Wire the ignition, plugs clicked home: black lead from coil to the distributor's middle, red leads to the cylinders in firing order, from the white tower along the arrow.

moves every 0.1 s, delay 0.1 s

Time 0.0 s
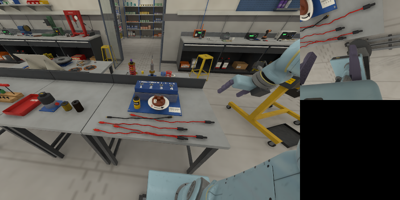C542 R596569334493591540598514486072e547519251

hold
B500505500
B500518499
B501533498
B501542498
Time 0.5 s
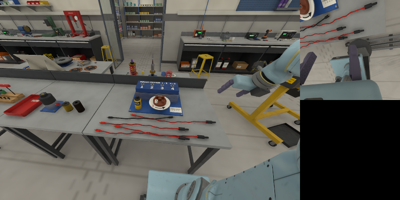C542 R596570334493591540598514486072e548519251

B500543498
B500535498
B500519499
hold
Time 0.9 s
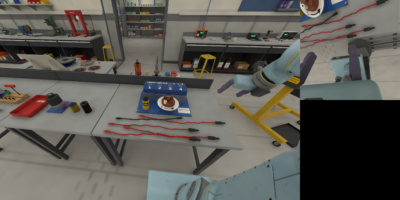C542 R596569334493591540598513486072e549519250

hold
hold
hold
hold
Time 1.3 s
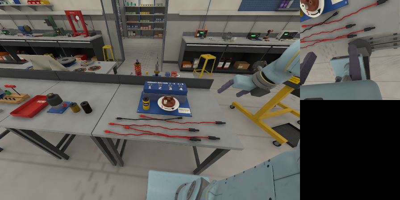C542 R596569334493591540598514486072e547519251

R498500499500498499460
R485499492500488496460
R469499484500476492460
R456501480501466489462
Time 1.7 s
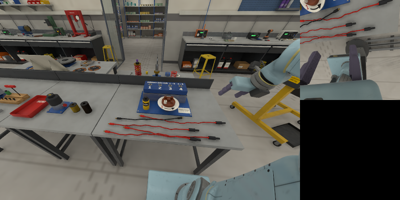C542 R592569332492592539600510498056e545519249

R450504482501459488500
R448509487502456487500
R448513493503456487500
R449518500503457488500
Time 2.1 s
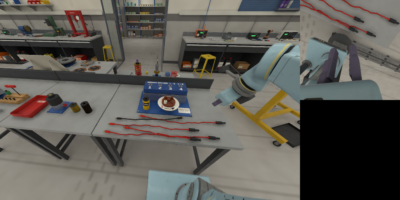C542 R570572326487593535583491556024e539521236

R450522506503457489500
R450526512504457490500
R451529516505457491500
R453530518506458492500
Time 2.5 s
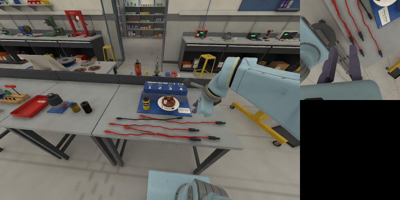C542 R548582329481594530530477593024e541521233

R453530519506458492500
R453530519507459492500
R453530519507459492500
R454530519508459493500
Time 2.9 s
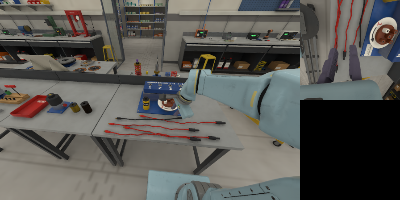C542 R528595337476594525466468589024e546519246

R454530519509459494500
R453530519509458495500
R453529520510459495500
R453530520511459496500
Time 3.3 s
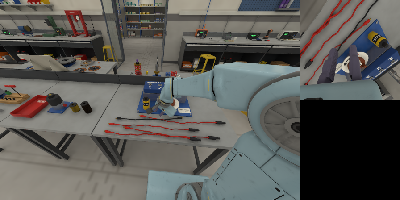C542 R508608345470594519419465547024e546520265

R453530520511459496500
R454530520512460496500
R453530520512459497500
R453530520513459498500
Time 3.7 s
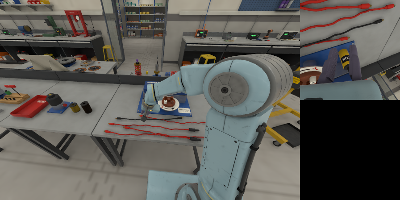C542 R487622354465593515407467485024e542525287

R453530520514459498500
R453530520514460498500
R454530521514460499500
R454530521515460500500
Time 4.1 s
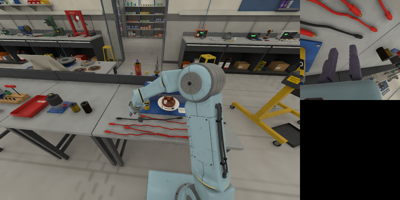C542 R467635362460591510433479428024e536537309

R455529520515462501500
R461525517513468501500
R470519515511475501500
R484511510507486501500
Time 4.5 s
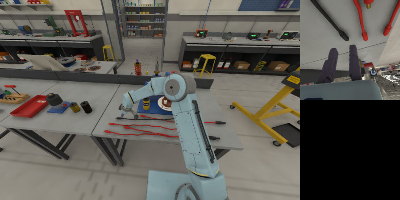C542 R448646369456589505480496402024e528553327

hold
hold
hold
R500500501500500500500
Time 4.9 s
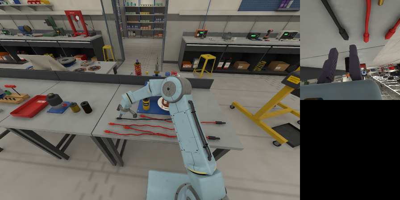C542 R446648371455589506488500401024e526558330

hold
R498506501500498500500
R493517503500495500500
R490523504500495500500
R490520503500497500500
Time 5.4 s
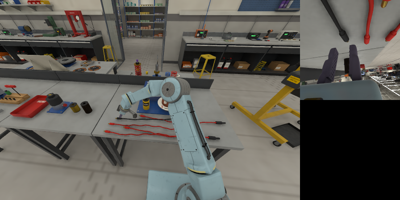C542 R444651371454589504492500400024e525561332

R492516501500498500500
R492515501
R494512500
hold
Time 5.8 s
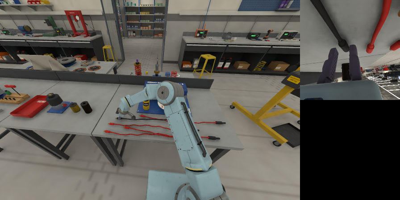C542 R441659372454589502495500400024e522568336

hold
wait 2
R500501500
R500502500500500500476
R500502500
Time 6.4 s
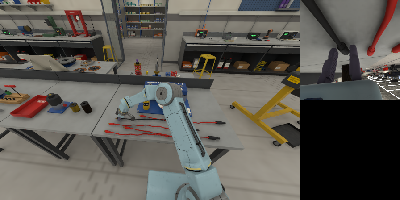C542 R440661372454589502495500400024e521569336

hold
hold
hold
hold
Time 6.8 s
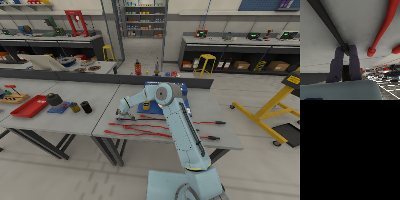C542 R440661372454589502495500400012e521569336

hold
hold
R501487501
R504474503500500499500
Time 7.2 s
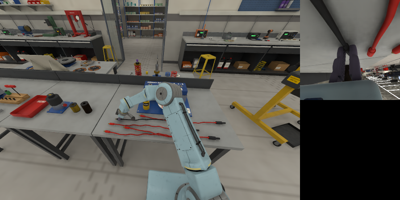C542 R440661372454589502495500400009e521569336

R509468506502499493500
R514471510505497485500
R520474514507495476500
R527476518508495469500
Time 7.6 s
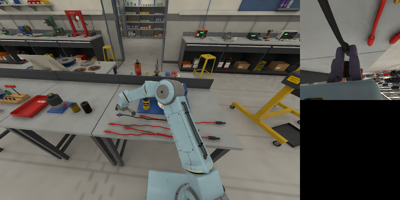C542 R444650375464593504497504400012e520561331

R531477521509494466500
R532477523508494465500
R533477523507494465500
R533477522506494465500
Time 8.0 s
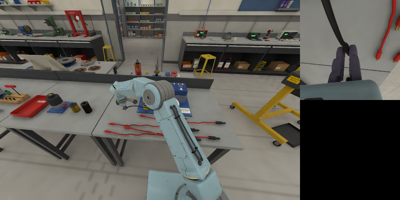C542 R456639383510598514510513401010e507560323

R533474522505495464500
R532474522505495464500
R531474522504495464500
R530474521503496465500
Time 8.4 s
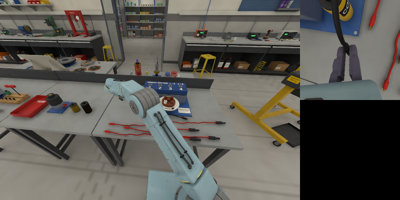C542 R471629393555580523525511404009e494567320

R525478518502497469500
R519482514501498476500
R510489508500499486500
R503497503
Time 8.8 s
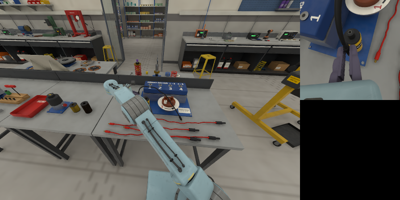C542 R481619400582550528532501405009e486577320

hold
hold
hold
hold
R501501500
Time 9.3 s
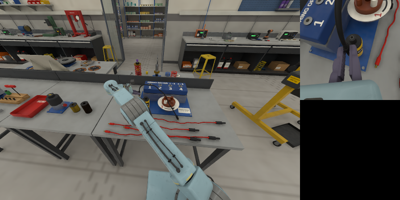C542 R482618401584546528532500405009e485578320

hold
hold
hold
R510501502501500497500
R520501503502500495500
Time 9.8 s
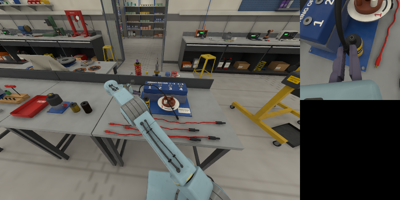C542 R482619401584546528532500405009e485578320

R526501504502500495500
R524501504502500495500
R518503503502500495500
R511504502
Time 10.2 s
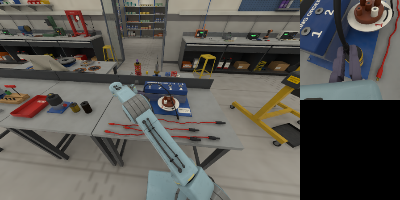C542 R492619402587539530532500405009e488574320

R505505500
R502506500
R500506500
R500506500
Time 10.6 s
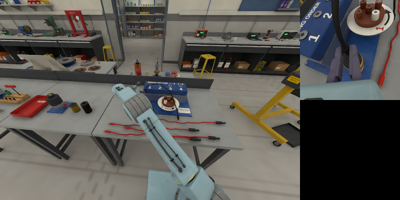C542 R495621403588536530532500405013e488574321

R500507500
R500509500
hold
hold
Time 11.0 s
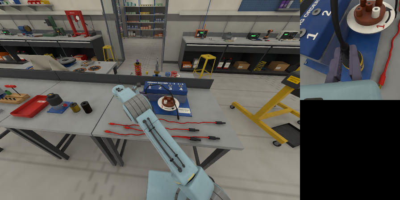C542 R495624403588536530532500405014e488575321

R501507500
R501512501
R501515501
R501517501
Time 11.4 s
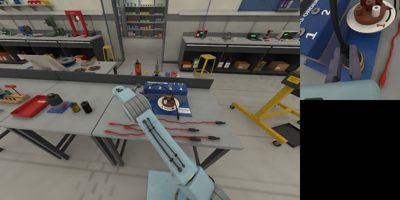C542 R495624403588536531532501405014e488576322

R501515501
hold
hold
R502508501e505499504
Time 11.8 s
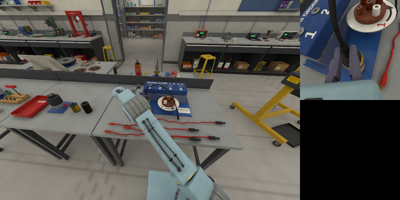C542 R494625403589535531532502405015e487577322

R502502501498500501510
R502500500498500501508
hold
hold
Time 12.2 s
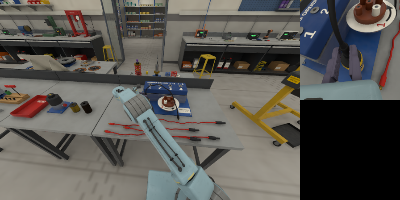C542 R495625403588535531532501405023e488576321

R498499500
R491495496
R485491491501501502500
R490491485507504509500
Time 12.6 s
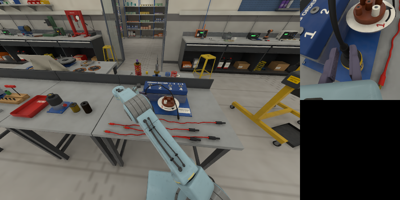C542 R494624402588536530532500405023e488575321

R503493481513508518500
R519497480517513524500
R529502480519517528500e533455487
R535506480519520530500e536456484
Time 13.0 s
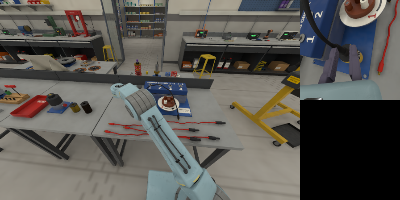C542 R495621395581551528519523404023e494563317

R537505478519524531500
R539505478517528532500
R538505478515530531500
R538504477513531530500
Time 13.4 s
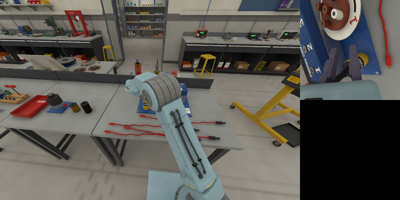C542 R510624385561577521471546416023e512545310

R537503478510532529500
R537503479506534528500
R537504480503536527500
R534505482500536526500
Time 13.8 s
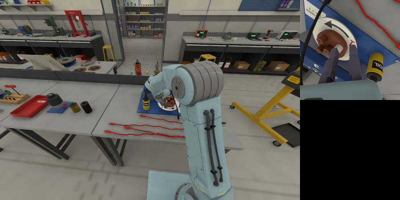C542 R527625376531594512419533452023e531533302

R533507485497537525500
R532509490494538524500
R531511494491538523500
R529513498488537522500
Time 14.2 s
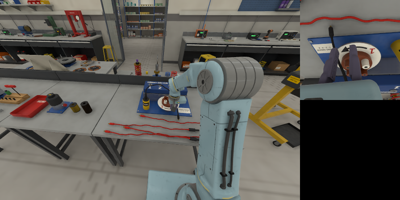C542 R541628369498600501400498505023e546530300

R528515501485536521500
R526517506481535520500
R525519510478534519500
R523521514476532518500
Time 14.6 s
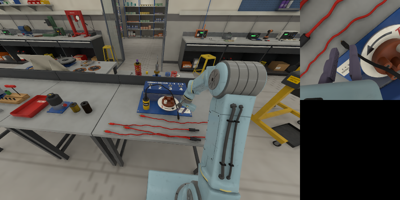C542 R554634369464593490423476559023e559537310

R522522516474531517500
R519521517476525514500
R514518515480519510500
R508511509487511506500
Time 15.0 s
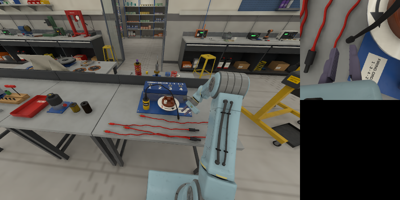C542 R563644375437575482462491592023e571553326

hold
R500500500
R500500500500500500500
hold
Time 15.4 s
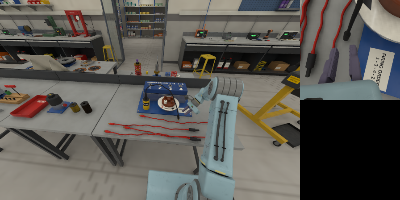C542 R565646378431569480472500596023e575559330

hold
R500500498500504498500
R500500497500510496500
R499499495500520494500
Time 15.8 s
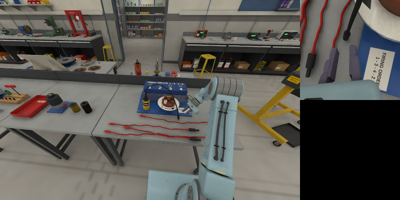C542 R565647377431570481474501597023e574558329

R500500493500530492500
R501500491500536493500
R502499490500540495500
R502499490501538499500
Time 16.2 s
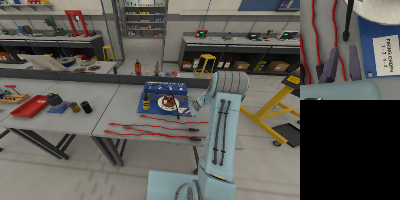C542 R565647375436577508515501599023e568548322

R501498491503533502500
R502499495502521502500
R501499498501509501500
hold
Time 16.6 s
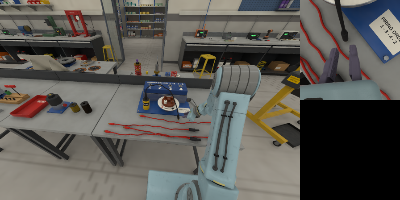C542 R566646371447576538558500581023e563540314

hold
hold
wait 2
R499499501
hold
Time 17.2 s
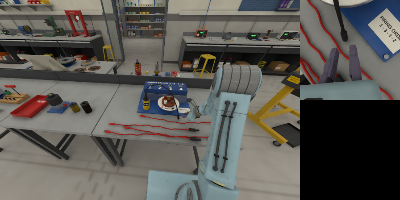C542 R566646371448576539559500580023e563540314

hold
hold
R493510505499499499506
R486519509498499497500
R485521510497499497500
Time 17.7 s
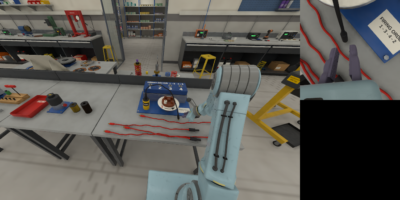C542 R565647372448576539559500581023e563541315

R488517508
R491515507
R492512506
R495507503
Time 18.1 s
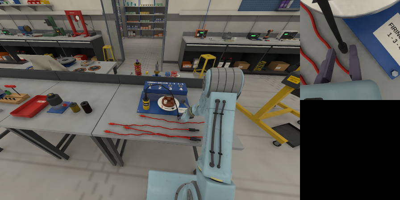C542 R559655376449578536558500581029e560546321

hold
hold
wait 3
R500500499
hold
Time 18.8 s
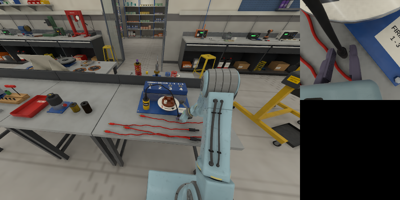C542 R558657377449578536558500581029e560547322

hold
hold
R500500500500500499472
hold
R500500500500500500500
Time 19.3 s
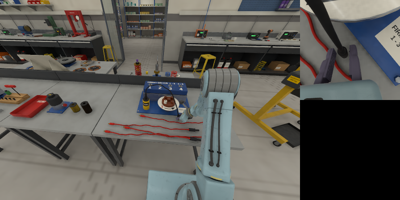C542 R558657376450579536558500581026e559547322

hold
hold
hold
hold
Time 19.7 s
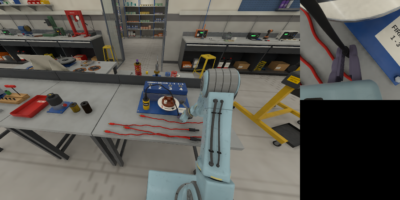C542 R558657376450579536558500581010e559547322

hold
hold
R500486500
R499471500
R498460501502502502500
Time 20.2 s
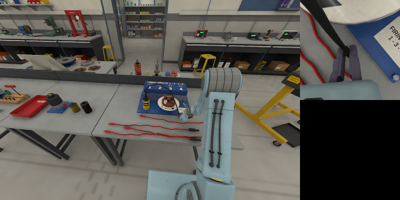C542 R558653376450579536558500581009e559545321

R498457503504505504500
R497450505507508507500
R493447509510510509500
R484454519512512512500
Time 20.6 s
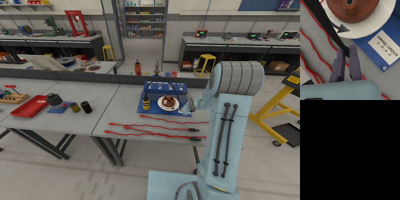C542 R557633378448572547565498576009e557536309

R475464529512512514500
R473481530510510512500
R478495524507507508500
R487501514504504504500
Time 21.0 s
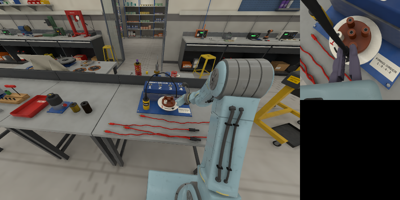C542 R547620389446554565577500564009e554532303

hold
R500501500
hold
hold
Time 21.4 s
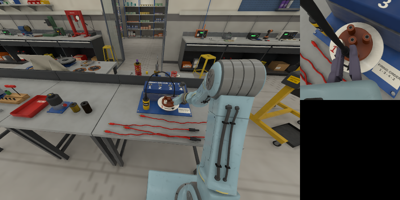C542 R545621392447551567578500562012e553533305

hold
R495501510
R490502520
R488504524
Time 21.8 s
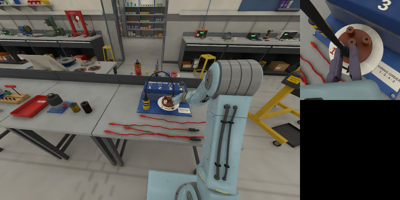C542 R544621395446551567578500562014e553534307

R491503520501500500500
R494504512
R498506505
R500507501
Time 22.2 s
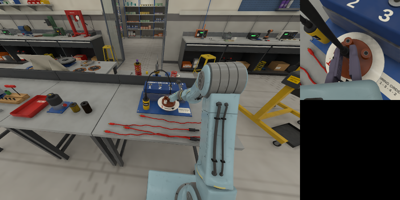C542 R540623402446551567578499562014e551537312

R500507500
R500507499
R501508500
R501507500
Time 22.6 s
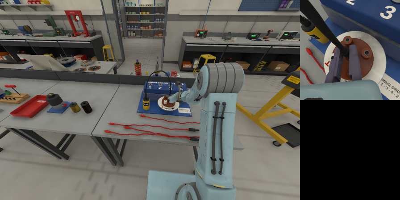C542 R540625402446550568578500562014e551539314

hold
hold
R501508500
R501512500
R501516500
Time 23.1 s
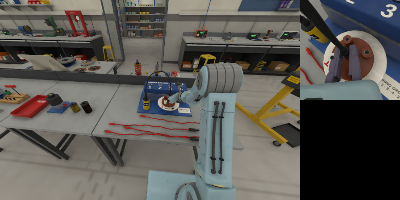C542 R540626402446550568578500562014e551539315

R501519501
R501516501
hold
hold
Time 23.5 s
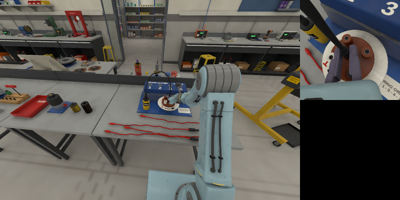C542 R540627402446549568578500562014e551540317

R501508500
R501502500498500498510
R501500500498500498508
hold
hold
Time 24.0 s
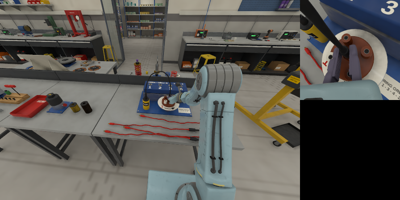C542 R540627402446550568578500562021e551540315

R501499499
R507495494
R512490487501499499512
R509489481504494493500
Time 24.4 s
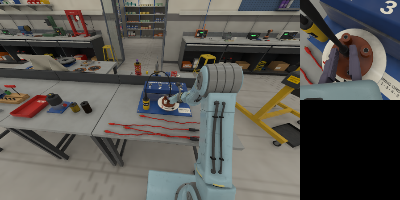C542 R542626400446551567578500562023e552539314

R501492477508488485500
R490499478512481477500
R482504481515476471500
R477507483516473470500
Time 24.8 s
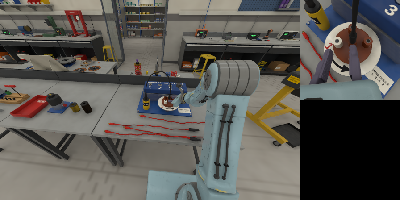C542 R542623392446555564564477573035e552534307

R477507483516472471500
R477507483516471471500
R476507483516470472500
R476508484516469474500
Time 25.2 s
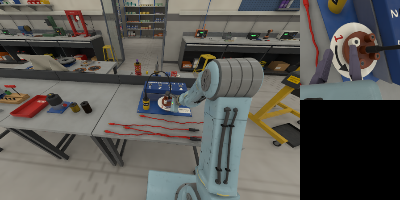C542 R532626384447564556512441580035e548532302

R477509485516467475500
R477510487515467476500
R477510489515466476500
R478511491515466478500
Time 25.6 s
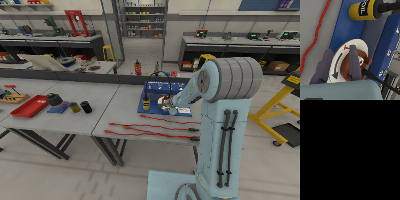C542 R522630378448572546452431554035e544531301

R477512491515465479500
R478513493515464481500e488504506
R477513494514463482500e488506508
R477515496514463483500
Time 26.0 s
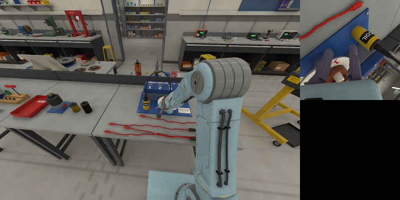C542 R512635374450579536416446503035e540532302

R477515498514462484500
R478516499514462485500
R477517500514461486500
R477517501513461488500
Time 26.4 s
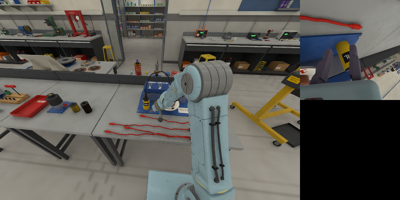C542 R502641373453585525421472445035e536536308

R478517501512461489500
R482514501510466492500
R486511501508474494500
R492506501505486497500
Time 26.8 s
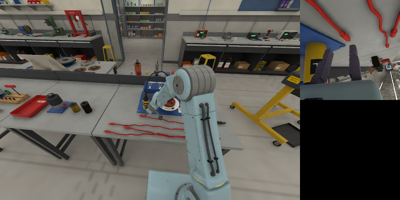C542 R493648374456588514461496408035e533541315

hold
R500500500500500500500
hold
R500500500
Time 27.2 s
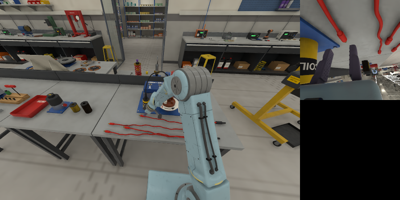C542 R491650374456589513474501404035e532543317

R500501499500500500497
R496510500500498500500
R492519501499496500500e495513514
R492521502499497500500e494513514
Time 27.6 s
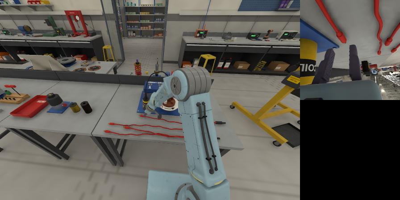C542 R490652374456589512475501403032e532544318

R492517501e496511511
R493513501e497509509
R494512502e497508508
R496507501e498505505
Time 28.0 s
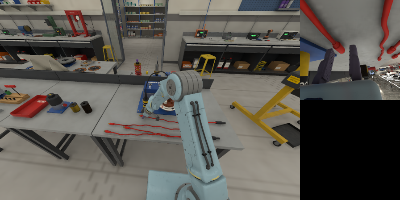C542 R487659375456589510477500403032e530549323

Re499502502
hold
R500500500
R500501500500500500491
hold
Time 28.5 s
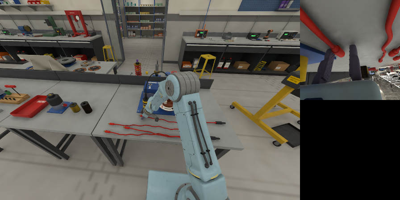C542 R486662375456589510477500403032e529551324

hold
hold
hold
hold
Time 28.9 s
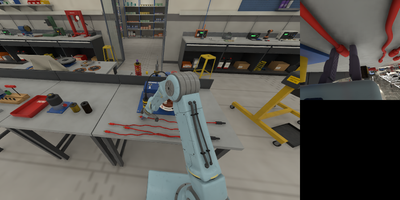C542 R486662375456589510478500403023e529551324

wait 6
R500499500
hold
hold
hold
R500500500500500500478
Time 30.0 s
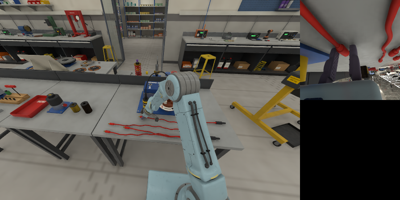C542 R486661375456589510478500403023e529551324

hold
hold
hold
hold
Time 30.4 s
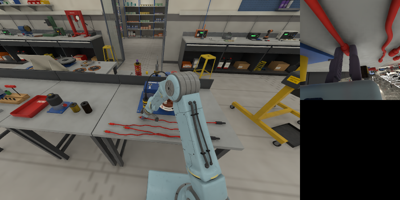C542 R486661375456589510478500403013e529550324

hold
hold
hold
R502486500
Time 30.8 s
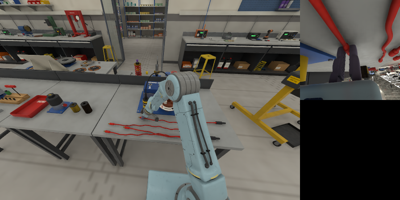C542 R486661375456589510478500403009e529550324

R506472500501499499500
R514468500503497491500
R522472500505495481500
R528476501507493473500
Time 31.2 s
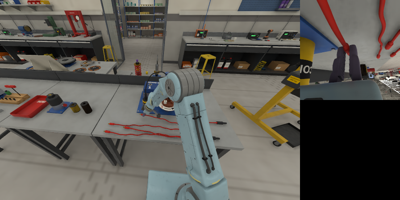C542 R490651375464592511481504402009e527545317

R535479501507492469500
R536480503506492466500e457498468
R535478504506492464500e454505471
R529474506505491462500e453511475
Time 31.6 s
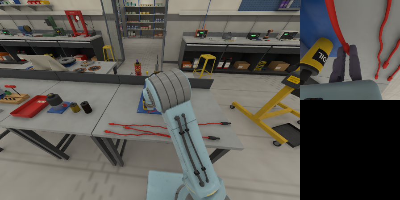C542 R504641376506598518498519402009e512540304

R523470509503491461500e453517480
R512466512502491460500e451525485
R502462515501492460500e451532489
R498464516499493460500e454538495
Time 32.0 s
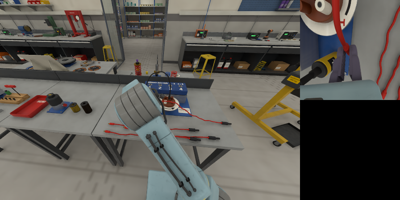C542 R512628380555580526521517404009e493546295

R500471515498495462500e459541501
R508482516498497471500e472534506
R517493517499498484500
R524503515500499494500
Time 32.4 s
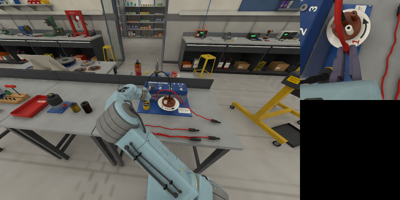C542 R514617386583548529532501405009e478561295

R525509512
R517509507500500499500
R508505503
R501501500
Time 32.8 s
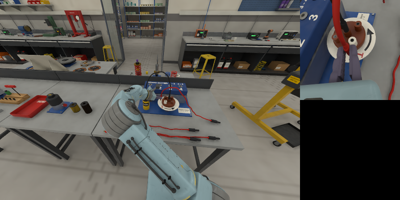C542 R523620390584545529532500405009e478564300

hold
hold
R511500501
R521500502
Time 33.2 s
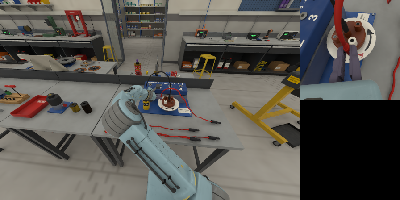C542 R523620391584545529532500405009e479564300

R525501503
R520502502
R512504501
R505506501
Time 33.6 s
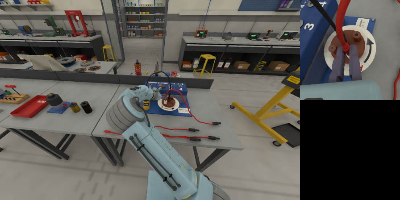C542 R533621391584545529532500405011e481563303

R500507501
R499507500
R499507499
R499506500
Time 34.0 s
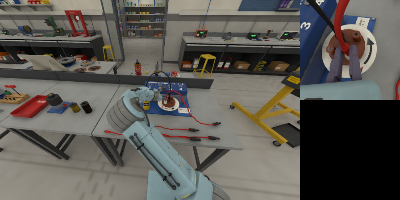C542 R533624392584545529532500405014e481564304

R500505500
hold
hold
R500506500
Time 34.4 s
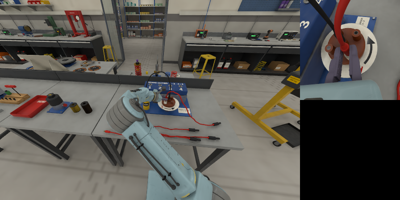C542 R533625392585545529532500405014e481565304

R500511500
R500514500
R500515500
R500513500
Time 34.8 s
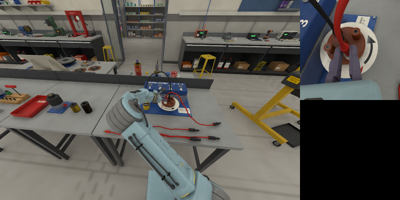C542 R533627392585544530532501405015e480566305

hold
hold
R501507500
R501502500497500502510
R501501500498500502508
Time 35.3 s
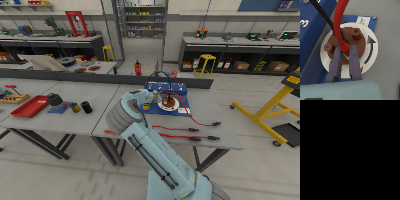C542 R533626392585543530532501405015e479567305

hold
R500499500
R498499499
R491495496e496499493
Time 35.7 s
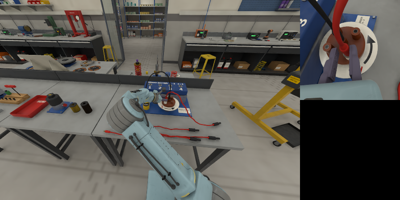C542 R533627392585545529532500405023e480565304

R483490492
R476486490
R473485490
R472485490
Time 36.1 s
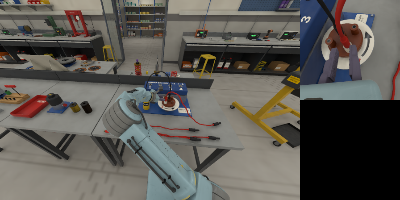C542 R527623389584545529532500405023e479564300

R471485489
R472485490
R472485489500501500508
R477487488502502502500
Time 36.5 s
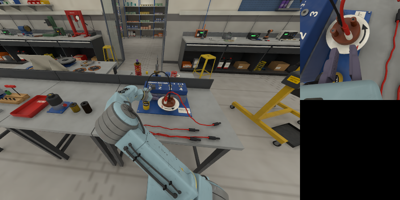C542 R514616384584545529532500405023e477561294

R486490485507504505500
R511499483517511511500e501490484
R535508482526518517500e505487486
R549514483530522520500e508486491
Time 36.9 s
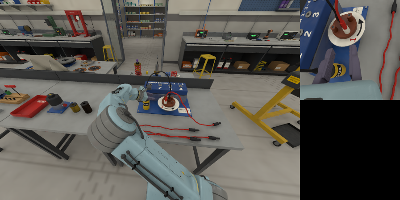C542 R510612378583549528524515404031e476558287

R553516483531524520500
R555518485530526520500
R555518487530527520500
R555518490529528520500
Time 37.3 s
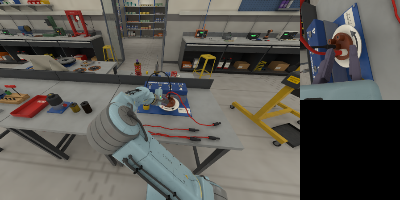C542 R532619371576560525481557420031e480553285

R554519493528529519500
R555519495527530518500e518498526
R554518495525530518500e523497529
R555518495524531518500e531494532
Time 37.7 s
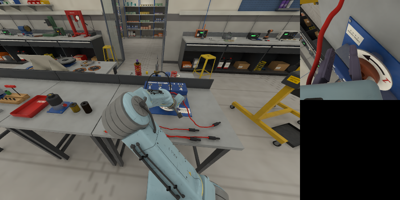C542 R556627367568570522437571468031e487551293

R555518495523532517500e539492533
R554519495522533517500
R554518495521534516500
R554517495520534516500
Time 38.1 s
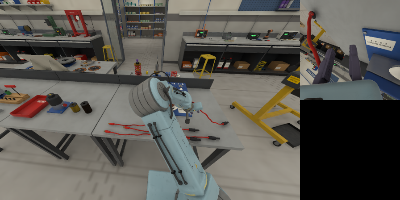C542 R580635365558579519419553527031e503548307

R552517496519534515500
R553517495517535515500e554502526
R553517496516536515500
R547515496514532512500
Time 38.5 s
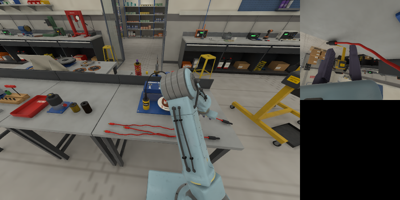C542 R603643362548587515439521576031e527546319

R537512497511526509500
R519507499506514506500
R507502499502505502500
hold
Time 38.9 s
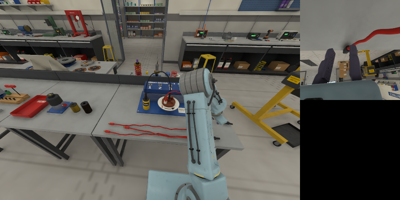C542 R619649361540591512471500596031e543549325

hold
hold
hold
hold
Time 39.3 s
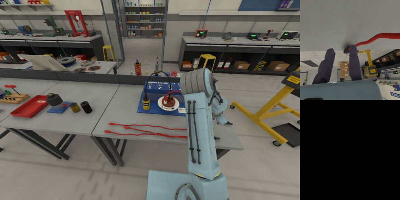C542 R619648361540591512472500596031e543549325

R515505501500508504500
R532509503500516509500
R544504509499522511500
R546493512499525511500
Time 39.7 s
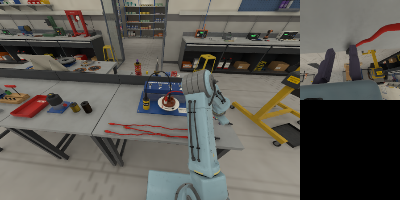C542 R626650361536593508483498599031e548553330

R540488513499523509500
R531489511499517507500
R516493506499509504500
R505498502
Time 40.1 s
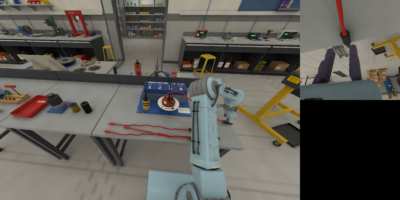C542 R643647366524597497515500599031e561565338

hold
hold
R501514499500502497500
R503526499499503495500
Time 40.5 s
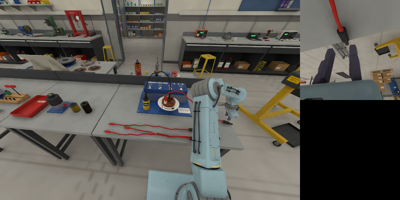C542 R644646366522597495518500598031e562566338

R504527499499502496500
R505522499500501497500
R505518498
R504516499
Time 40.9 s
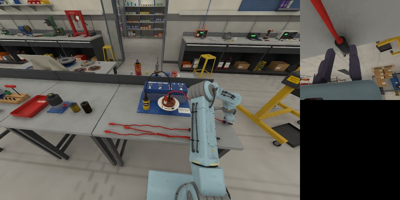C542 R646657366528596494521500598031e562573342

R503509499
hold
hold
hold
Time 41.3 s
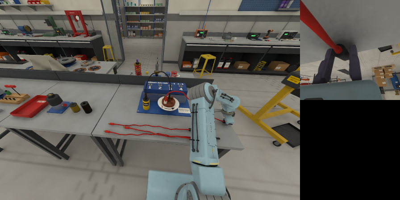C542 R647661366528596494521500598031e564575343

R500500500500500500470
hold
hold
hold
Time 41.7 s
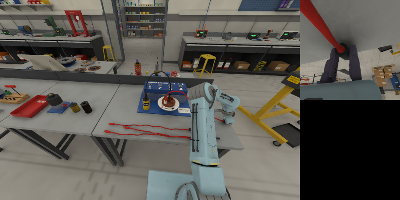C542 R647661365528596494521500598021e564575343

hold
hold
hold
hold
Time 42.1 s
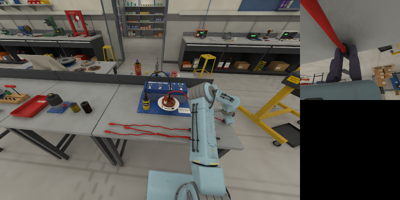C542 R647661365528596494521500598013e564575343

R497486502
R493472504500500501500
R481466510502501506500e489482491
R469470517505502511500
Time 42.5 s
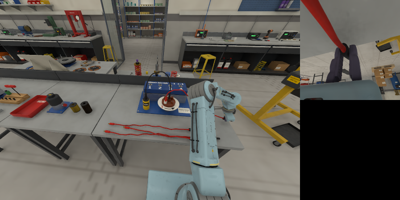C542 R645653367527596494521500598013e562572342

R457476524506502514500
R451482527507502516500
R447485530507503517500
R448484529507503516500
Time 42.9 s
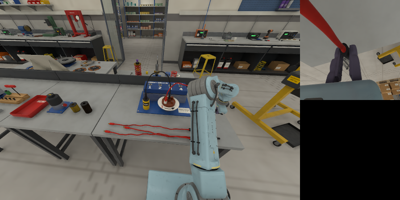C542 R626643378506600503525495597013e557564337

R448484529507502517500
R447484530507502517500
R448483530506502517500e492494496
R447481529506502517500e492496497
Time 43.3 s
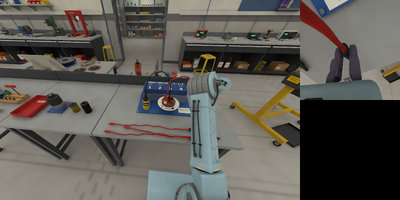C542 R603636391482597514531492595013e554558334

R449479528506502517500e494495497
R449477528506502518500e496496497
R449475527506502518500e495496497
R451474526506502517500
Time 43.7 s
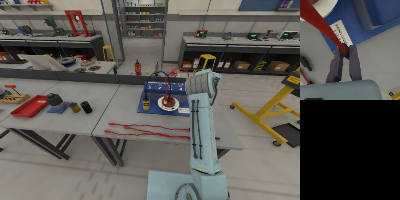C542 R581627403459588523536493593013e551557332

R451472526506502517500
R452471526506502517500
R453469525505502517500
R452467524505502518500
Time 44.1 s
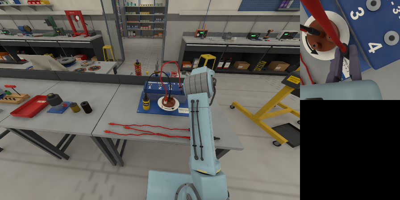C542 R560615415439573532541495591013e549556332

R452468524505501518500
R454471524505501517500
R457480522504501514500e488509506
R461491519503501511500e486511507
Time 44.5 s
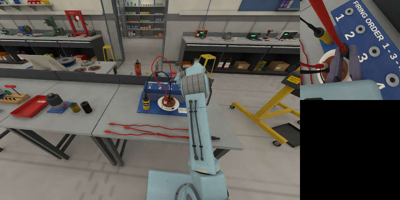C542 R540602425424553537543499590013e546557333

R466502517502501506500e486512508
R470508516
R472512514
R473514513
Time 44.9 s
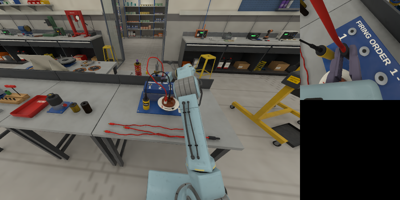C542 R525603433420546539544500590013e540562336

R474515512
R478513511
R487508506
R496503502
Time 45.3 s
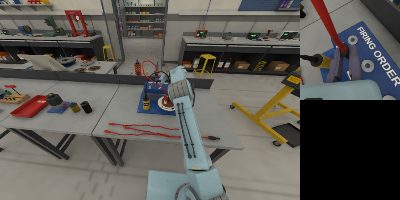C542 R515609438420546539544500590013e535568340

hold
hold
R491501507
R482502513
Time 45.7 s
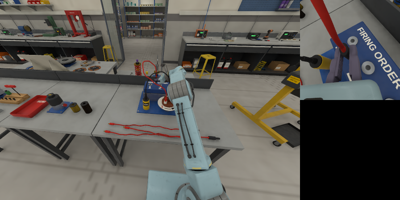C542 R514609438421546539544500590013e535569340

R478503517
R479502516
R484503512
R489505508
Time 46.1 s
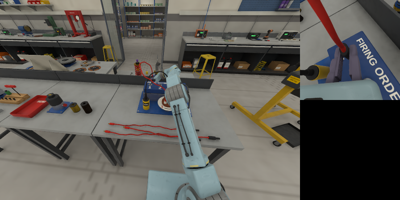C542 R505610445421547539544500590013e533577344

R495506504
R499507501
R500507500
R500506500
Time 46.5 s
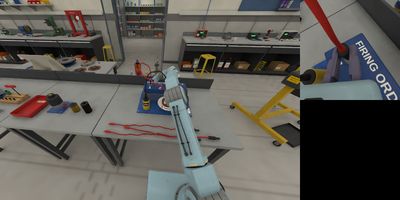C542 R503613447421546539544500590018e533581346

R500507500
R500507500
R501507501
hold
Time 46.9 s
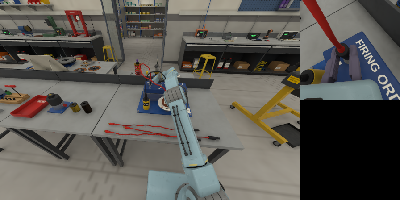C542 R503616446420546539544501590020e533581346

hold
R501507501
R500513502
R500517502
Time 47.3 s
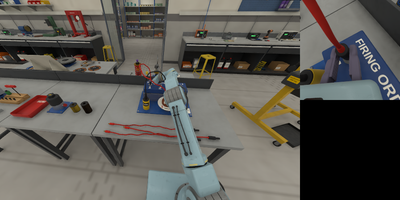C542 R503617447420546539544501590020e533582346

R501518502
R501524502e495510503
R501529503
R501530503
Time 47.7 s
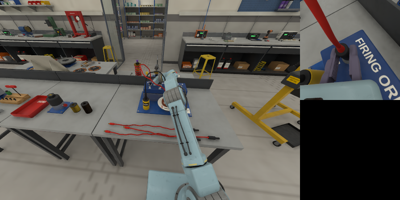C542 R503618447419544540544500590021e532583347

R501525502
hold
hold
hold
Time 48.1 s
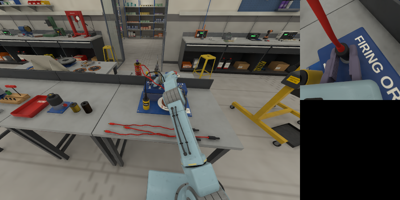C542 R503621447419544540544500590021e532584348

hold
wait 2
R502509502
R502502502498500497510
R502500502499500497508
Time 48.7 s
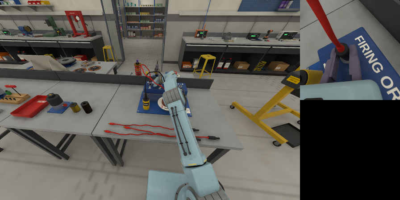C542 R503621447419544540544500590021e532584347

hold
hold
R500499499
R509495497
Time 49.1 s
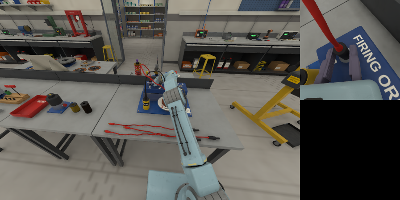C542 R503621447421546539544500590029e532584347

R518488493500500500496
R523476490503498497500
R522463487508494494500
R518452487512491491500
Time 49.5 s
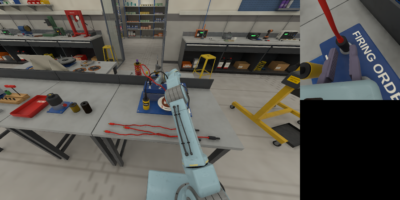C542 R510615444421547539543498590025e534578345

R513446489514489489500
R509443489515488488500
R509443488515488488500
R506444485516486488500
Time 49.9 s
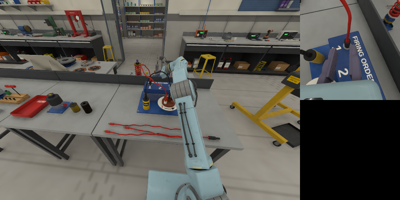C542 R516593439423552537527474593025e539568340

R501447481517485487500
R492452474519483486500e496479485
R483458466520482486500e483470476
R474469461519481486500e476463466
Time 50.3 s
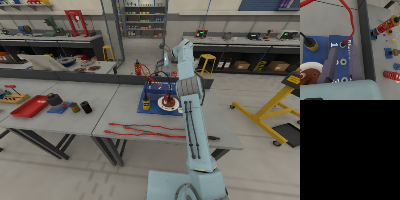C542 R516570431426558534498448585025e542561335

R468479457518482486500
R463490456516483488500
R461497456514484489500
R460500456513484490500
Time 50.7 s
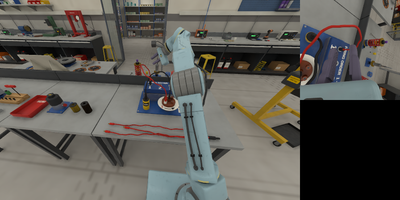C542 R503560413429564530465431564025e531544318

R460501456513484490500
R460501457513484490500
R460501456512484490500
R461501456512484491500
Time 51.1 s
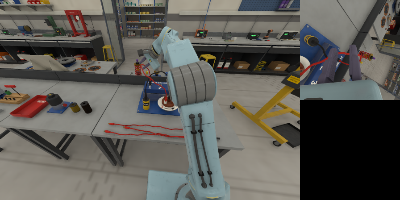C542 R485560394432569527442428538025e524533299

R460502457512483491500
R460505457513482490500e494491471
R460510459513481490500
R460518460514478490500
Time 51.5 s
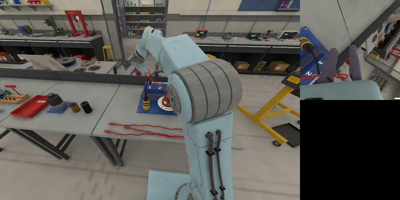C542 R468561376436573523426433507025e522528285

R463526465515477490500
R467536471515476490500
R470544476515476490500
R476551485514477490500
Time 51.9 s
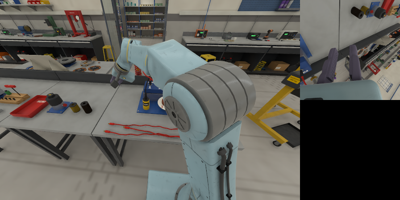C542 R451572360440578519421448467025e520526278

R481555491512477491500
R486557497511478492500
R489559501510480493500e480513517
R491558503510481494500e480515519
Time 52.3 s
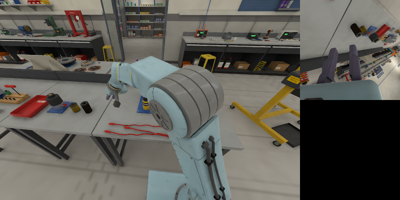C542 R442595356446583514433468433025e513530282

R491559503510480494500e481518522
R492558504509480495500e483520525
R492558503509480495500
R492558503509480494500
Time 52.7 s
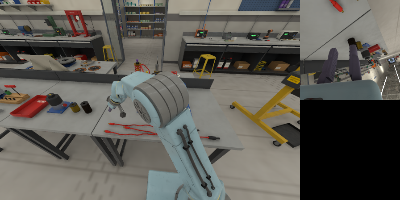C542 R438621357450586510455484412025e505538292

R492557503508481495500
R493549503507483496500
R496538503506487497500
R498520501503492498500
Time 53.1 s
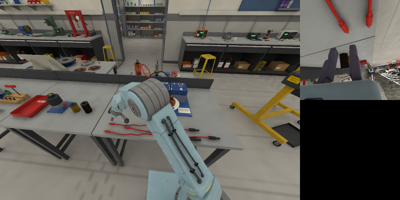C542 R435645358454589506481497402025e499548304

R499507500
hold
hold
R496510501500499500500
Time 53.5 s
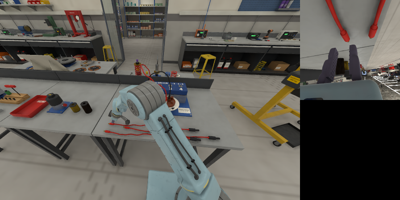C542 R434650359455589505488500401025e497551307

R492519501501497500500
R491521501
R493515500500499501500
R493513500
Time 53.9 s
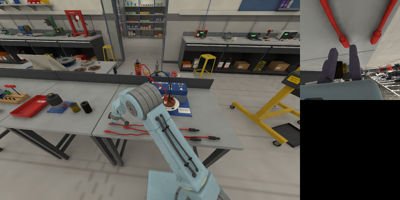C542 R432656359455589505490500400025e495556310

R493513501e491510502
R496508500e492506499
R499502500e498501500
Re500500501
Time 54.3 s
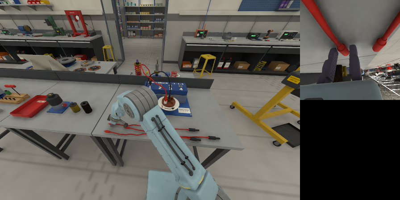C542 R429661359454589504491500400025e493559312

hold
R500500499500500500476
hold
R500500500
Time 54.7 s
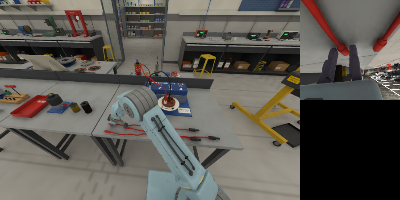C542 R429661359454589504491500400023e492559312

hold
hold
hold
hold
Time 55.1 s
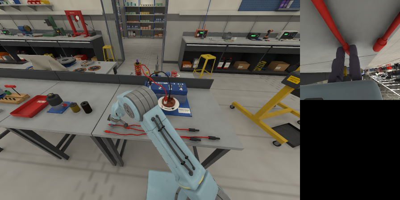C542 R429661359454589504491500400010e492559312

hold
R502486499
R507473499499501500500
R518468498495508502500
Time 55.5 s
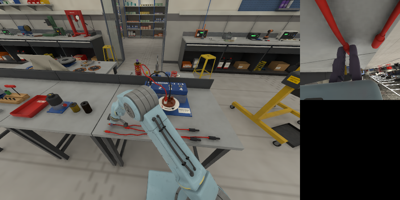C542 R430657359454589504490500400009e493558311

R528473497489517504500
R541478496484523506500
R550483495482526507500
R554486495480528507500
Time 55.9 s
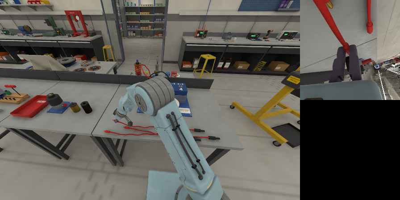C542 R444646357449586502465481408009e504547308

R554487495479527507500e535481496
R554487498478527507500e531485496
R555487502476527507500e530488498
R555487507475526506500
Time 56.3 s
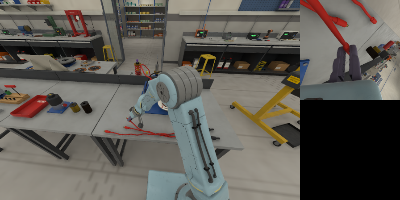C542 R467640355440580499436451440009e519539306

R554487511475526506500
R553488515475525506500
R552488518474524506500
R551489522473523505500
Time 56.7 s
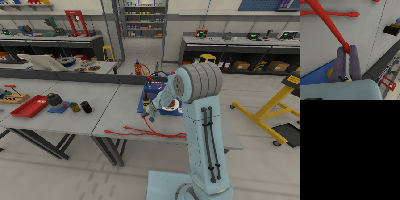C542 R491635360431573496428431490009e531536307

R549489524473522505500
R549489526473522504500
R549489527472521504500
R548489526472520504500e519516522
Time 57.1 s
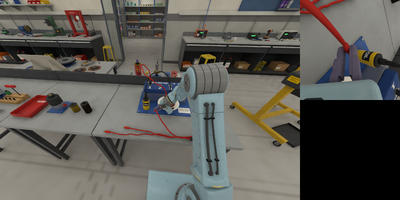C542 R513630370424565492438433542009e541539314

R548489526472520504500e520518522
R548488525471519504500e523520523
R548488526470518504500
R548489526470517504500
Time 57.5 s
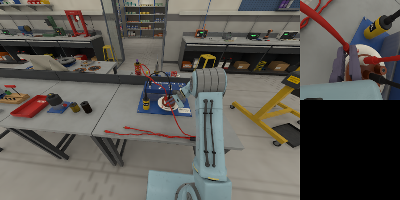C542 R534625381418556489460458582009e550547323

R546489525471516503500
R540490522474514503500
R530493517480510502500
R517496509489506501500
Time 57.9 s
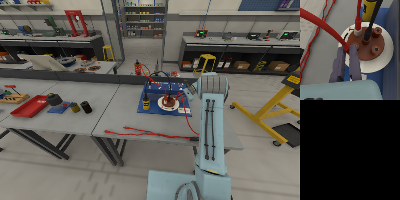C542 R553620391413548487482494598009e562557332

hold
hold
hold
hold
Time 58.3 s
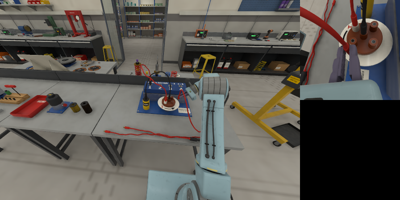C542 R556620392412546487485500599009e565560333

hold
R489501501
R479502502
R476504502
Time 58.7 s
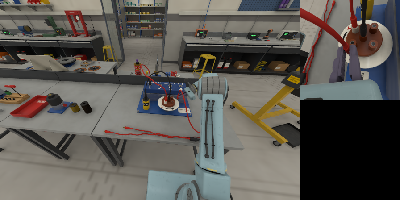C542 R552620393412546487485500599009e564560334

R480504502
R488505501500500501500
R496506500
R500508500
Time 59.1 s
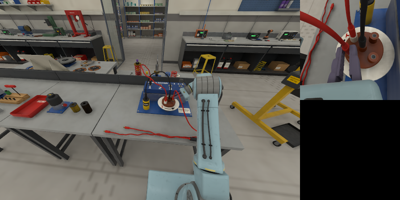C542 R545622393412546487485500599012e559560334

R500507500
R500507500
R500507501
hold
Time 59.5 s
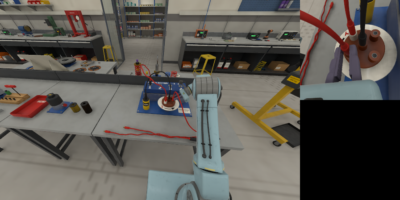C542 R546625393412546487485500599014e559561335

hold
hold
R500507501
R500511501
R500514501e495507505
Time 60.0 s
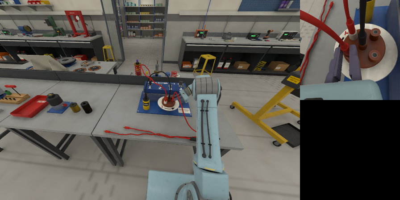C542 R546626394412545487485500599014e559562336

R500515500
R500514500500500498500
hold
hold
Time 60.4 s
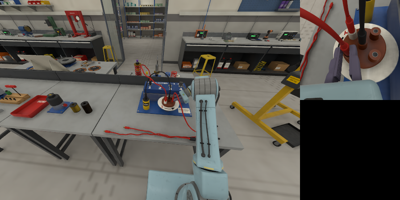C542 R545627394411543487486500599015e559563337

R500507500
R500501500500499497510
R500500500500499497508
hold
hold
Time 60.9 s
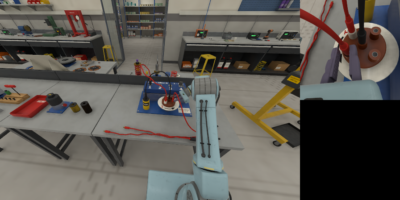C542 R545627393412545486485500599023e559563336

R501498500
R509494503
R520490503501500499508
R531487495503500493500
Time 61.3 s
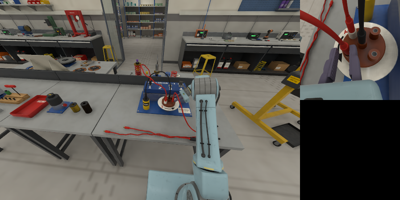C542 R547625394412546486485500599023e560563336

R538485484505499486500
R541486472507498479500
R543489464509497473500
R543491458510496470500
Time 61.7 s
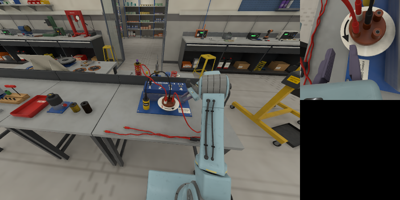C542 R562620388423563489483497598031e562554329

R543495457509496469500
R545501458508495469500
R545506458507495468500e478475467
R544510459507495469500e479479469
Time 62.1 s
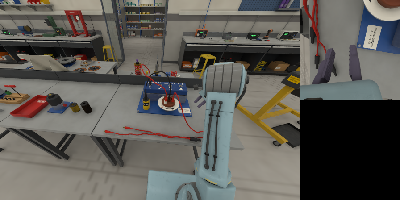C542 R581617369458591496474493596031e555538313

R542513460506495470500
R537512465505496474500
R530510473504497478500
R517505485502498487500
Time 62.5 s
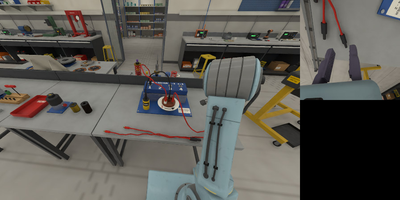C542 R599622353499600503465497594031e548531301

R506502495500499495500
hold
hold
hold
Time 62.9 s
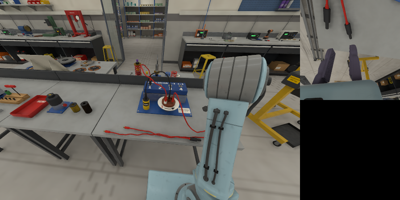C542 R603623349511599505463500593031e546529298

hold
R503512502502501494500
R507526504505501487500
R508541505506501484500
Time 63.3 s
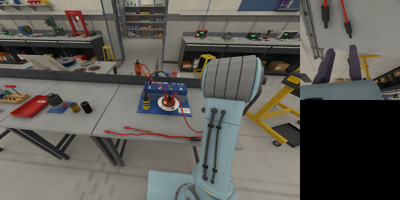C542 R604627349517598507463500593031e545530299

R510549505507501484500
R509547505506501485500
R507538504505502488500
R504523502503501492500
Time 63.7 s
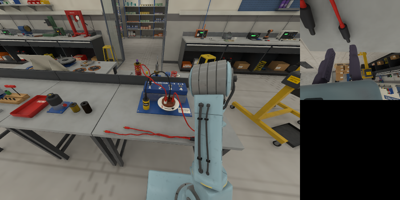C542 R608646351538591515464500593031e543537311

R502509500
hold
hold
R504510502
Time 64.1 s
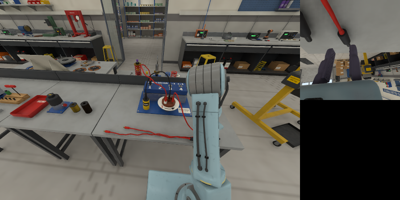C542 R609650352543589516465500594031e543540316

R508519504
R509521504
R507516503
R506513503
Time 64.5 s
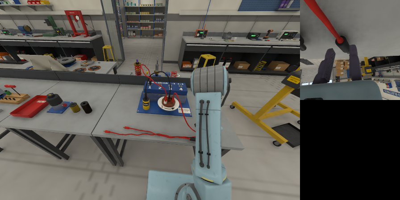C542 R612657353543589516465500594031e549544320

R505512502
R503508501
hold
R500500500
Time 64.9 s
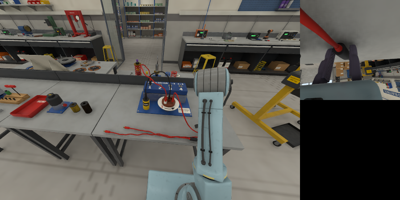C542 R613661354542589516465500594031e553546323

hold
R500500500500500500470
R500500500
hold
hold
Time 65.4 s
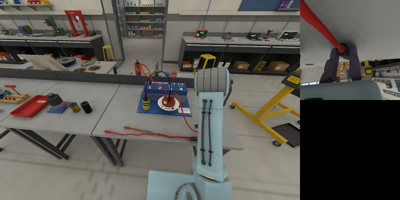C542 R613661354542589516465500594021e553546323

hold
hold
hold
hold
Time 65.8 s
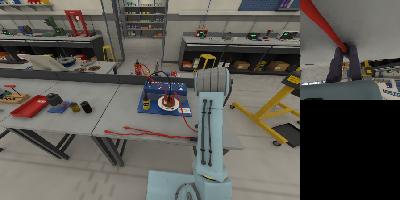C542 R613661354542589516465500594013e553546323

R499486502
R497472505500501501500
R490465513503503507500
R485467522505505514500
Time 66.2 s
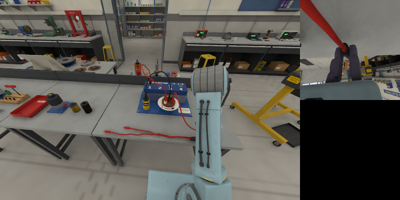C542 R612653355541590516466499594013e549544320

R479469532507507520500
R473472540508508524500
R470473544507509526500
R470474543506509526500
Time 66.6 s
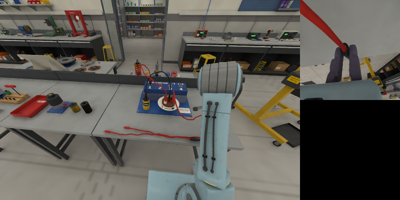C542 R603640370515596523480480596013e550538313

R469473544505509527500
R470473545505509527500
R471473544504509527500
R470472544502509528500
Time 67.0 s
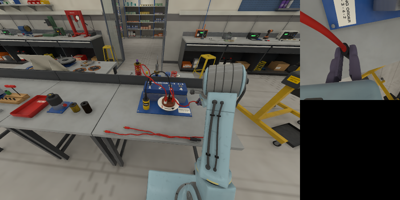C542 R590629389481594530504470595013e556540315

R470472544501509528500
R470472545501508528500
R470473544500508528500
R471475544499507528500
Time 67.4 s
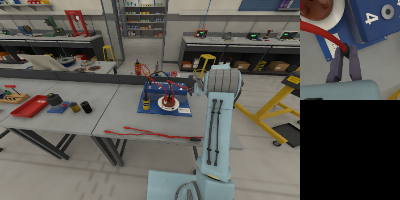C542 R577616408450579536527475593013e562547322

R469481547498506529500
R471488547497506529500
R475495540497504525500
R481499529498503518500
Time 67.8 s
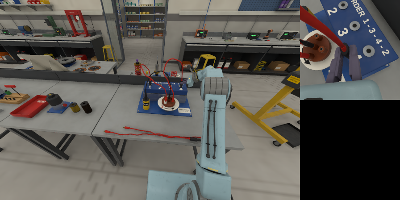C542 R564609427426555539542494590013e567561333

R490502516499502510500
hold
hold
hold
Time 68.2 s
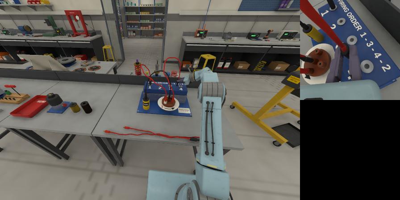C542 R561609433420545539544500590013e570569339

R500501501
hold
R495501504
R486501509499500499500
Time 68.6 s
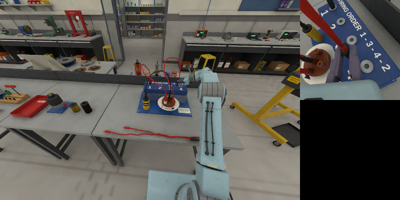C542 R561609433420545539544500590013e570570339

R479502514499500498500
R476502516499500497500
R479503514499501497500
R483504511
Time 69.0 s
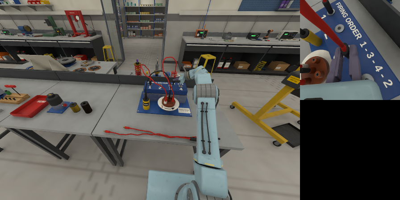C542 R552610439421549538544500590013e566574342

R490505507
R496507503
R500507501
R501506500
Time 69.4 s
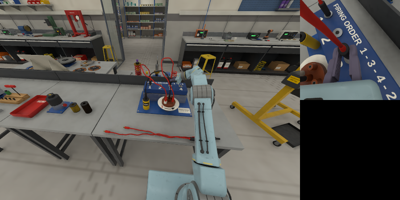C542 R548612442422549539545500589017e563577344

R501508500
R501510500
R501511501
R501504501500500499500
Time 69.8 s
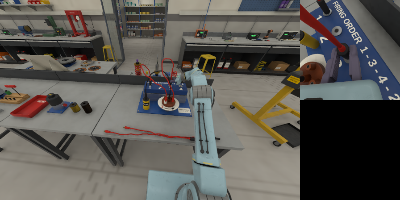C542 R548615441422549539545501590020e563577344

hold
hold
R501509501
R501515502
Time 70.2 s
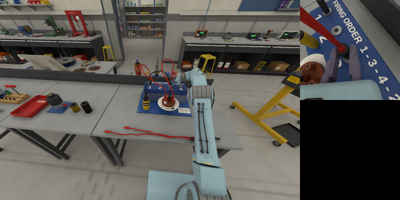C542 R548615442422549539544500590020e563578345

R501519502
R501520502e496507504
R501524502
R500522502
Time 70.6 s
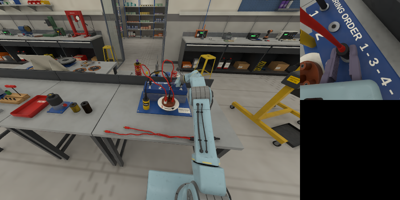C542 R548620442421548538544501590021e563580346

R500522502
R501523502
hold
hold
R500512502
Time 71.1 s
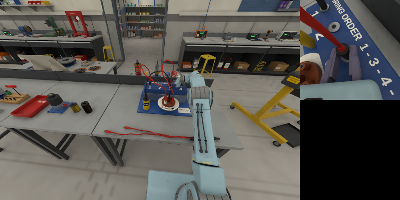C542 R548620442421547539544500590020e563580346

R500503502498500497510
R500501502498500497508
hold
R500497500
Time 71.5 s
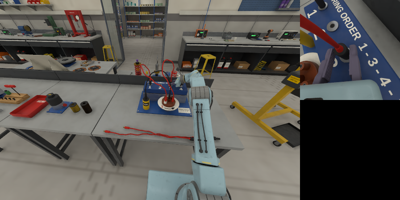C542 R548620442422549538544501590031e563580345

R502498499
R509496497
R517491492
R523491481499500496500
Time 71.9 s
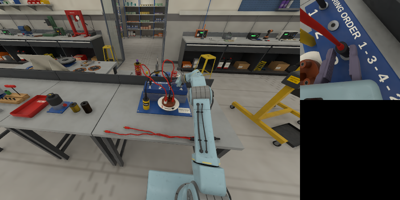C542 R551618441422550538544500590029e563579345

R523494468498499491500
R518499455496499485500
R515506447495499481500
R512508443494498479500
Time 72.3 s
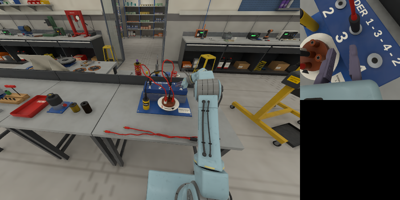C542 R559617425431563536543497590029e563565337

R512508443493498478500
R513509443493498478500
R512508443493498478500
R513509444493498478500
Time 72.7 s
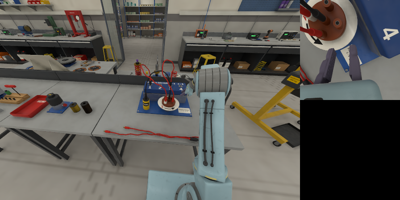C542 R565620401453584527539492592029e553546323

R512510442492498478500e474476468
R511513443492497478500
R509516444491497478500
R507519446491498478500
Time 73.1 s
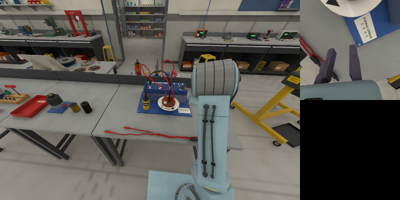C542 R569625376482597516533490594029e543535308

R505524446491498477500
R503527449491497477500
R501530451490497477500
R498533454490498478500
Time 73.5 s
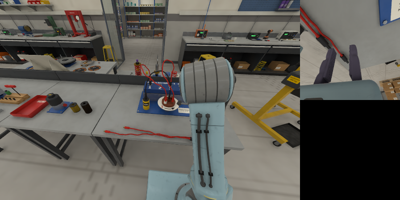C542 R571635354514599503526493596029e532531299

R496534457490498479500
R496529466492498482500
R497523476494498487500
R498512487497499493500
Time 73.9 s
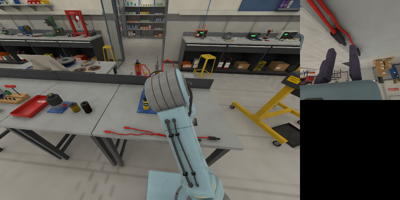C542 R569648337541591492521499598029e512539302

R500504496
hold
hold
hold
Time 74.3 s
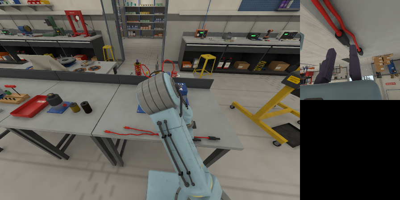C542 R569650335544589491521500598029e506543303

hold
R513502496500498500486
R528504491500497500500
R538504488500496500500
R539505487500495500500
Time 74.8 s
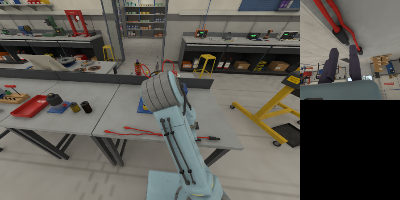C542 R575651333544589491519500598018e511542306

R534509489500495500500
R525513492500497499500
R512516496500498499500
R504517499500499500514
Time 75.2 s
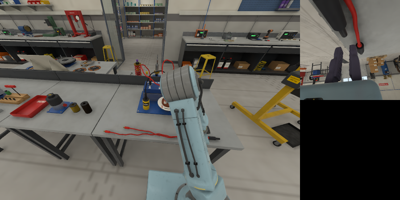C542 R589655328545589494512500599015e523542312

R501513502
R500507505
R499502507
R498500507
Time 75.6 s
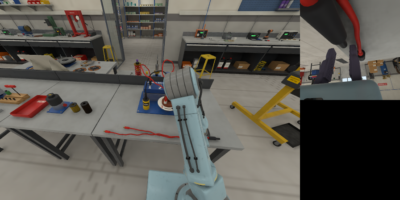C542 R590660329545589494511500599029e526545318

R495500505
R492500504
R487500503
R484500503
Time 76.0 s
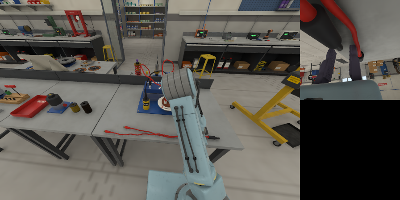C542 R588660331545589494512500599029e524546318

R483500502
R483500502
R483500501
R483500502
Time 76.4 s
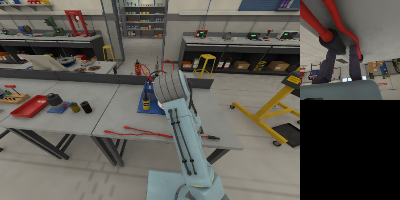C542 R581660332545589495512500599029e517546315

R483500502
R484501502
R490501501
hold
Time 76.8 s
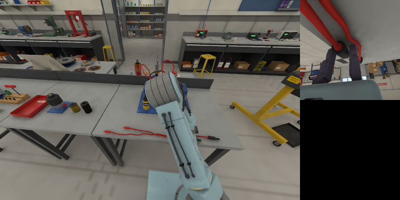C542 R574660333545589495512500599029e511547313

hold
hold
R500500500500500500472
hold
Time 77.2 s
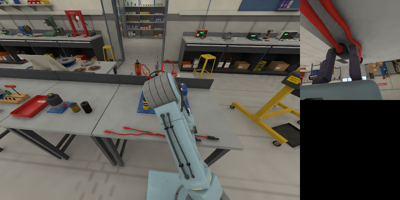C542 R573661333545589495512500599029e510547312

hold
hold
hold
hold
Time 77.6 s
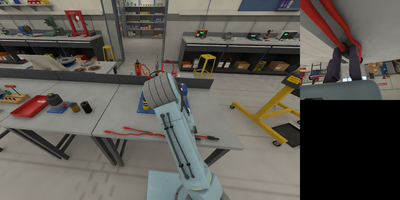C542 R573661333545589495512500599015e510547312

hold
hold
R500486500500498500500
R501472502500495500500
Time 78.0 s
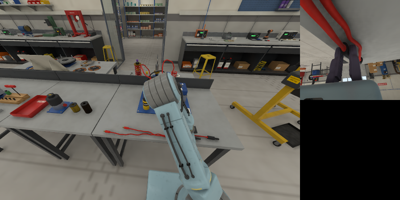C542 R573660333545589495511500599013e510547312

R503465508500493501500
R506467519500492500500
R511477535500491500500
R513491545501491500500
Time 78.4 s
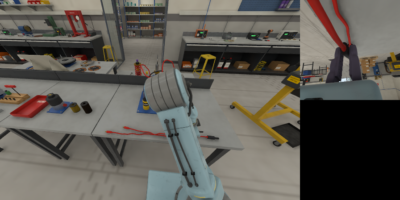C542 R575646339545589500500500600013e512539302

R513509541500491500500
R508523527500491499500
R504529513501493499500
R501527504501496500500
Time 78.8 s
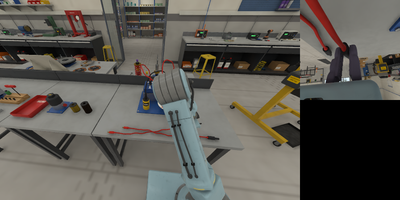C542 R580651354545589505487501599013e517543311

R500522500
R499518500
R499510500
hold
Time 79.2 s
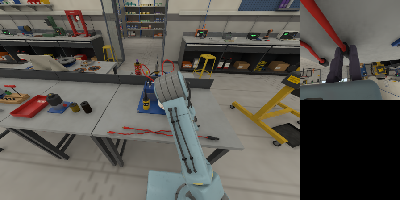C542 R580660354545589507485500599013e518549319

hold
hold
R500500499500500500514
hold
R500500500
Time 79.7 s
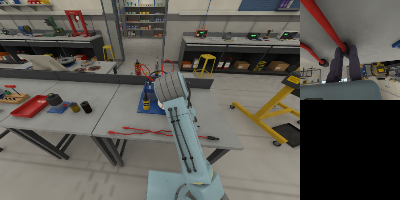C542 R580660354545589507485500599014e519549319

hold
R500498500
R499487500
R497475500499499500497
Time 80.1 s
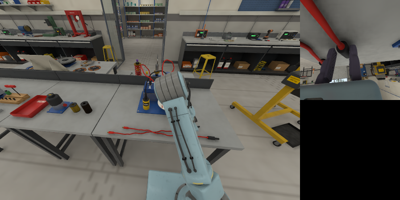C542 R580660354545589507485500599027e519549319

R488469499496492502500
R477470499493484504500
R461474498490475507500
R448478497487467509500
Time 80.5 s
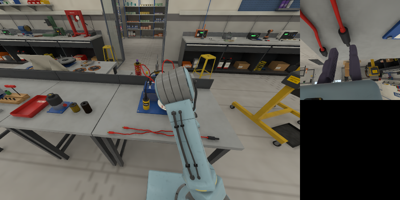C542 R574648354541591507473504596024e519540308

R443479497487462510500
R443479497489461510500
R441480497491459510500
R440484497493458510500
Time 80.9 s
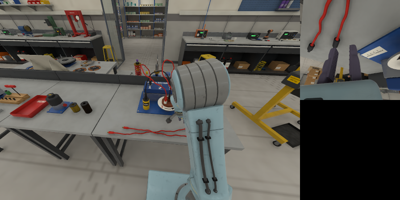C542 R551638353524597508427513567024e527530293

R438489497495457511500
R437493497496456511500
R438499497499457511500
R437505497501457511500
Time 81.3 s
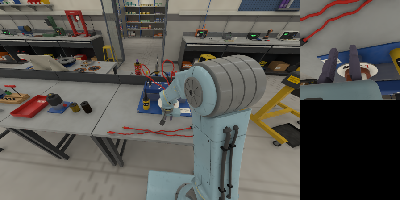C542 R525633352504600508400503509024e532526288

R439510497504457511500
R439515498506458511500
R441519498508460511500
R441522498509460511500
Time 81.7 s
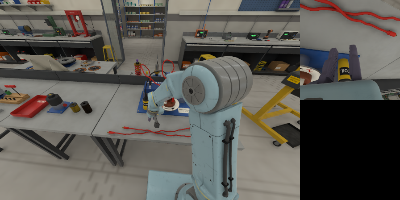C542 R498637351483598508416489447024e531529294

R443523497512461510500
R444524498513463511500
R451520498512469510500
R462515499511476508500
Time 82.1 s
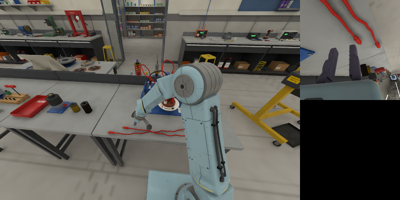C542 R473646350464593507461492408024e531537308

R479509499507487504500
R493505500
R500501501500500501500
hold
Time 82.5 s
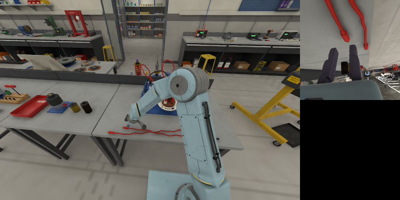C542 R462650349456589508484500401024e530542315

hold
hold
hold
R500501500
hold
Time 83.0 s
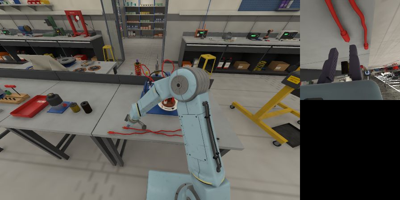C542 R463650350455589507483500401024e530542316

R500501500
hold
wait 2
R495510500500499500500
R491519501500498500500
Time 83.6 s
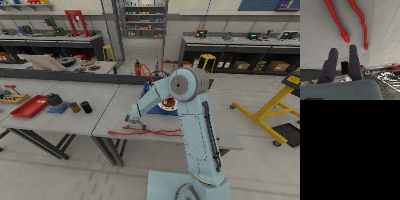C542 R463650350455589507483500401024e530543316

R490520502
R492515501500499500500
R494513501
R495512502
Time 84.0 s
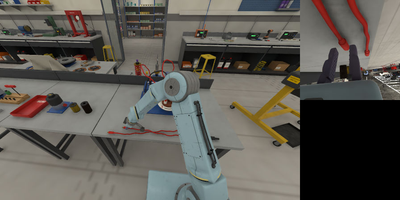C542 R459658350455589506486499401024e526548321

R496507500
R498502499
R500500500
hold
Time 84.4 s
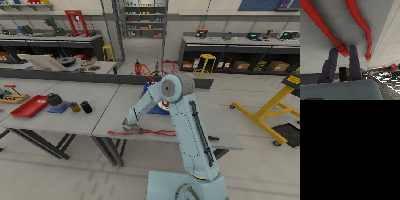C542 R457661350455589506486500401024e524551323

R500500500500500500476
hold
hold
hold
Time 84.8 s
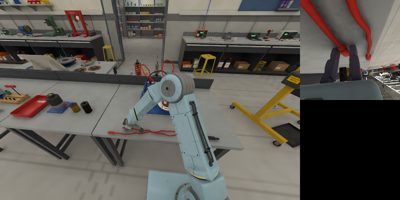C542 R457661350455589506486500401016e524551323

hold
hold
hold
hold
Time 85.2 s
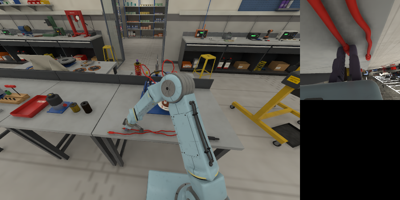C542 R457661350455589506486500401009e524551323

R502485500
R507471501500501500500
R517464501496508502500
R527466502490516505500
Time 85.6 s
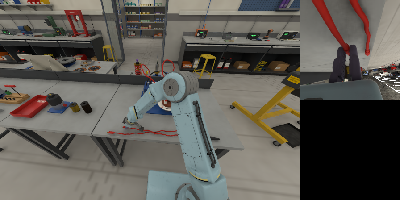C542 R458655350455589507485500401009e527547319

R539469503485523507500
R548472503482526508500
R551475504481527509500
R551475504481527509500
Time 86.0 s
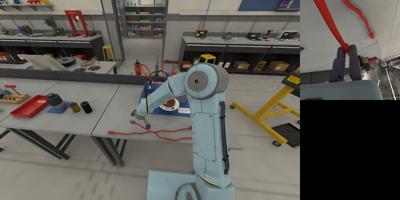C542 R474641351449586505456479413009e545539313

R552475504479527508500e535486475
R551475504478526508500
R550475504478525508500
R551475505478524507500
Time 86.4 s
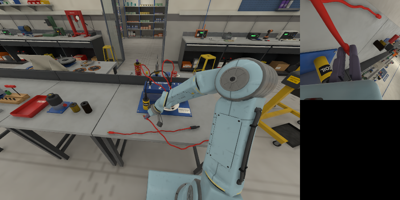C542 R497630353439579503432450447009e562533303

R551475507476524507500
R551477510475525507500
R549480515474525508500
R547483519472524508500
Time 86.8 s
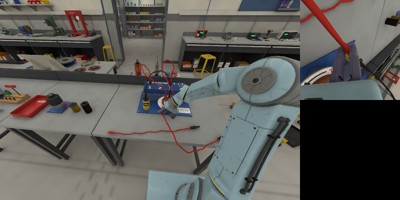C542 R519619355431573501428431495009e568529294

R543488525471523507500
R540491531470523507500
R536495536470523507500
R531500540470522507500
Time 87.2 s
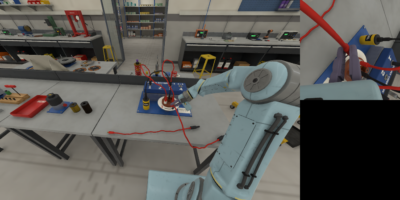C542 R538613366423564498444434550009e576534299

R527504546469521506500
R523508550469519506500
R519510552470518506500
R516512551471517506500
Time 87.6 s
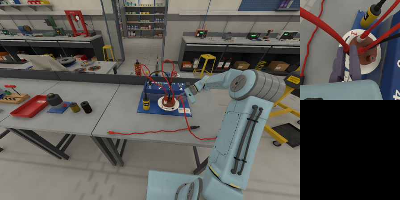C542 R551615385416554495471463588009e582548316

R513511545475514504500
R509508535481510503500
R505504519490505502500
R501502506497502501500
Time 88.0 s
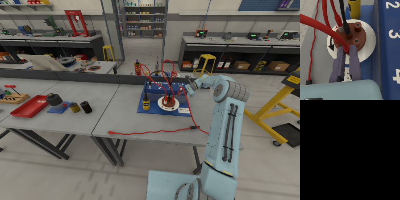C542 R557619403412547494492497600009e584566332

hold
hold
hold
hold
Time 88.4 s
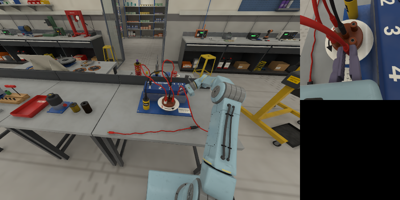C542 R557620405411546494494500600009e584568333

R500499500
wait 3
R489501502
R478502504
R474503504
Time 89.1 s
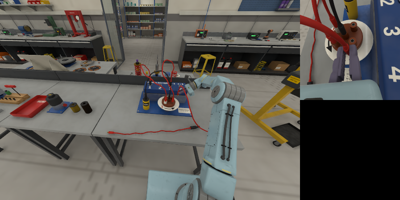C542 R556620405411546494494500600009e583568333

R478503503
R487505502
R495506501
R500507500
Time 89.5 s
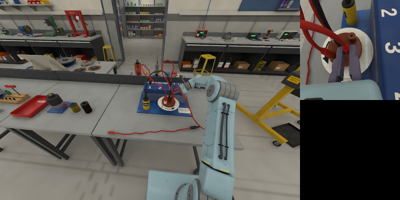C542 R547621407411546494493500600011e579567335

R501507500
R501507500
R501507500
R500506501500500500500
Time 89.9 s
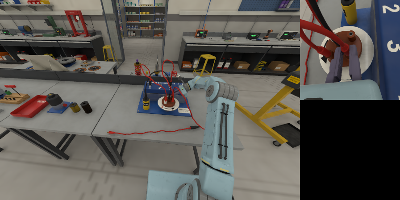C542 R547624407411545494493500600014e579569336

hold
hold
R500507501
R500511501
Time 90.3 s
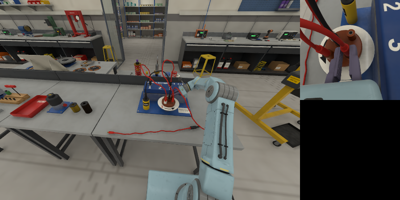C542 R547625407411545494493500600014e579569336

R500514501
R500516501
R500514501
hold
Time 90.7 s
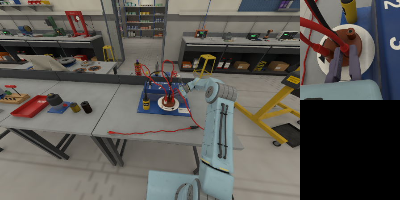C542 R547627407410544494493500600015e580571337

hold
R500507501
R500501501500500498510
R500499501500500498508
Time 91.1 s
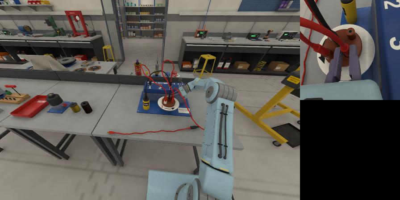C542 R547626407410544494493500600015e580571337

hold
hold
R501499500
R509495502
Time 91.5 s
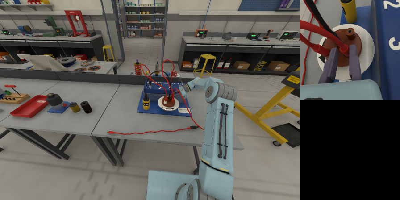C542 R547626407411545494493500600023e579570336

R519490501500500499508
R529487491499501494500
R533484478498502488500
R531484464498503482500
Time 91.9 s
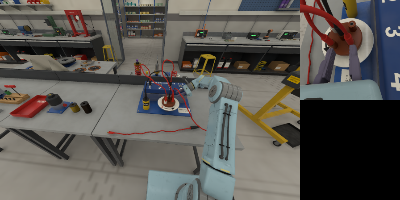C542 R556622404414551494494502600031e582568334

R529486455497503477500
R528487450496504474500
R530489450496504473500
R532493451497505473500
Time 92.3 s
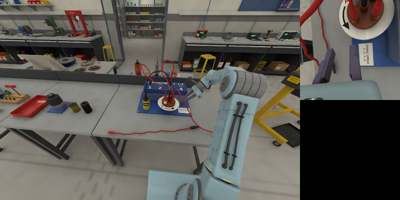C542 R569616385436576495502507600031e577547318

R536497452497506472500
R540502453498506471500
R543507456498506471500
R545513460499506472500
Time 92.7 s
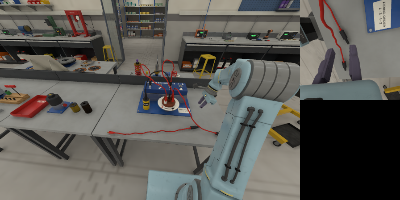C542 R585615365471596497513508599031e567533301

R546517464500506473500
R539517472500505478500
R531514479500504483500
R517508489500503490500
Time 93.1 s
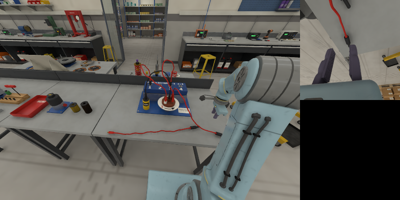C542 R602621350506600497523502597031e562528293

R506503496500501496500
hold
hold
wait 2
R507511497499500496500
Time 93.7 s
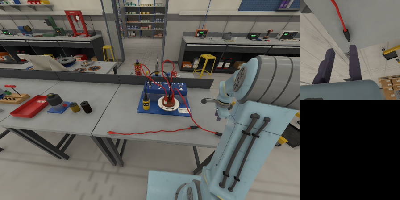C542 R605623348512599497525500597031e561527292

R514524494498500491500
R520539491497500489500
R522547490498500489500
R520545491498500491500
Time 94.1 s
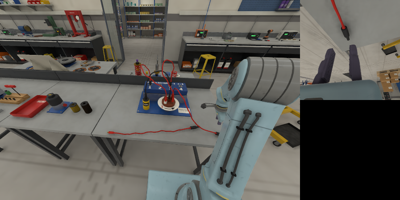C542 R610632346522597494524500597031e562530298

R514535493498500493500
R508519495499500495500
R503506498e502503504
hold
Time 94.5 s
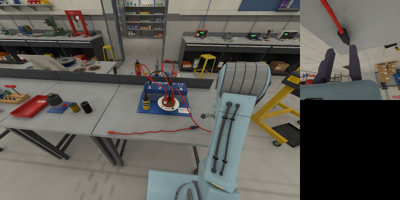C542 R617647343532594492524500597031e562537309

hold
R503512499
R507523497500499500500
R509525497
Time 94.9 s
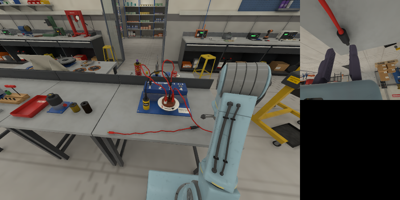C542 R617649343533594492524500597031e564537310

R507520498
R506517499
R505515499
R503509499
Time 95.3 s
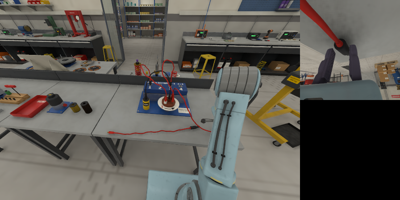C542 R621658341532594492523500597031e567543316

hold
hold
hold
R500500500500500500470
hold
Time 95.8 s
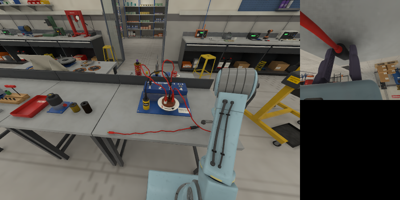C542 R621661341532594492524500597031e568544318

hold
hold
hold
hold
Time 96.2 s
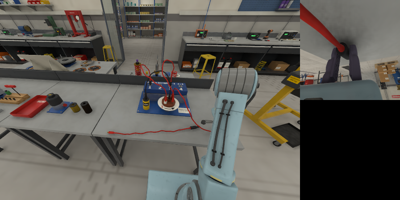C542 R621661341532594492524500597018e568544318

hold
hold
R499485501
R496470503
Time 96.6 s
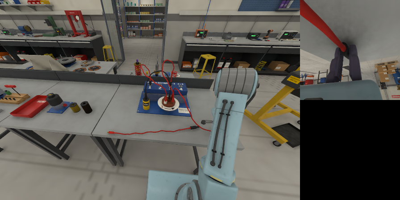C542 R621661341532594492524500597013e568544318

R490462508503501504500
R485460514507503509500
R478458521511505514500
R470457527513506518500
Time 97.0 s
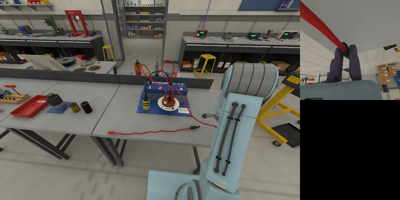C542 R618646345527596496525497597013e567535306

R467459532514506520500
R467461536514506521500
R470467542513506521500
R471471549513506522500
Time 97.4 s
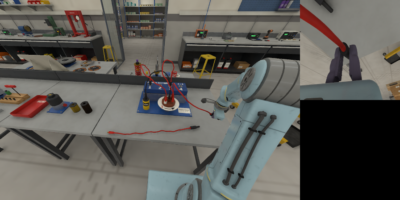C542 R605628358500599515537486592013e569529294

R475478553513506523500
R478483556513506523500
R481489559511506522500e525520523
R482491560510506522500e526524527
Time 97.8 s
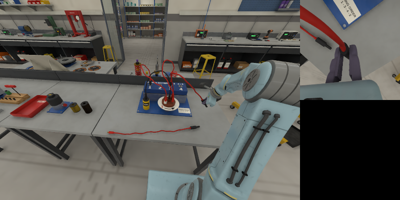C542 R594618380472590534550484585013e575533298

R483491560510505523500
R483491559510505523500
R483491559510504522500
R484491557509504522500
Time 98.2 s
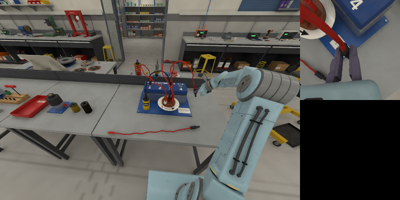C542 R586614405449571548561490579013e585544310

R487493550507503520500
R490495538506502515500
R494497521504502509500
R498500508
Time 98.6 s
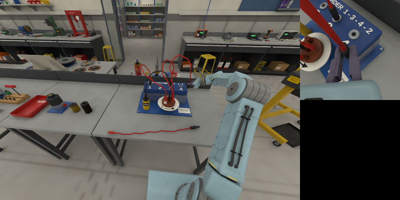C542 R581610426434549557565499576013e590559323

hold
hold
hold
hold
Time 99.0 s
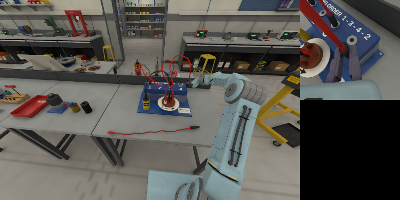C542 R580610428433546559566500575013e591560324

R493501508
R486501517
R481502522
R482502521499500500500
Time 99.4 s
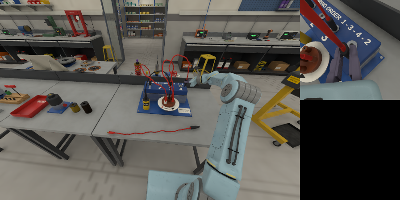C542 R576611432433546558566500575013e589562326

R487502516
R492504511
R496505505
R499507502
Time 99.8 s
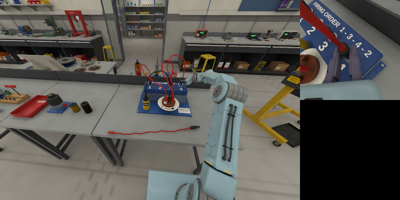C542 R571612439433547558566501575016e585567332

R500507500
R500507500
R500507500
R500509500
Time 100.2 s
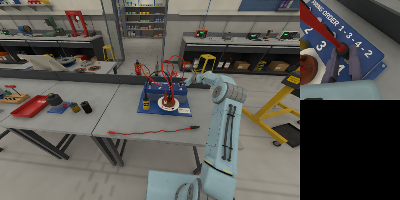C542 R571615439433547558566500575019e586568333

hold
hold
R500502500500500499500
hold
R500503501
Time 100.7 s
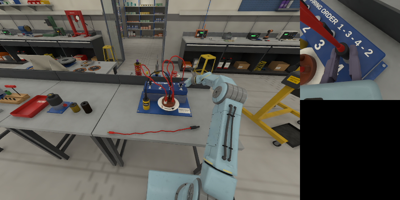C542 R571616439433547558566500575020e586569333

R501508501
R501514502
R501518502
R500519502
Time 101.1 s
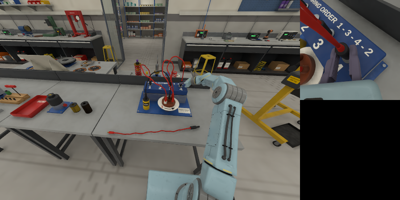C542 R571618439433547558566500575021e586570334

R500525502
R501523502
R501521502
hold
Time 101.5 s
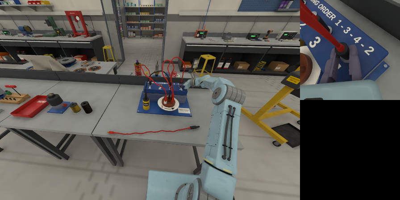C542 R571621440433545559566500575021e587572335

hold
R501511502
R501503502498500498510
R501501502499500498508
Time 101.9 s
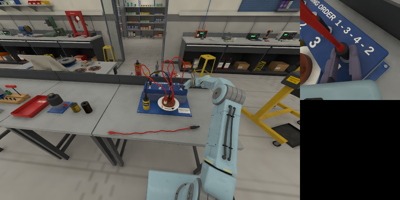C542 R571621439433545559566500575021e587572334

R499498501
hold
R502499499
R509495495
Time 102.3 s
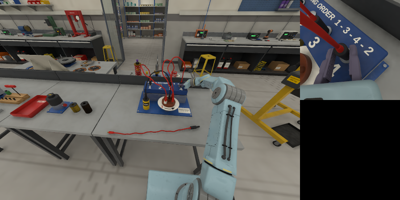C542 R571621439433547558566500575029e587571334

R515490487500499499496
R514491472504496494500
R506495459509491489500
R495500449513486483500
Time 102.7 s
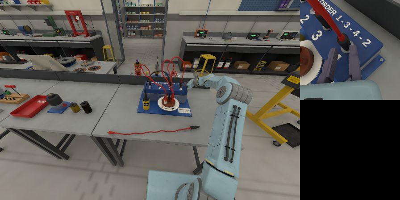C542 R576618433434548558564495577025e589566329

R487507445515482479500e507465462
R481509443516480478500
R480510443517479478500
R476510445517478478500
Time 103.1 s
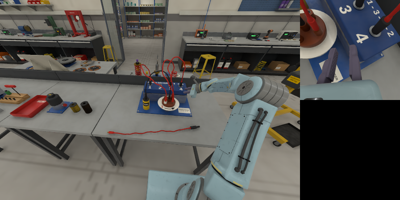C542 R571619410435555553538463585025e592550313

R471511449517477478500
R464512453517475478500
R459512457517474479500
R454512464516473480500
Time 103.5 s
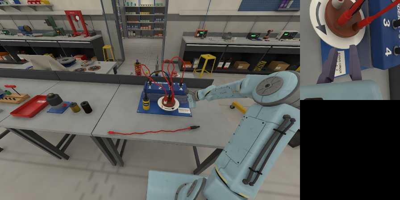C542 R559624388438563547492436576025e590540300

R451513469516473481500
R448513475515474483500e492498503
R447512478515475483500
R445512480515474484500
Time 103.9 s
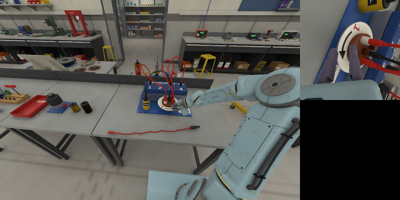C542 R538629374440570538448429547025e586537298

R444512480514473485500
R446512480513473486500
R446512480513473486500
R445512480514472487500
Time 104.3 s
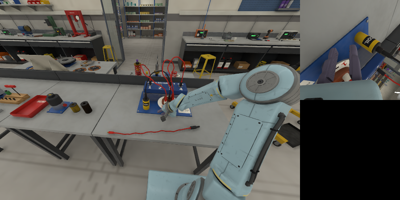C542 R514634366443576531421439506025e578537304

R446511481513473488500
R448511481512473489500
R448510482512472490500
R449510482511472490500
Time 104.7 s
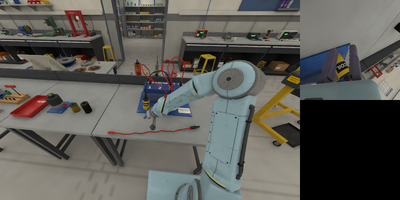C542 R490639358447581523418458460025e560537311

R448511481511472491500e451504505
R446511480512471492500e453507504
R447511481511471492500e452509502
R445510480511470492500e451510499
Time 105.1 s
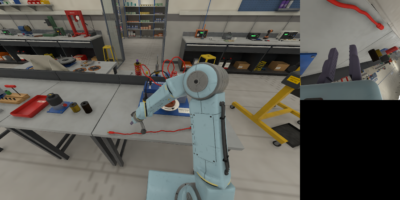C542 R467644350450585515440478423025e538539313

R445511480511469493500e452512499
R453510483509473495500e460513499
R463508486507478496500
R478504492504487498500
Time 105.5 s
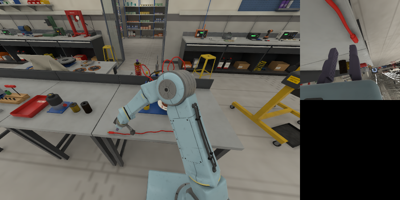C542 R444649342454589507477496403025e519544313

R492501497
hold
R500500500500500500500
hold
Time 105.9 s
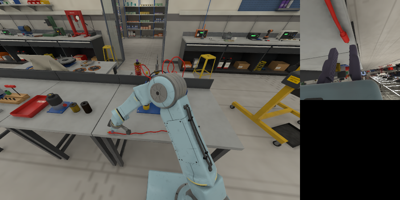C542 R439650340455589505489500401025e514546313

hold
R496508501
R491517502500499500500
R489520502500498500500
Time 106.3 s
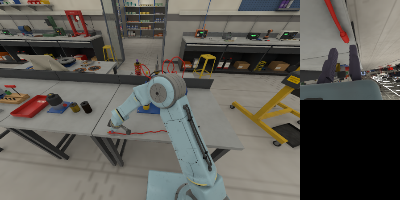C542 R438651340455589505489500401025e513547314

R492516501
R493513500
R493513500
R496509501
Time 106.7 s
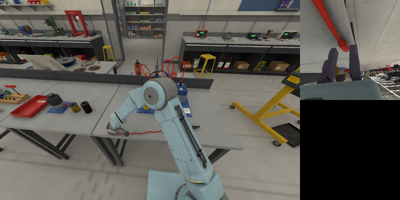C542 R434659341455589504491500400025e508553317

hold
R500500500
hold
R500500500500500500476
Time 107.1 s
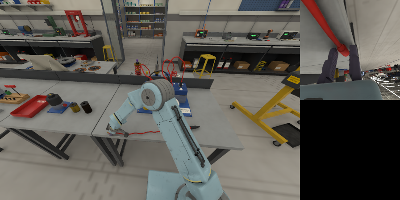C542 R433661341455589504491500400025e507554318

hold
hold
hold
hold
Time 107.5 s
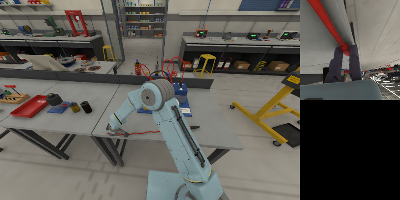C542 R433661341455589504491500400014e507554318

hold
hold
hold
R502486500
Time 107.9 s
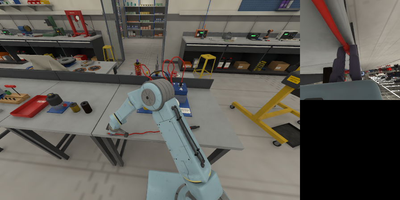C542 R433661341455589504491500400009e507554318

R505470501
R514461504502499495500
R523460508503498489500
R534459511505497484500
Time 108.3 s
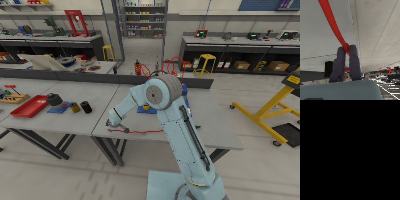C542 R437648342460591505492502400009e511548313

R542461514505496481500
R546461515505496479500
R547461516505496479500
R547461515505496479500
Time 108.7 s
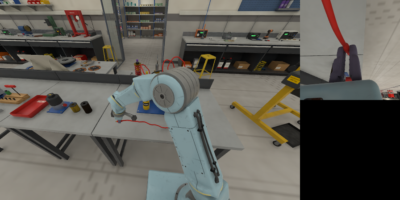C542 R455631348485598511499511401009e516537301

R547461516505496479500
R547461516504496479500
R547460516503496478500
R547460515503496478500
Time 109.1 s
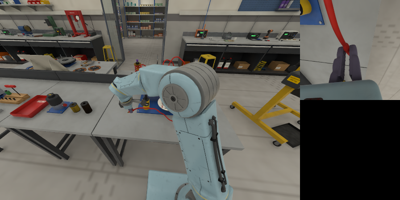C542 R475614354514598517509516402009e520531293

R547460516503496478500
R548461519503496478500
R548462522502496478500
R548465525502497478500
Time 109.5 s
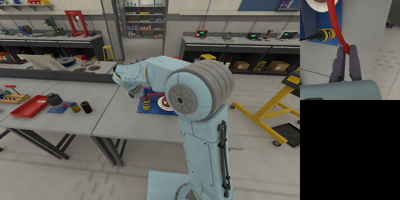C542 R496597361543588522520515403009e523529289

R547467528502497478500
R547470531502497477500
R547472534501497477500
R545474537501497478500
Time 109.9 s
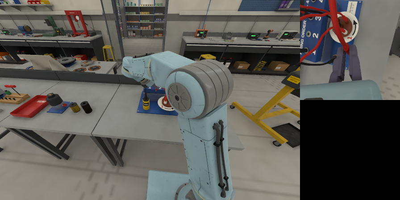C542 R516583373567570526528509404009e524529291

R542476540501498478500
R532485546501499482500
R519495553500499487500
R505507557500499493500
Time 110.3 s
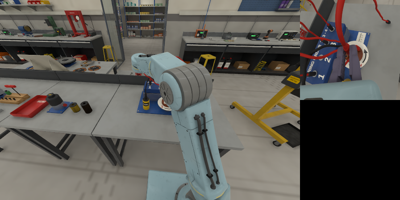C542 R532575391583549528531502405009e521535300

R494516556
R490527550500499499500
R490536542
R493543526
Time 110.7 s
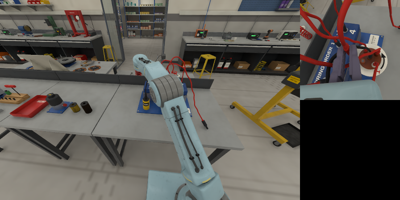C542 R530583413585545528531500405009e515552320

R496548512
R497549501
R497546495
R496537489
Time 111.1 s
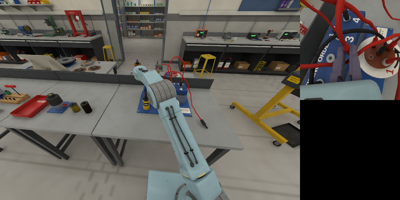C542 R529603418585545528532500405009e512562327

R495528484
R494521479
R493518477
R492516477
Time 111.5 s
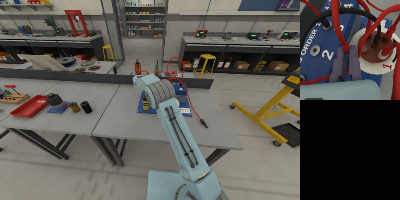C542 R527615411584546528532500405009e510560326

R493515479
R496509488
R499503496
hold
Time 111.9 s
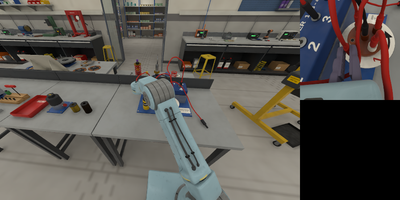C542 R524620404584545529532500405009e509558322

hold
R511501501
R522501502
R526502502
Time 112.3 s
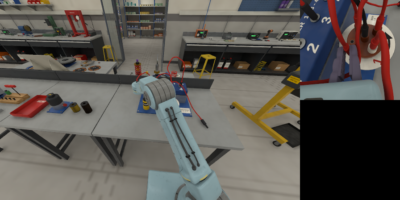C542 R527620404584545529532500405009e509557322

R522503502
R514505502
R507506501
R502507500
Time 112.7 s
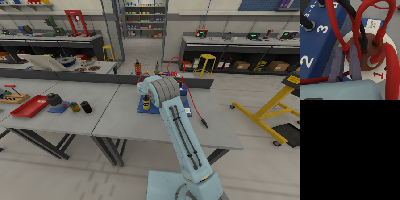C542 R535622405584545529532500405011e513556323

R501507500
R501507500
R501508499
hold
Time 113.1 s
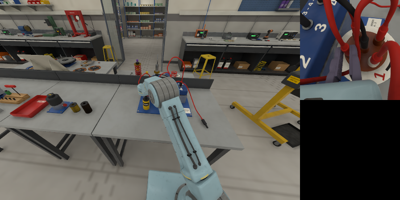C542 R535624405584545529532500405014e513557324

hold
R501503500500500500500
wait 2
R500508500
R500512499
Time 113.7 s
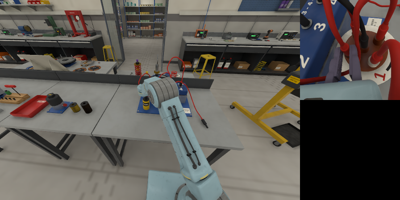C542 R535625405585545529532500405014e513557324

R500515500
R500516500
hold
R500515500
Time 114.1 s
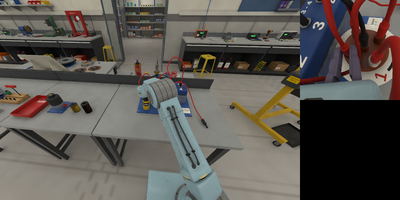C542 R535627406585543530532501405015e512559326

hold
hold
R500508500
R500502500497500502510
R500501499498500502508
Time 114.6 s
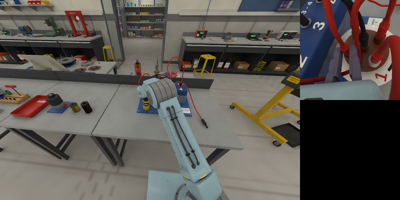C542 R534626405585543530532501405015e512559325

R501499500
hold
R499499499
R491495495
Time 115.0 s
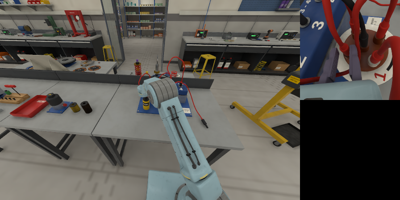C542 R535626405585545529532500405023e512558325

R483490492
R476480490e494491489
R473471489
R471462489
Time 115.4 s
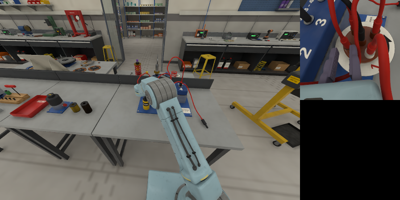C542 R528622402585545529532500405023e510556322

R470456489
R470453489
R469452489
R469453489
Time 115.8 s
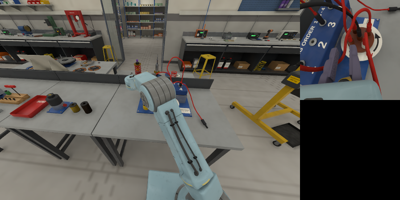C542 R516604398585545528532500405023e506551314

R468451489
R463445488
R458439485506498507508
R497498496500500500500 B500500500
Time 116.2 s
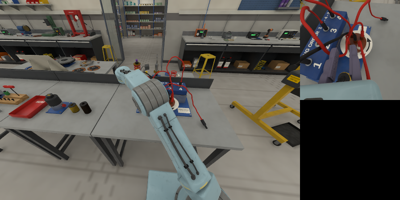C542 R508589393590539522528490404023e499553309

hold
hold
hold
R492496499504497507492
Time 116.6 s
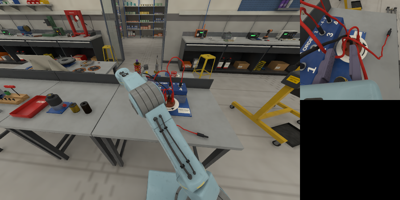C542 R510590393592533518524486404031e498555311

hold
hold
hold
hold
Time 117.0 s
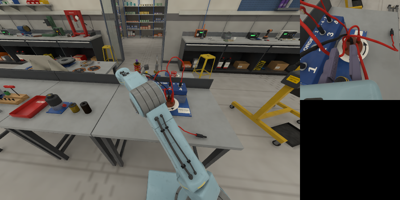C542 R510590393592534519525487404023e498554311

hold
hold
hold
hold
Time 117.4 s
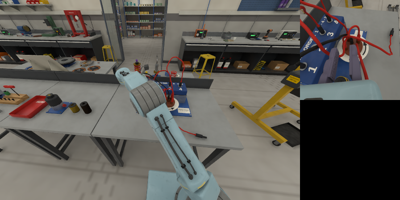C542 R510590393592535519525487404023e498554311

hold
hold
hold
hold
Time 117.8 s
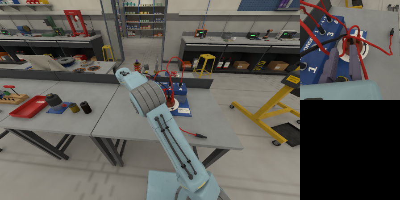C542 R510590393592535519525487404023e498554311

hold
hold
R500501497501498505508
R508507494499498504500
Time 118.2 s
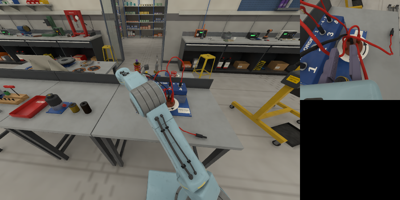C542 R510590393592535519525487404023e498554311

R514512491497498503500
R517515489495499502500
R517514485493500501500
R516511481491500500500
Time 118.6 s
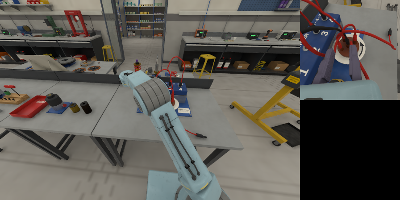C542 R516595390591537517525483405031e502550310

R512509476490500500500
R508506473490501499500
R505504471490501499500
R504503471490500499500
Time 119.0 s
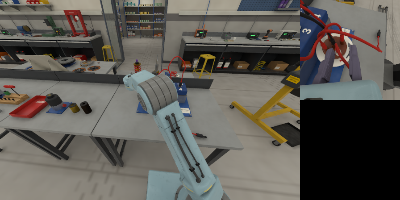C542 R522598380592539510522471407031e505546306

R503502469490498500500
R501501470491496500500
R498499478494494501500
R495499486
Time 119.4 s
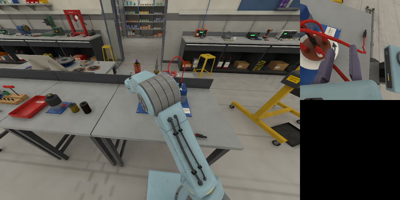C542 R525600370593538497514458410031e506543302

R494497489499490502500
R495497491
hold
hold
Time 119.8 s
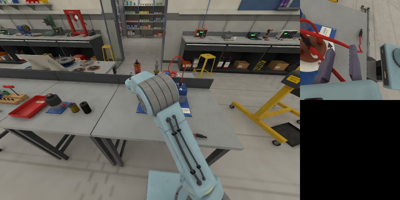C542 R525600368592537493510456411031e505544303

R495496494504489502500
R496494496510492502500
R497493497514494502500
R497493499515495501500
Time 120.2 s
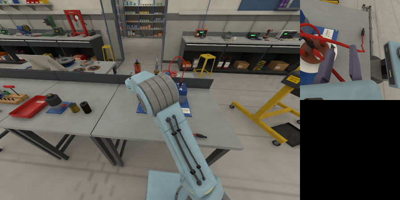C542 R525599369592538493507466406031e505544303

R498493500516496501500
R499493500516497501500
R501493500516499502500
R501493500516500501500
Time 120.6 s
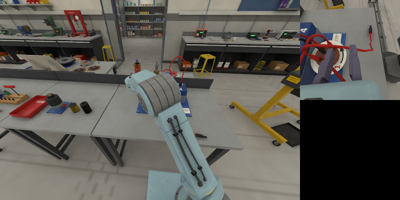C542 R525597371592538498502489401031e506543303

R501492500516501501500
R502492499516502501500
R503491498517503501500
R503491497517504501500
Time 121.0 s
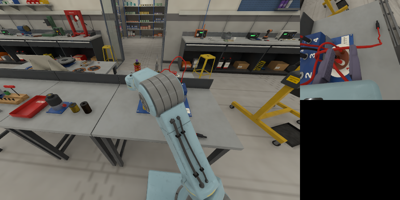C542 R526594371592539500495514401031e507541301

R503491497516504501500
R504491497516505501500
R504490497517505501500
R503491497516505500500
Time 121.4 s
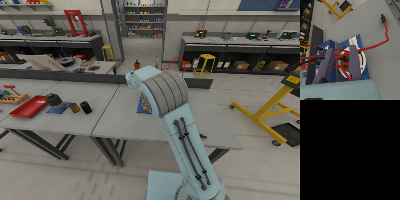C542 R528590370592539501485537408031e509539299

R503492498515505500500
R503493499513505501500
R502495499508503501500
R501498499
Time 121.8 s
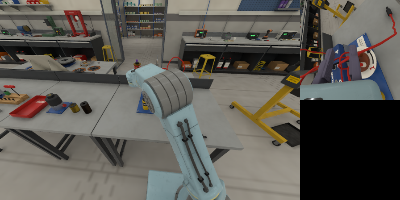C542 R529586369592539502478555419031e510537297

hold
hold
hold
hold
R510505497508504502500
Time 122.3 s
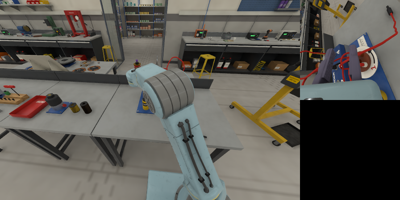C542 R529586369592539502478556420031e511537297

R521510493518509505500e519492497
R531514490525514508500
R535517488529517510500
R539519486532521511500
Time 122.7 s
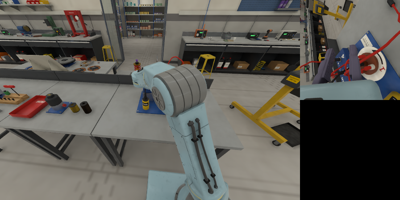C542 R537590366589545501465570438031e517534295

R542520485533524512500
R541522485533526511500
R538523485532527510500
R536525486531528509500
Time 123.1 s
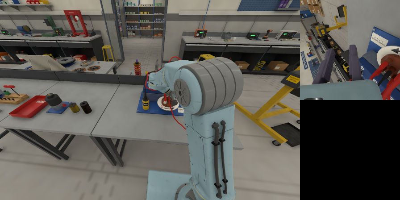C542 R554599360581559497441580492031e529528291

R534528487530530510500
R529530488528531509500
R526533488527533509500
R522537489525534508500
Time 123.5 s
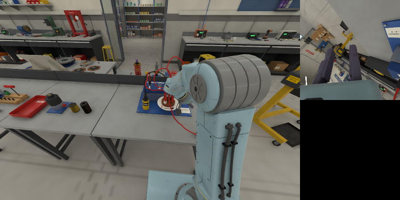C542 R569611354570571494441562552031e536527290

R520539490524535507500
R516541491523535507500
R513544491521536507500
R511546492519538506500
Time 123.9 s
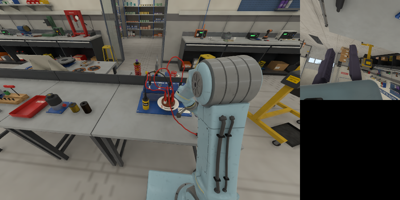C542 R578628349557582489475530592031e539529296

R509546493518538505500
R507540493515533504500
R506533494511526504500
R503519497506515503500
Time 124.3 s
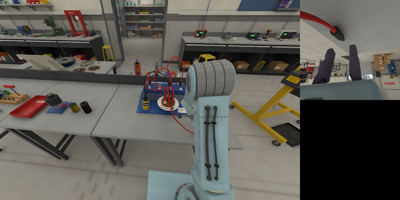C542 R582647346543589485527504596031e540536309

R501506499502506501500
R499500500
hold
hold
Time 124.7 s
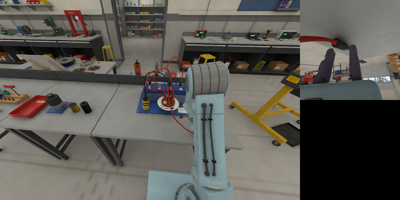C542 R583652345539591484540499592031e541538312

hold
R500502499500496502500
R500505498501493504500
R500507496502490505500
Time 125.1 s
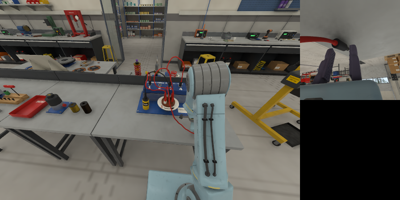C542 R582653345538591485536500593031e541538312

R500508496502487505500
R500509496502486506500
R501510497502488505500
R502511497501493503500
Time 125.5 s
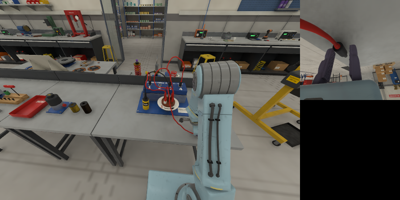C542 R583657343532595495519499598031e546537311

R502512498
R504513498
R504512499
R502507500
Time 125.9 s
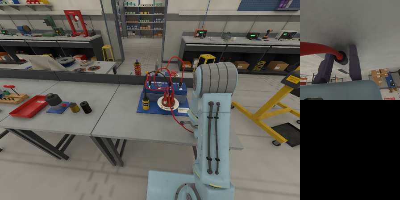C542 R584662342530595496515499599031e548539314

R502507500501500500500
hold
hold
R502498500
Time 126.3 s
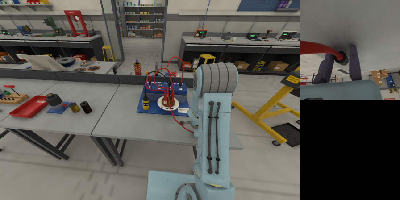C542 R584662342530595496515500599030e548539314

R502489500
R499480500
R495476501
R490478501
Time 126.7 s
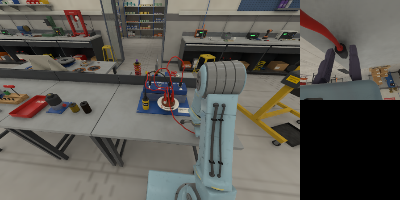C542 R584656342530595497515499599031e548536310

R488481501
R491488501
hold
hold
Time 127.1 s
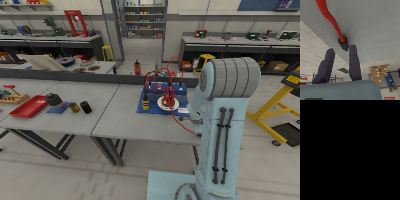C542 R580649343530595497515498599031e547532303

hold
R512504496500501500484
R525508492500502501500
R534510489500504501500
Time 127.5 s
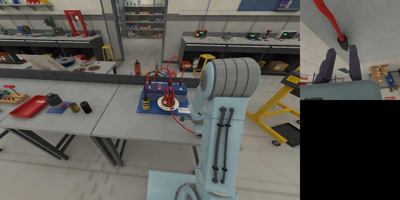C542 R583650342530595497516498599024e547532303

R537510488500505501500
R536512488500505501500e527507509
R532514490500504501500e525508510
R521516494500502500500e515510513
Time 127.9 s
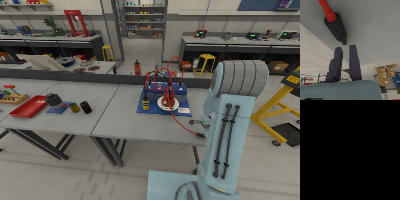C542 R598656336528596495522499597015e557534307

R509517498500501499514
R502516500
R500513502500500500500
R499508504
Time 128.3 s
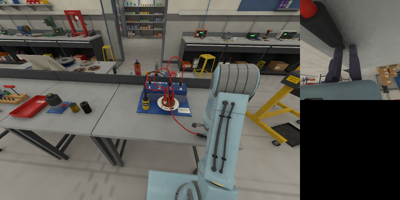C542 R602662335529596494524499597015e561539313

R499509507
R499509506
R497509503
R491508503
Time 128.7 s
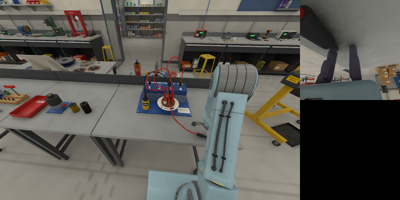C542 R603662338529596494523499597027e561540314

R486508504
R479508505
R478508506
R475508506
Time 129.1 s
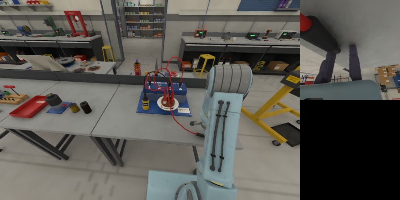C542 R599662339530595493522501597029e558540315

R475507506
R474507507
R476507506
R477507506
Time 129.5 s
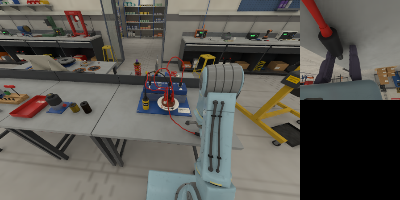C542 R592662341530595492522501597029e553540316

R477507506
R483507505
hold
hold
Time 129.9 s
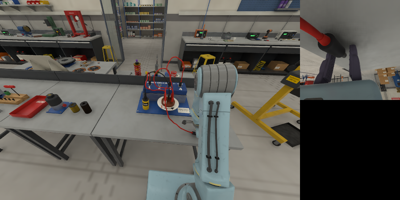C542 R587662342530595493522501598029e549540316

hold
hold
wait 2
R494498502
R494489502
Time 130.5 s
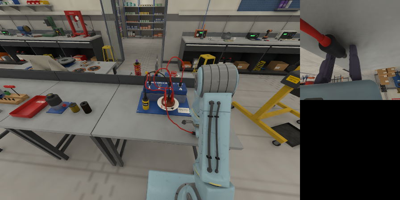C542 R587662342530595493522500597029e549540316

R497480501
R496477501501500500500e502485479
R487479502499498496500
R478481502498497492500
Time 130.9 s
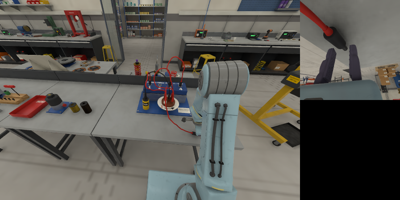C542 R585655343529596494523499597029e550535309

R474485502497496491500
R478489501497497492500
R487494501499498495500
hold
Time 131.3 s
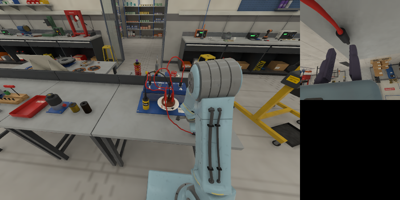C542 R576648344540591492518500598029e538533304

hold
hold
hold
hold
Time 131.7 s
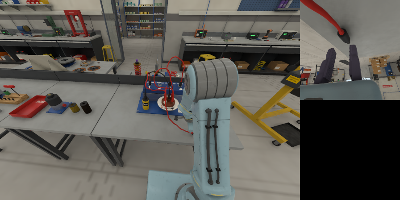C542 R574647344542591493517500599029e537533304

hold
R499501500
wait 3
R506512499499499499500
R511523499499497498500
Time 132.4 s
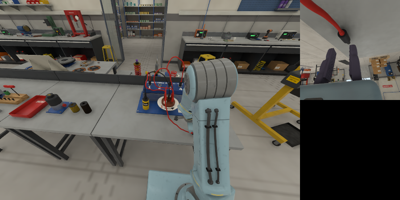C542 R574647344542591493517500599029e537533304

R511524499
R508518498
R508516498500499500500
R507514499
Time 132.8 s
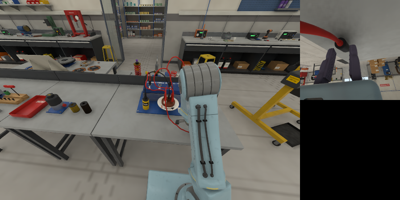C542 R578657343543590493515501599029e535539312

R504508500
hold
hold
hold
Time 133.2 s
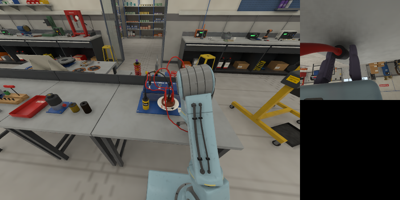C542 R580660343544590493514501599029e535542316

R500500500
R500500500500500500471
hold
hold
hold
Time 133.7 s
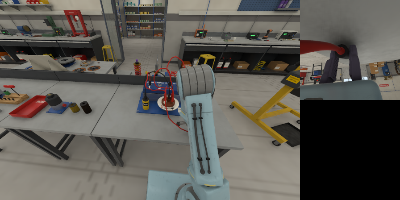C542 R580660343544590493514501599021e535542316

hold
hold
hold
hold
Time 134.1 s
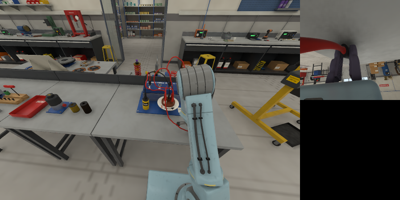C542 R580660343544590493514501599013e535542316

R499486501
R498471502501500500500
R496462505504502503500
R492459512507503508500
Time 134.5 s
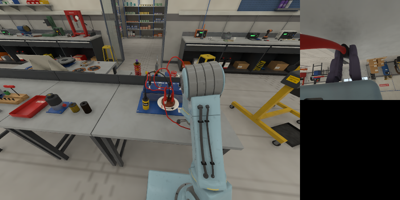C542 R580652344543590495514499599013e536537311

R488455519510505512500
R484452523512507515500
R481453526513507517500
R481452528513507518500
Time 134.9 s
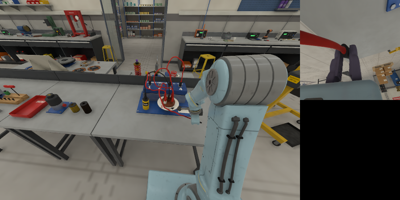C542 R574632352526596506524487596013e545527293

R480452529513507518500
R479453530512507519500
R479453530511508519500
R479454531511508519500
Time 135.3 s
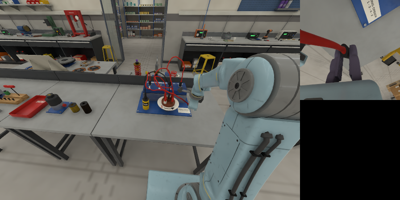C542 R565611365501597523539478589013e550523282

R477456533510507520500
R477456534510506520500
R476457535510507520500
R476458535509507520500
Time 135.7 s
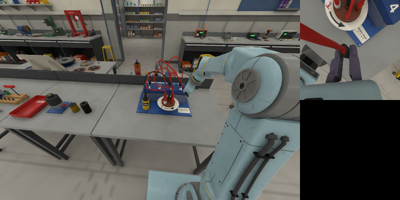C542 R556592379477589539555479581013e552523281

R475458536508506521500
R475460537508505521500
R474460538508505522500
R473464538507505521500
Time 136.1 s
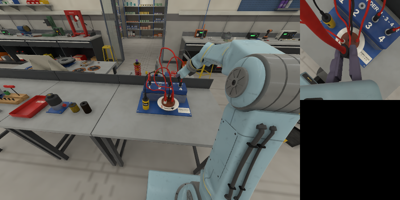C542 R545573395456573552567488574013e552525287

R471469541505504518500
R468475543503502512500
R466484546502501506500
R465491546501501502500
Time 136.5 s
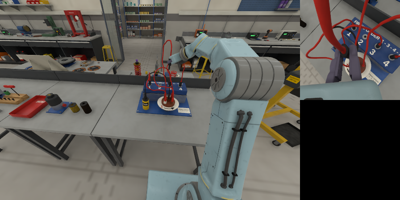C542 R532560412443558558571500570013e552530299

R466496544
R468500542
R473514536
R478530529
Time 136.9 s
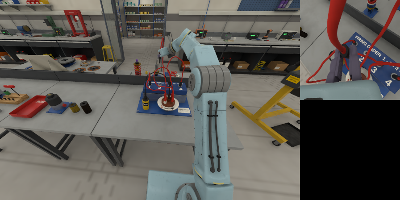C542 R518559431443557559572500570013e546542318

R487540518
R495546508
R501548503
R502549503
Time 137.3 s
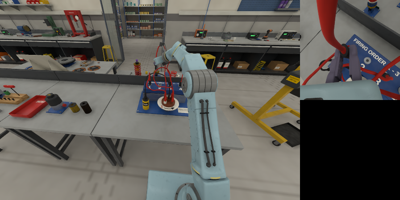C542 R514577438443557559572500569013e544549325

R505545507e510509509
R508540510
R513536513
R515534513
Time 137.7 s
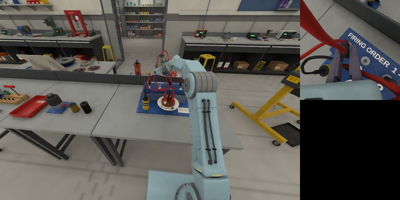C542 R516595441443557559572500569013e547552329

R518527505
R520520494
R522514486
R522511484
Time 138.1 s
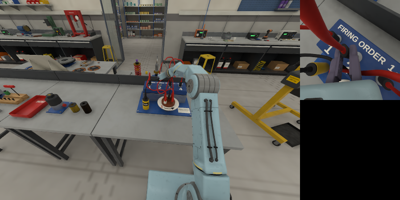C542 R524606441443557559572500569013e553556332

R521509483
R520509483
R513506488
R506502495
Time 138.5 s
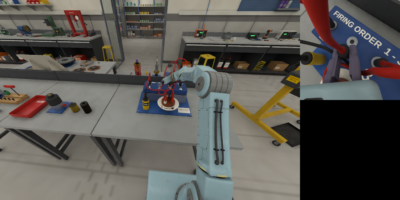C542 R532610434443557559572500570017e559552328

hold
R501500500
hold
hold
R495501509
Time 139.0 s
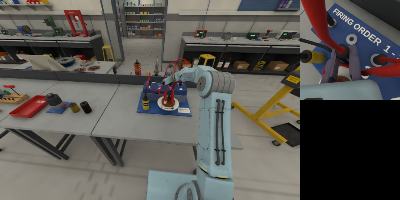C542 R532610434443558559572500570020e560551327

R489501517
R485502522
R485501521
R490503516
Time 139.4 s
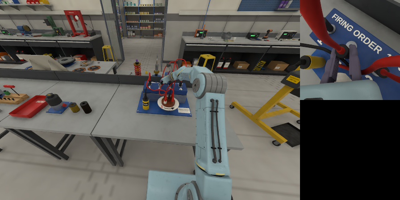C542 R528611440443558559572500570020e557556331

R494504509
R498504503
R499506501
R500507501
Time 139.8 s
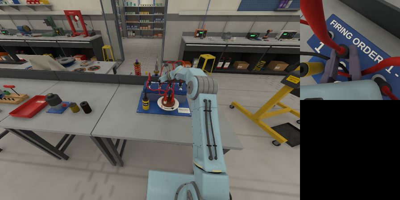C542 R525612444443557559572500569021e555560335

R501507500
R501508500
R500510501
hold
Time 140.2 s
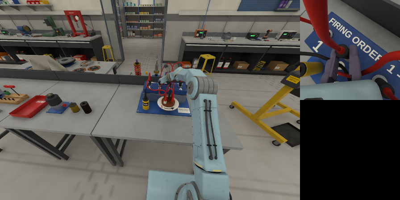C542 R526615444443557559572500570021e555561336

hold
R500508501
R500514502
R500519502
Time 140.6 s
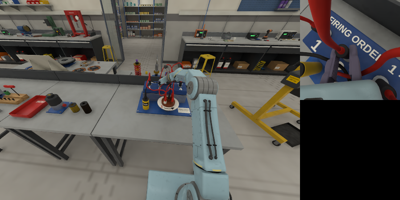C542 R526616444443558559572500570021e555562336

R500520502
R500525502
R500523502
R500522502
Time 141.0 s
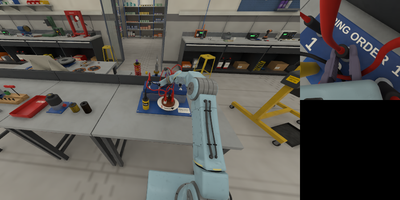C542 R526621444442557559572500570021e557563338

hold
hold
hold
R500511502
R500503502499500499510
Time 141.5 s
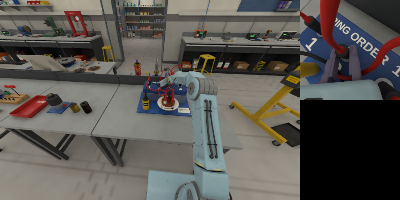C542 R526621445442556560572500570021e557564338

R500500502499500499508
hold
hold
R502500499
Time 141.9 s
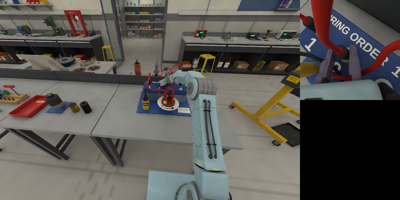C542 R526620444443557559572500570029e556563337

R508496495
R513490490
R516483483
R514477478
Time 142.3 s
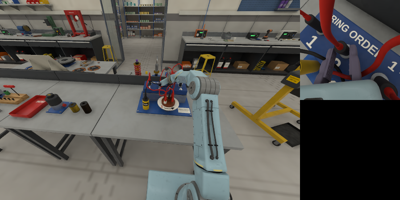C542 R528619442443558559572500570029e558561335

R511471475
R507468475
R505465475
R506464475
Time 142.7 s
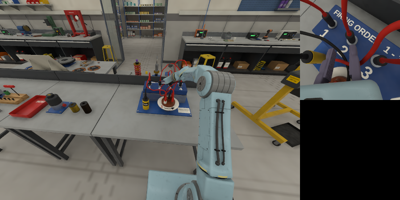C542 R532607432443557559572500570029e560549325

R506468477
R504474481
R502485489
R501495496500500500500
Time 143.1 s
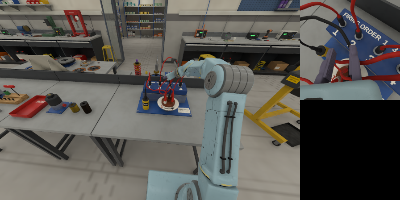C542 R534594423443557559572500570029e559540315

hold
hold
hold
hold
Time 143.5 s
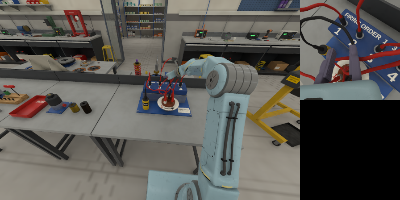C542 R534592422443557559572500570029e559539313

hold
hold
hold
R500487498
R500472494
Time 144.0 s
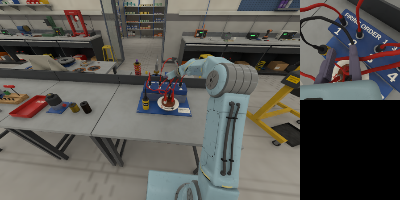C542 R534592422443557559572500570029e559539313

R500461490
R500459489
R502460485
R506462478
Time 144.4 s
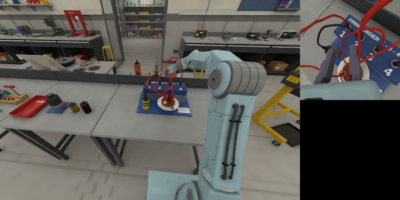C542 R534578419443557559572500569029e557535308

R511466468
R514472461
R518480455
R520486452
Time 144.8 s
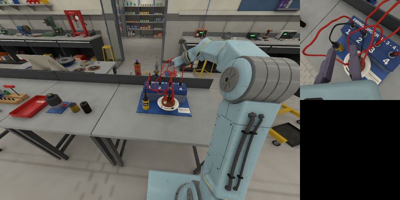C542 R538563406443557559572500569029e556528294

R521489451
R520491453
R518493458
R514494467
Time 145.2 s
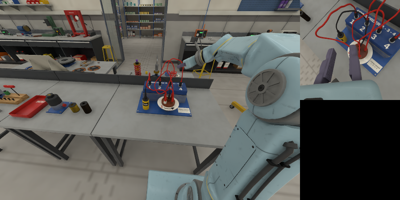C542 R547557385443557559572500569029e555521275

R508497482
hold
hold
hold
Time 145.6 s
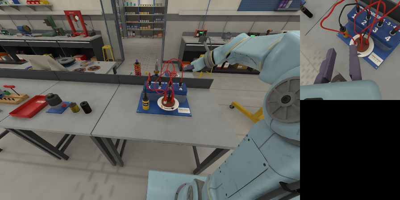C542 R551555376443557559572500569029e554520267

hold
hold
hold
hold
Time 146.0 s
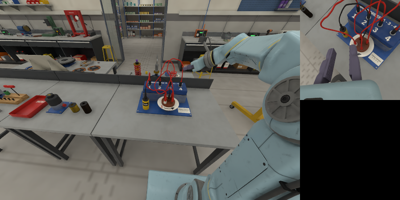C542 R551556376443557559572500570029e554520268

hold
hold
hold
hold
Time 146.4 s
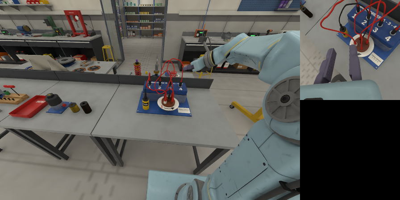C542 R550556376443557559572500570029e554520268

done
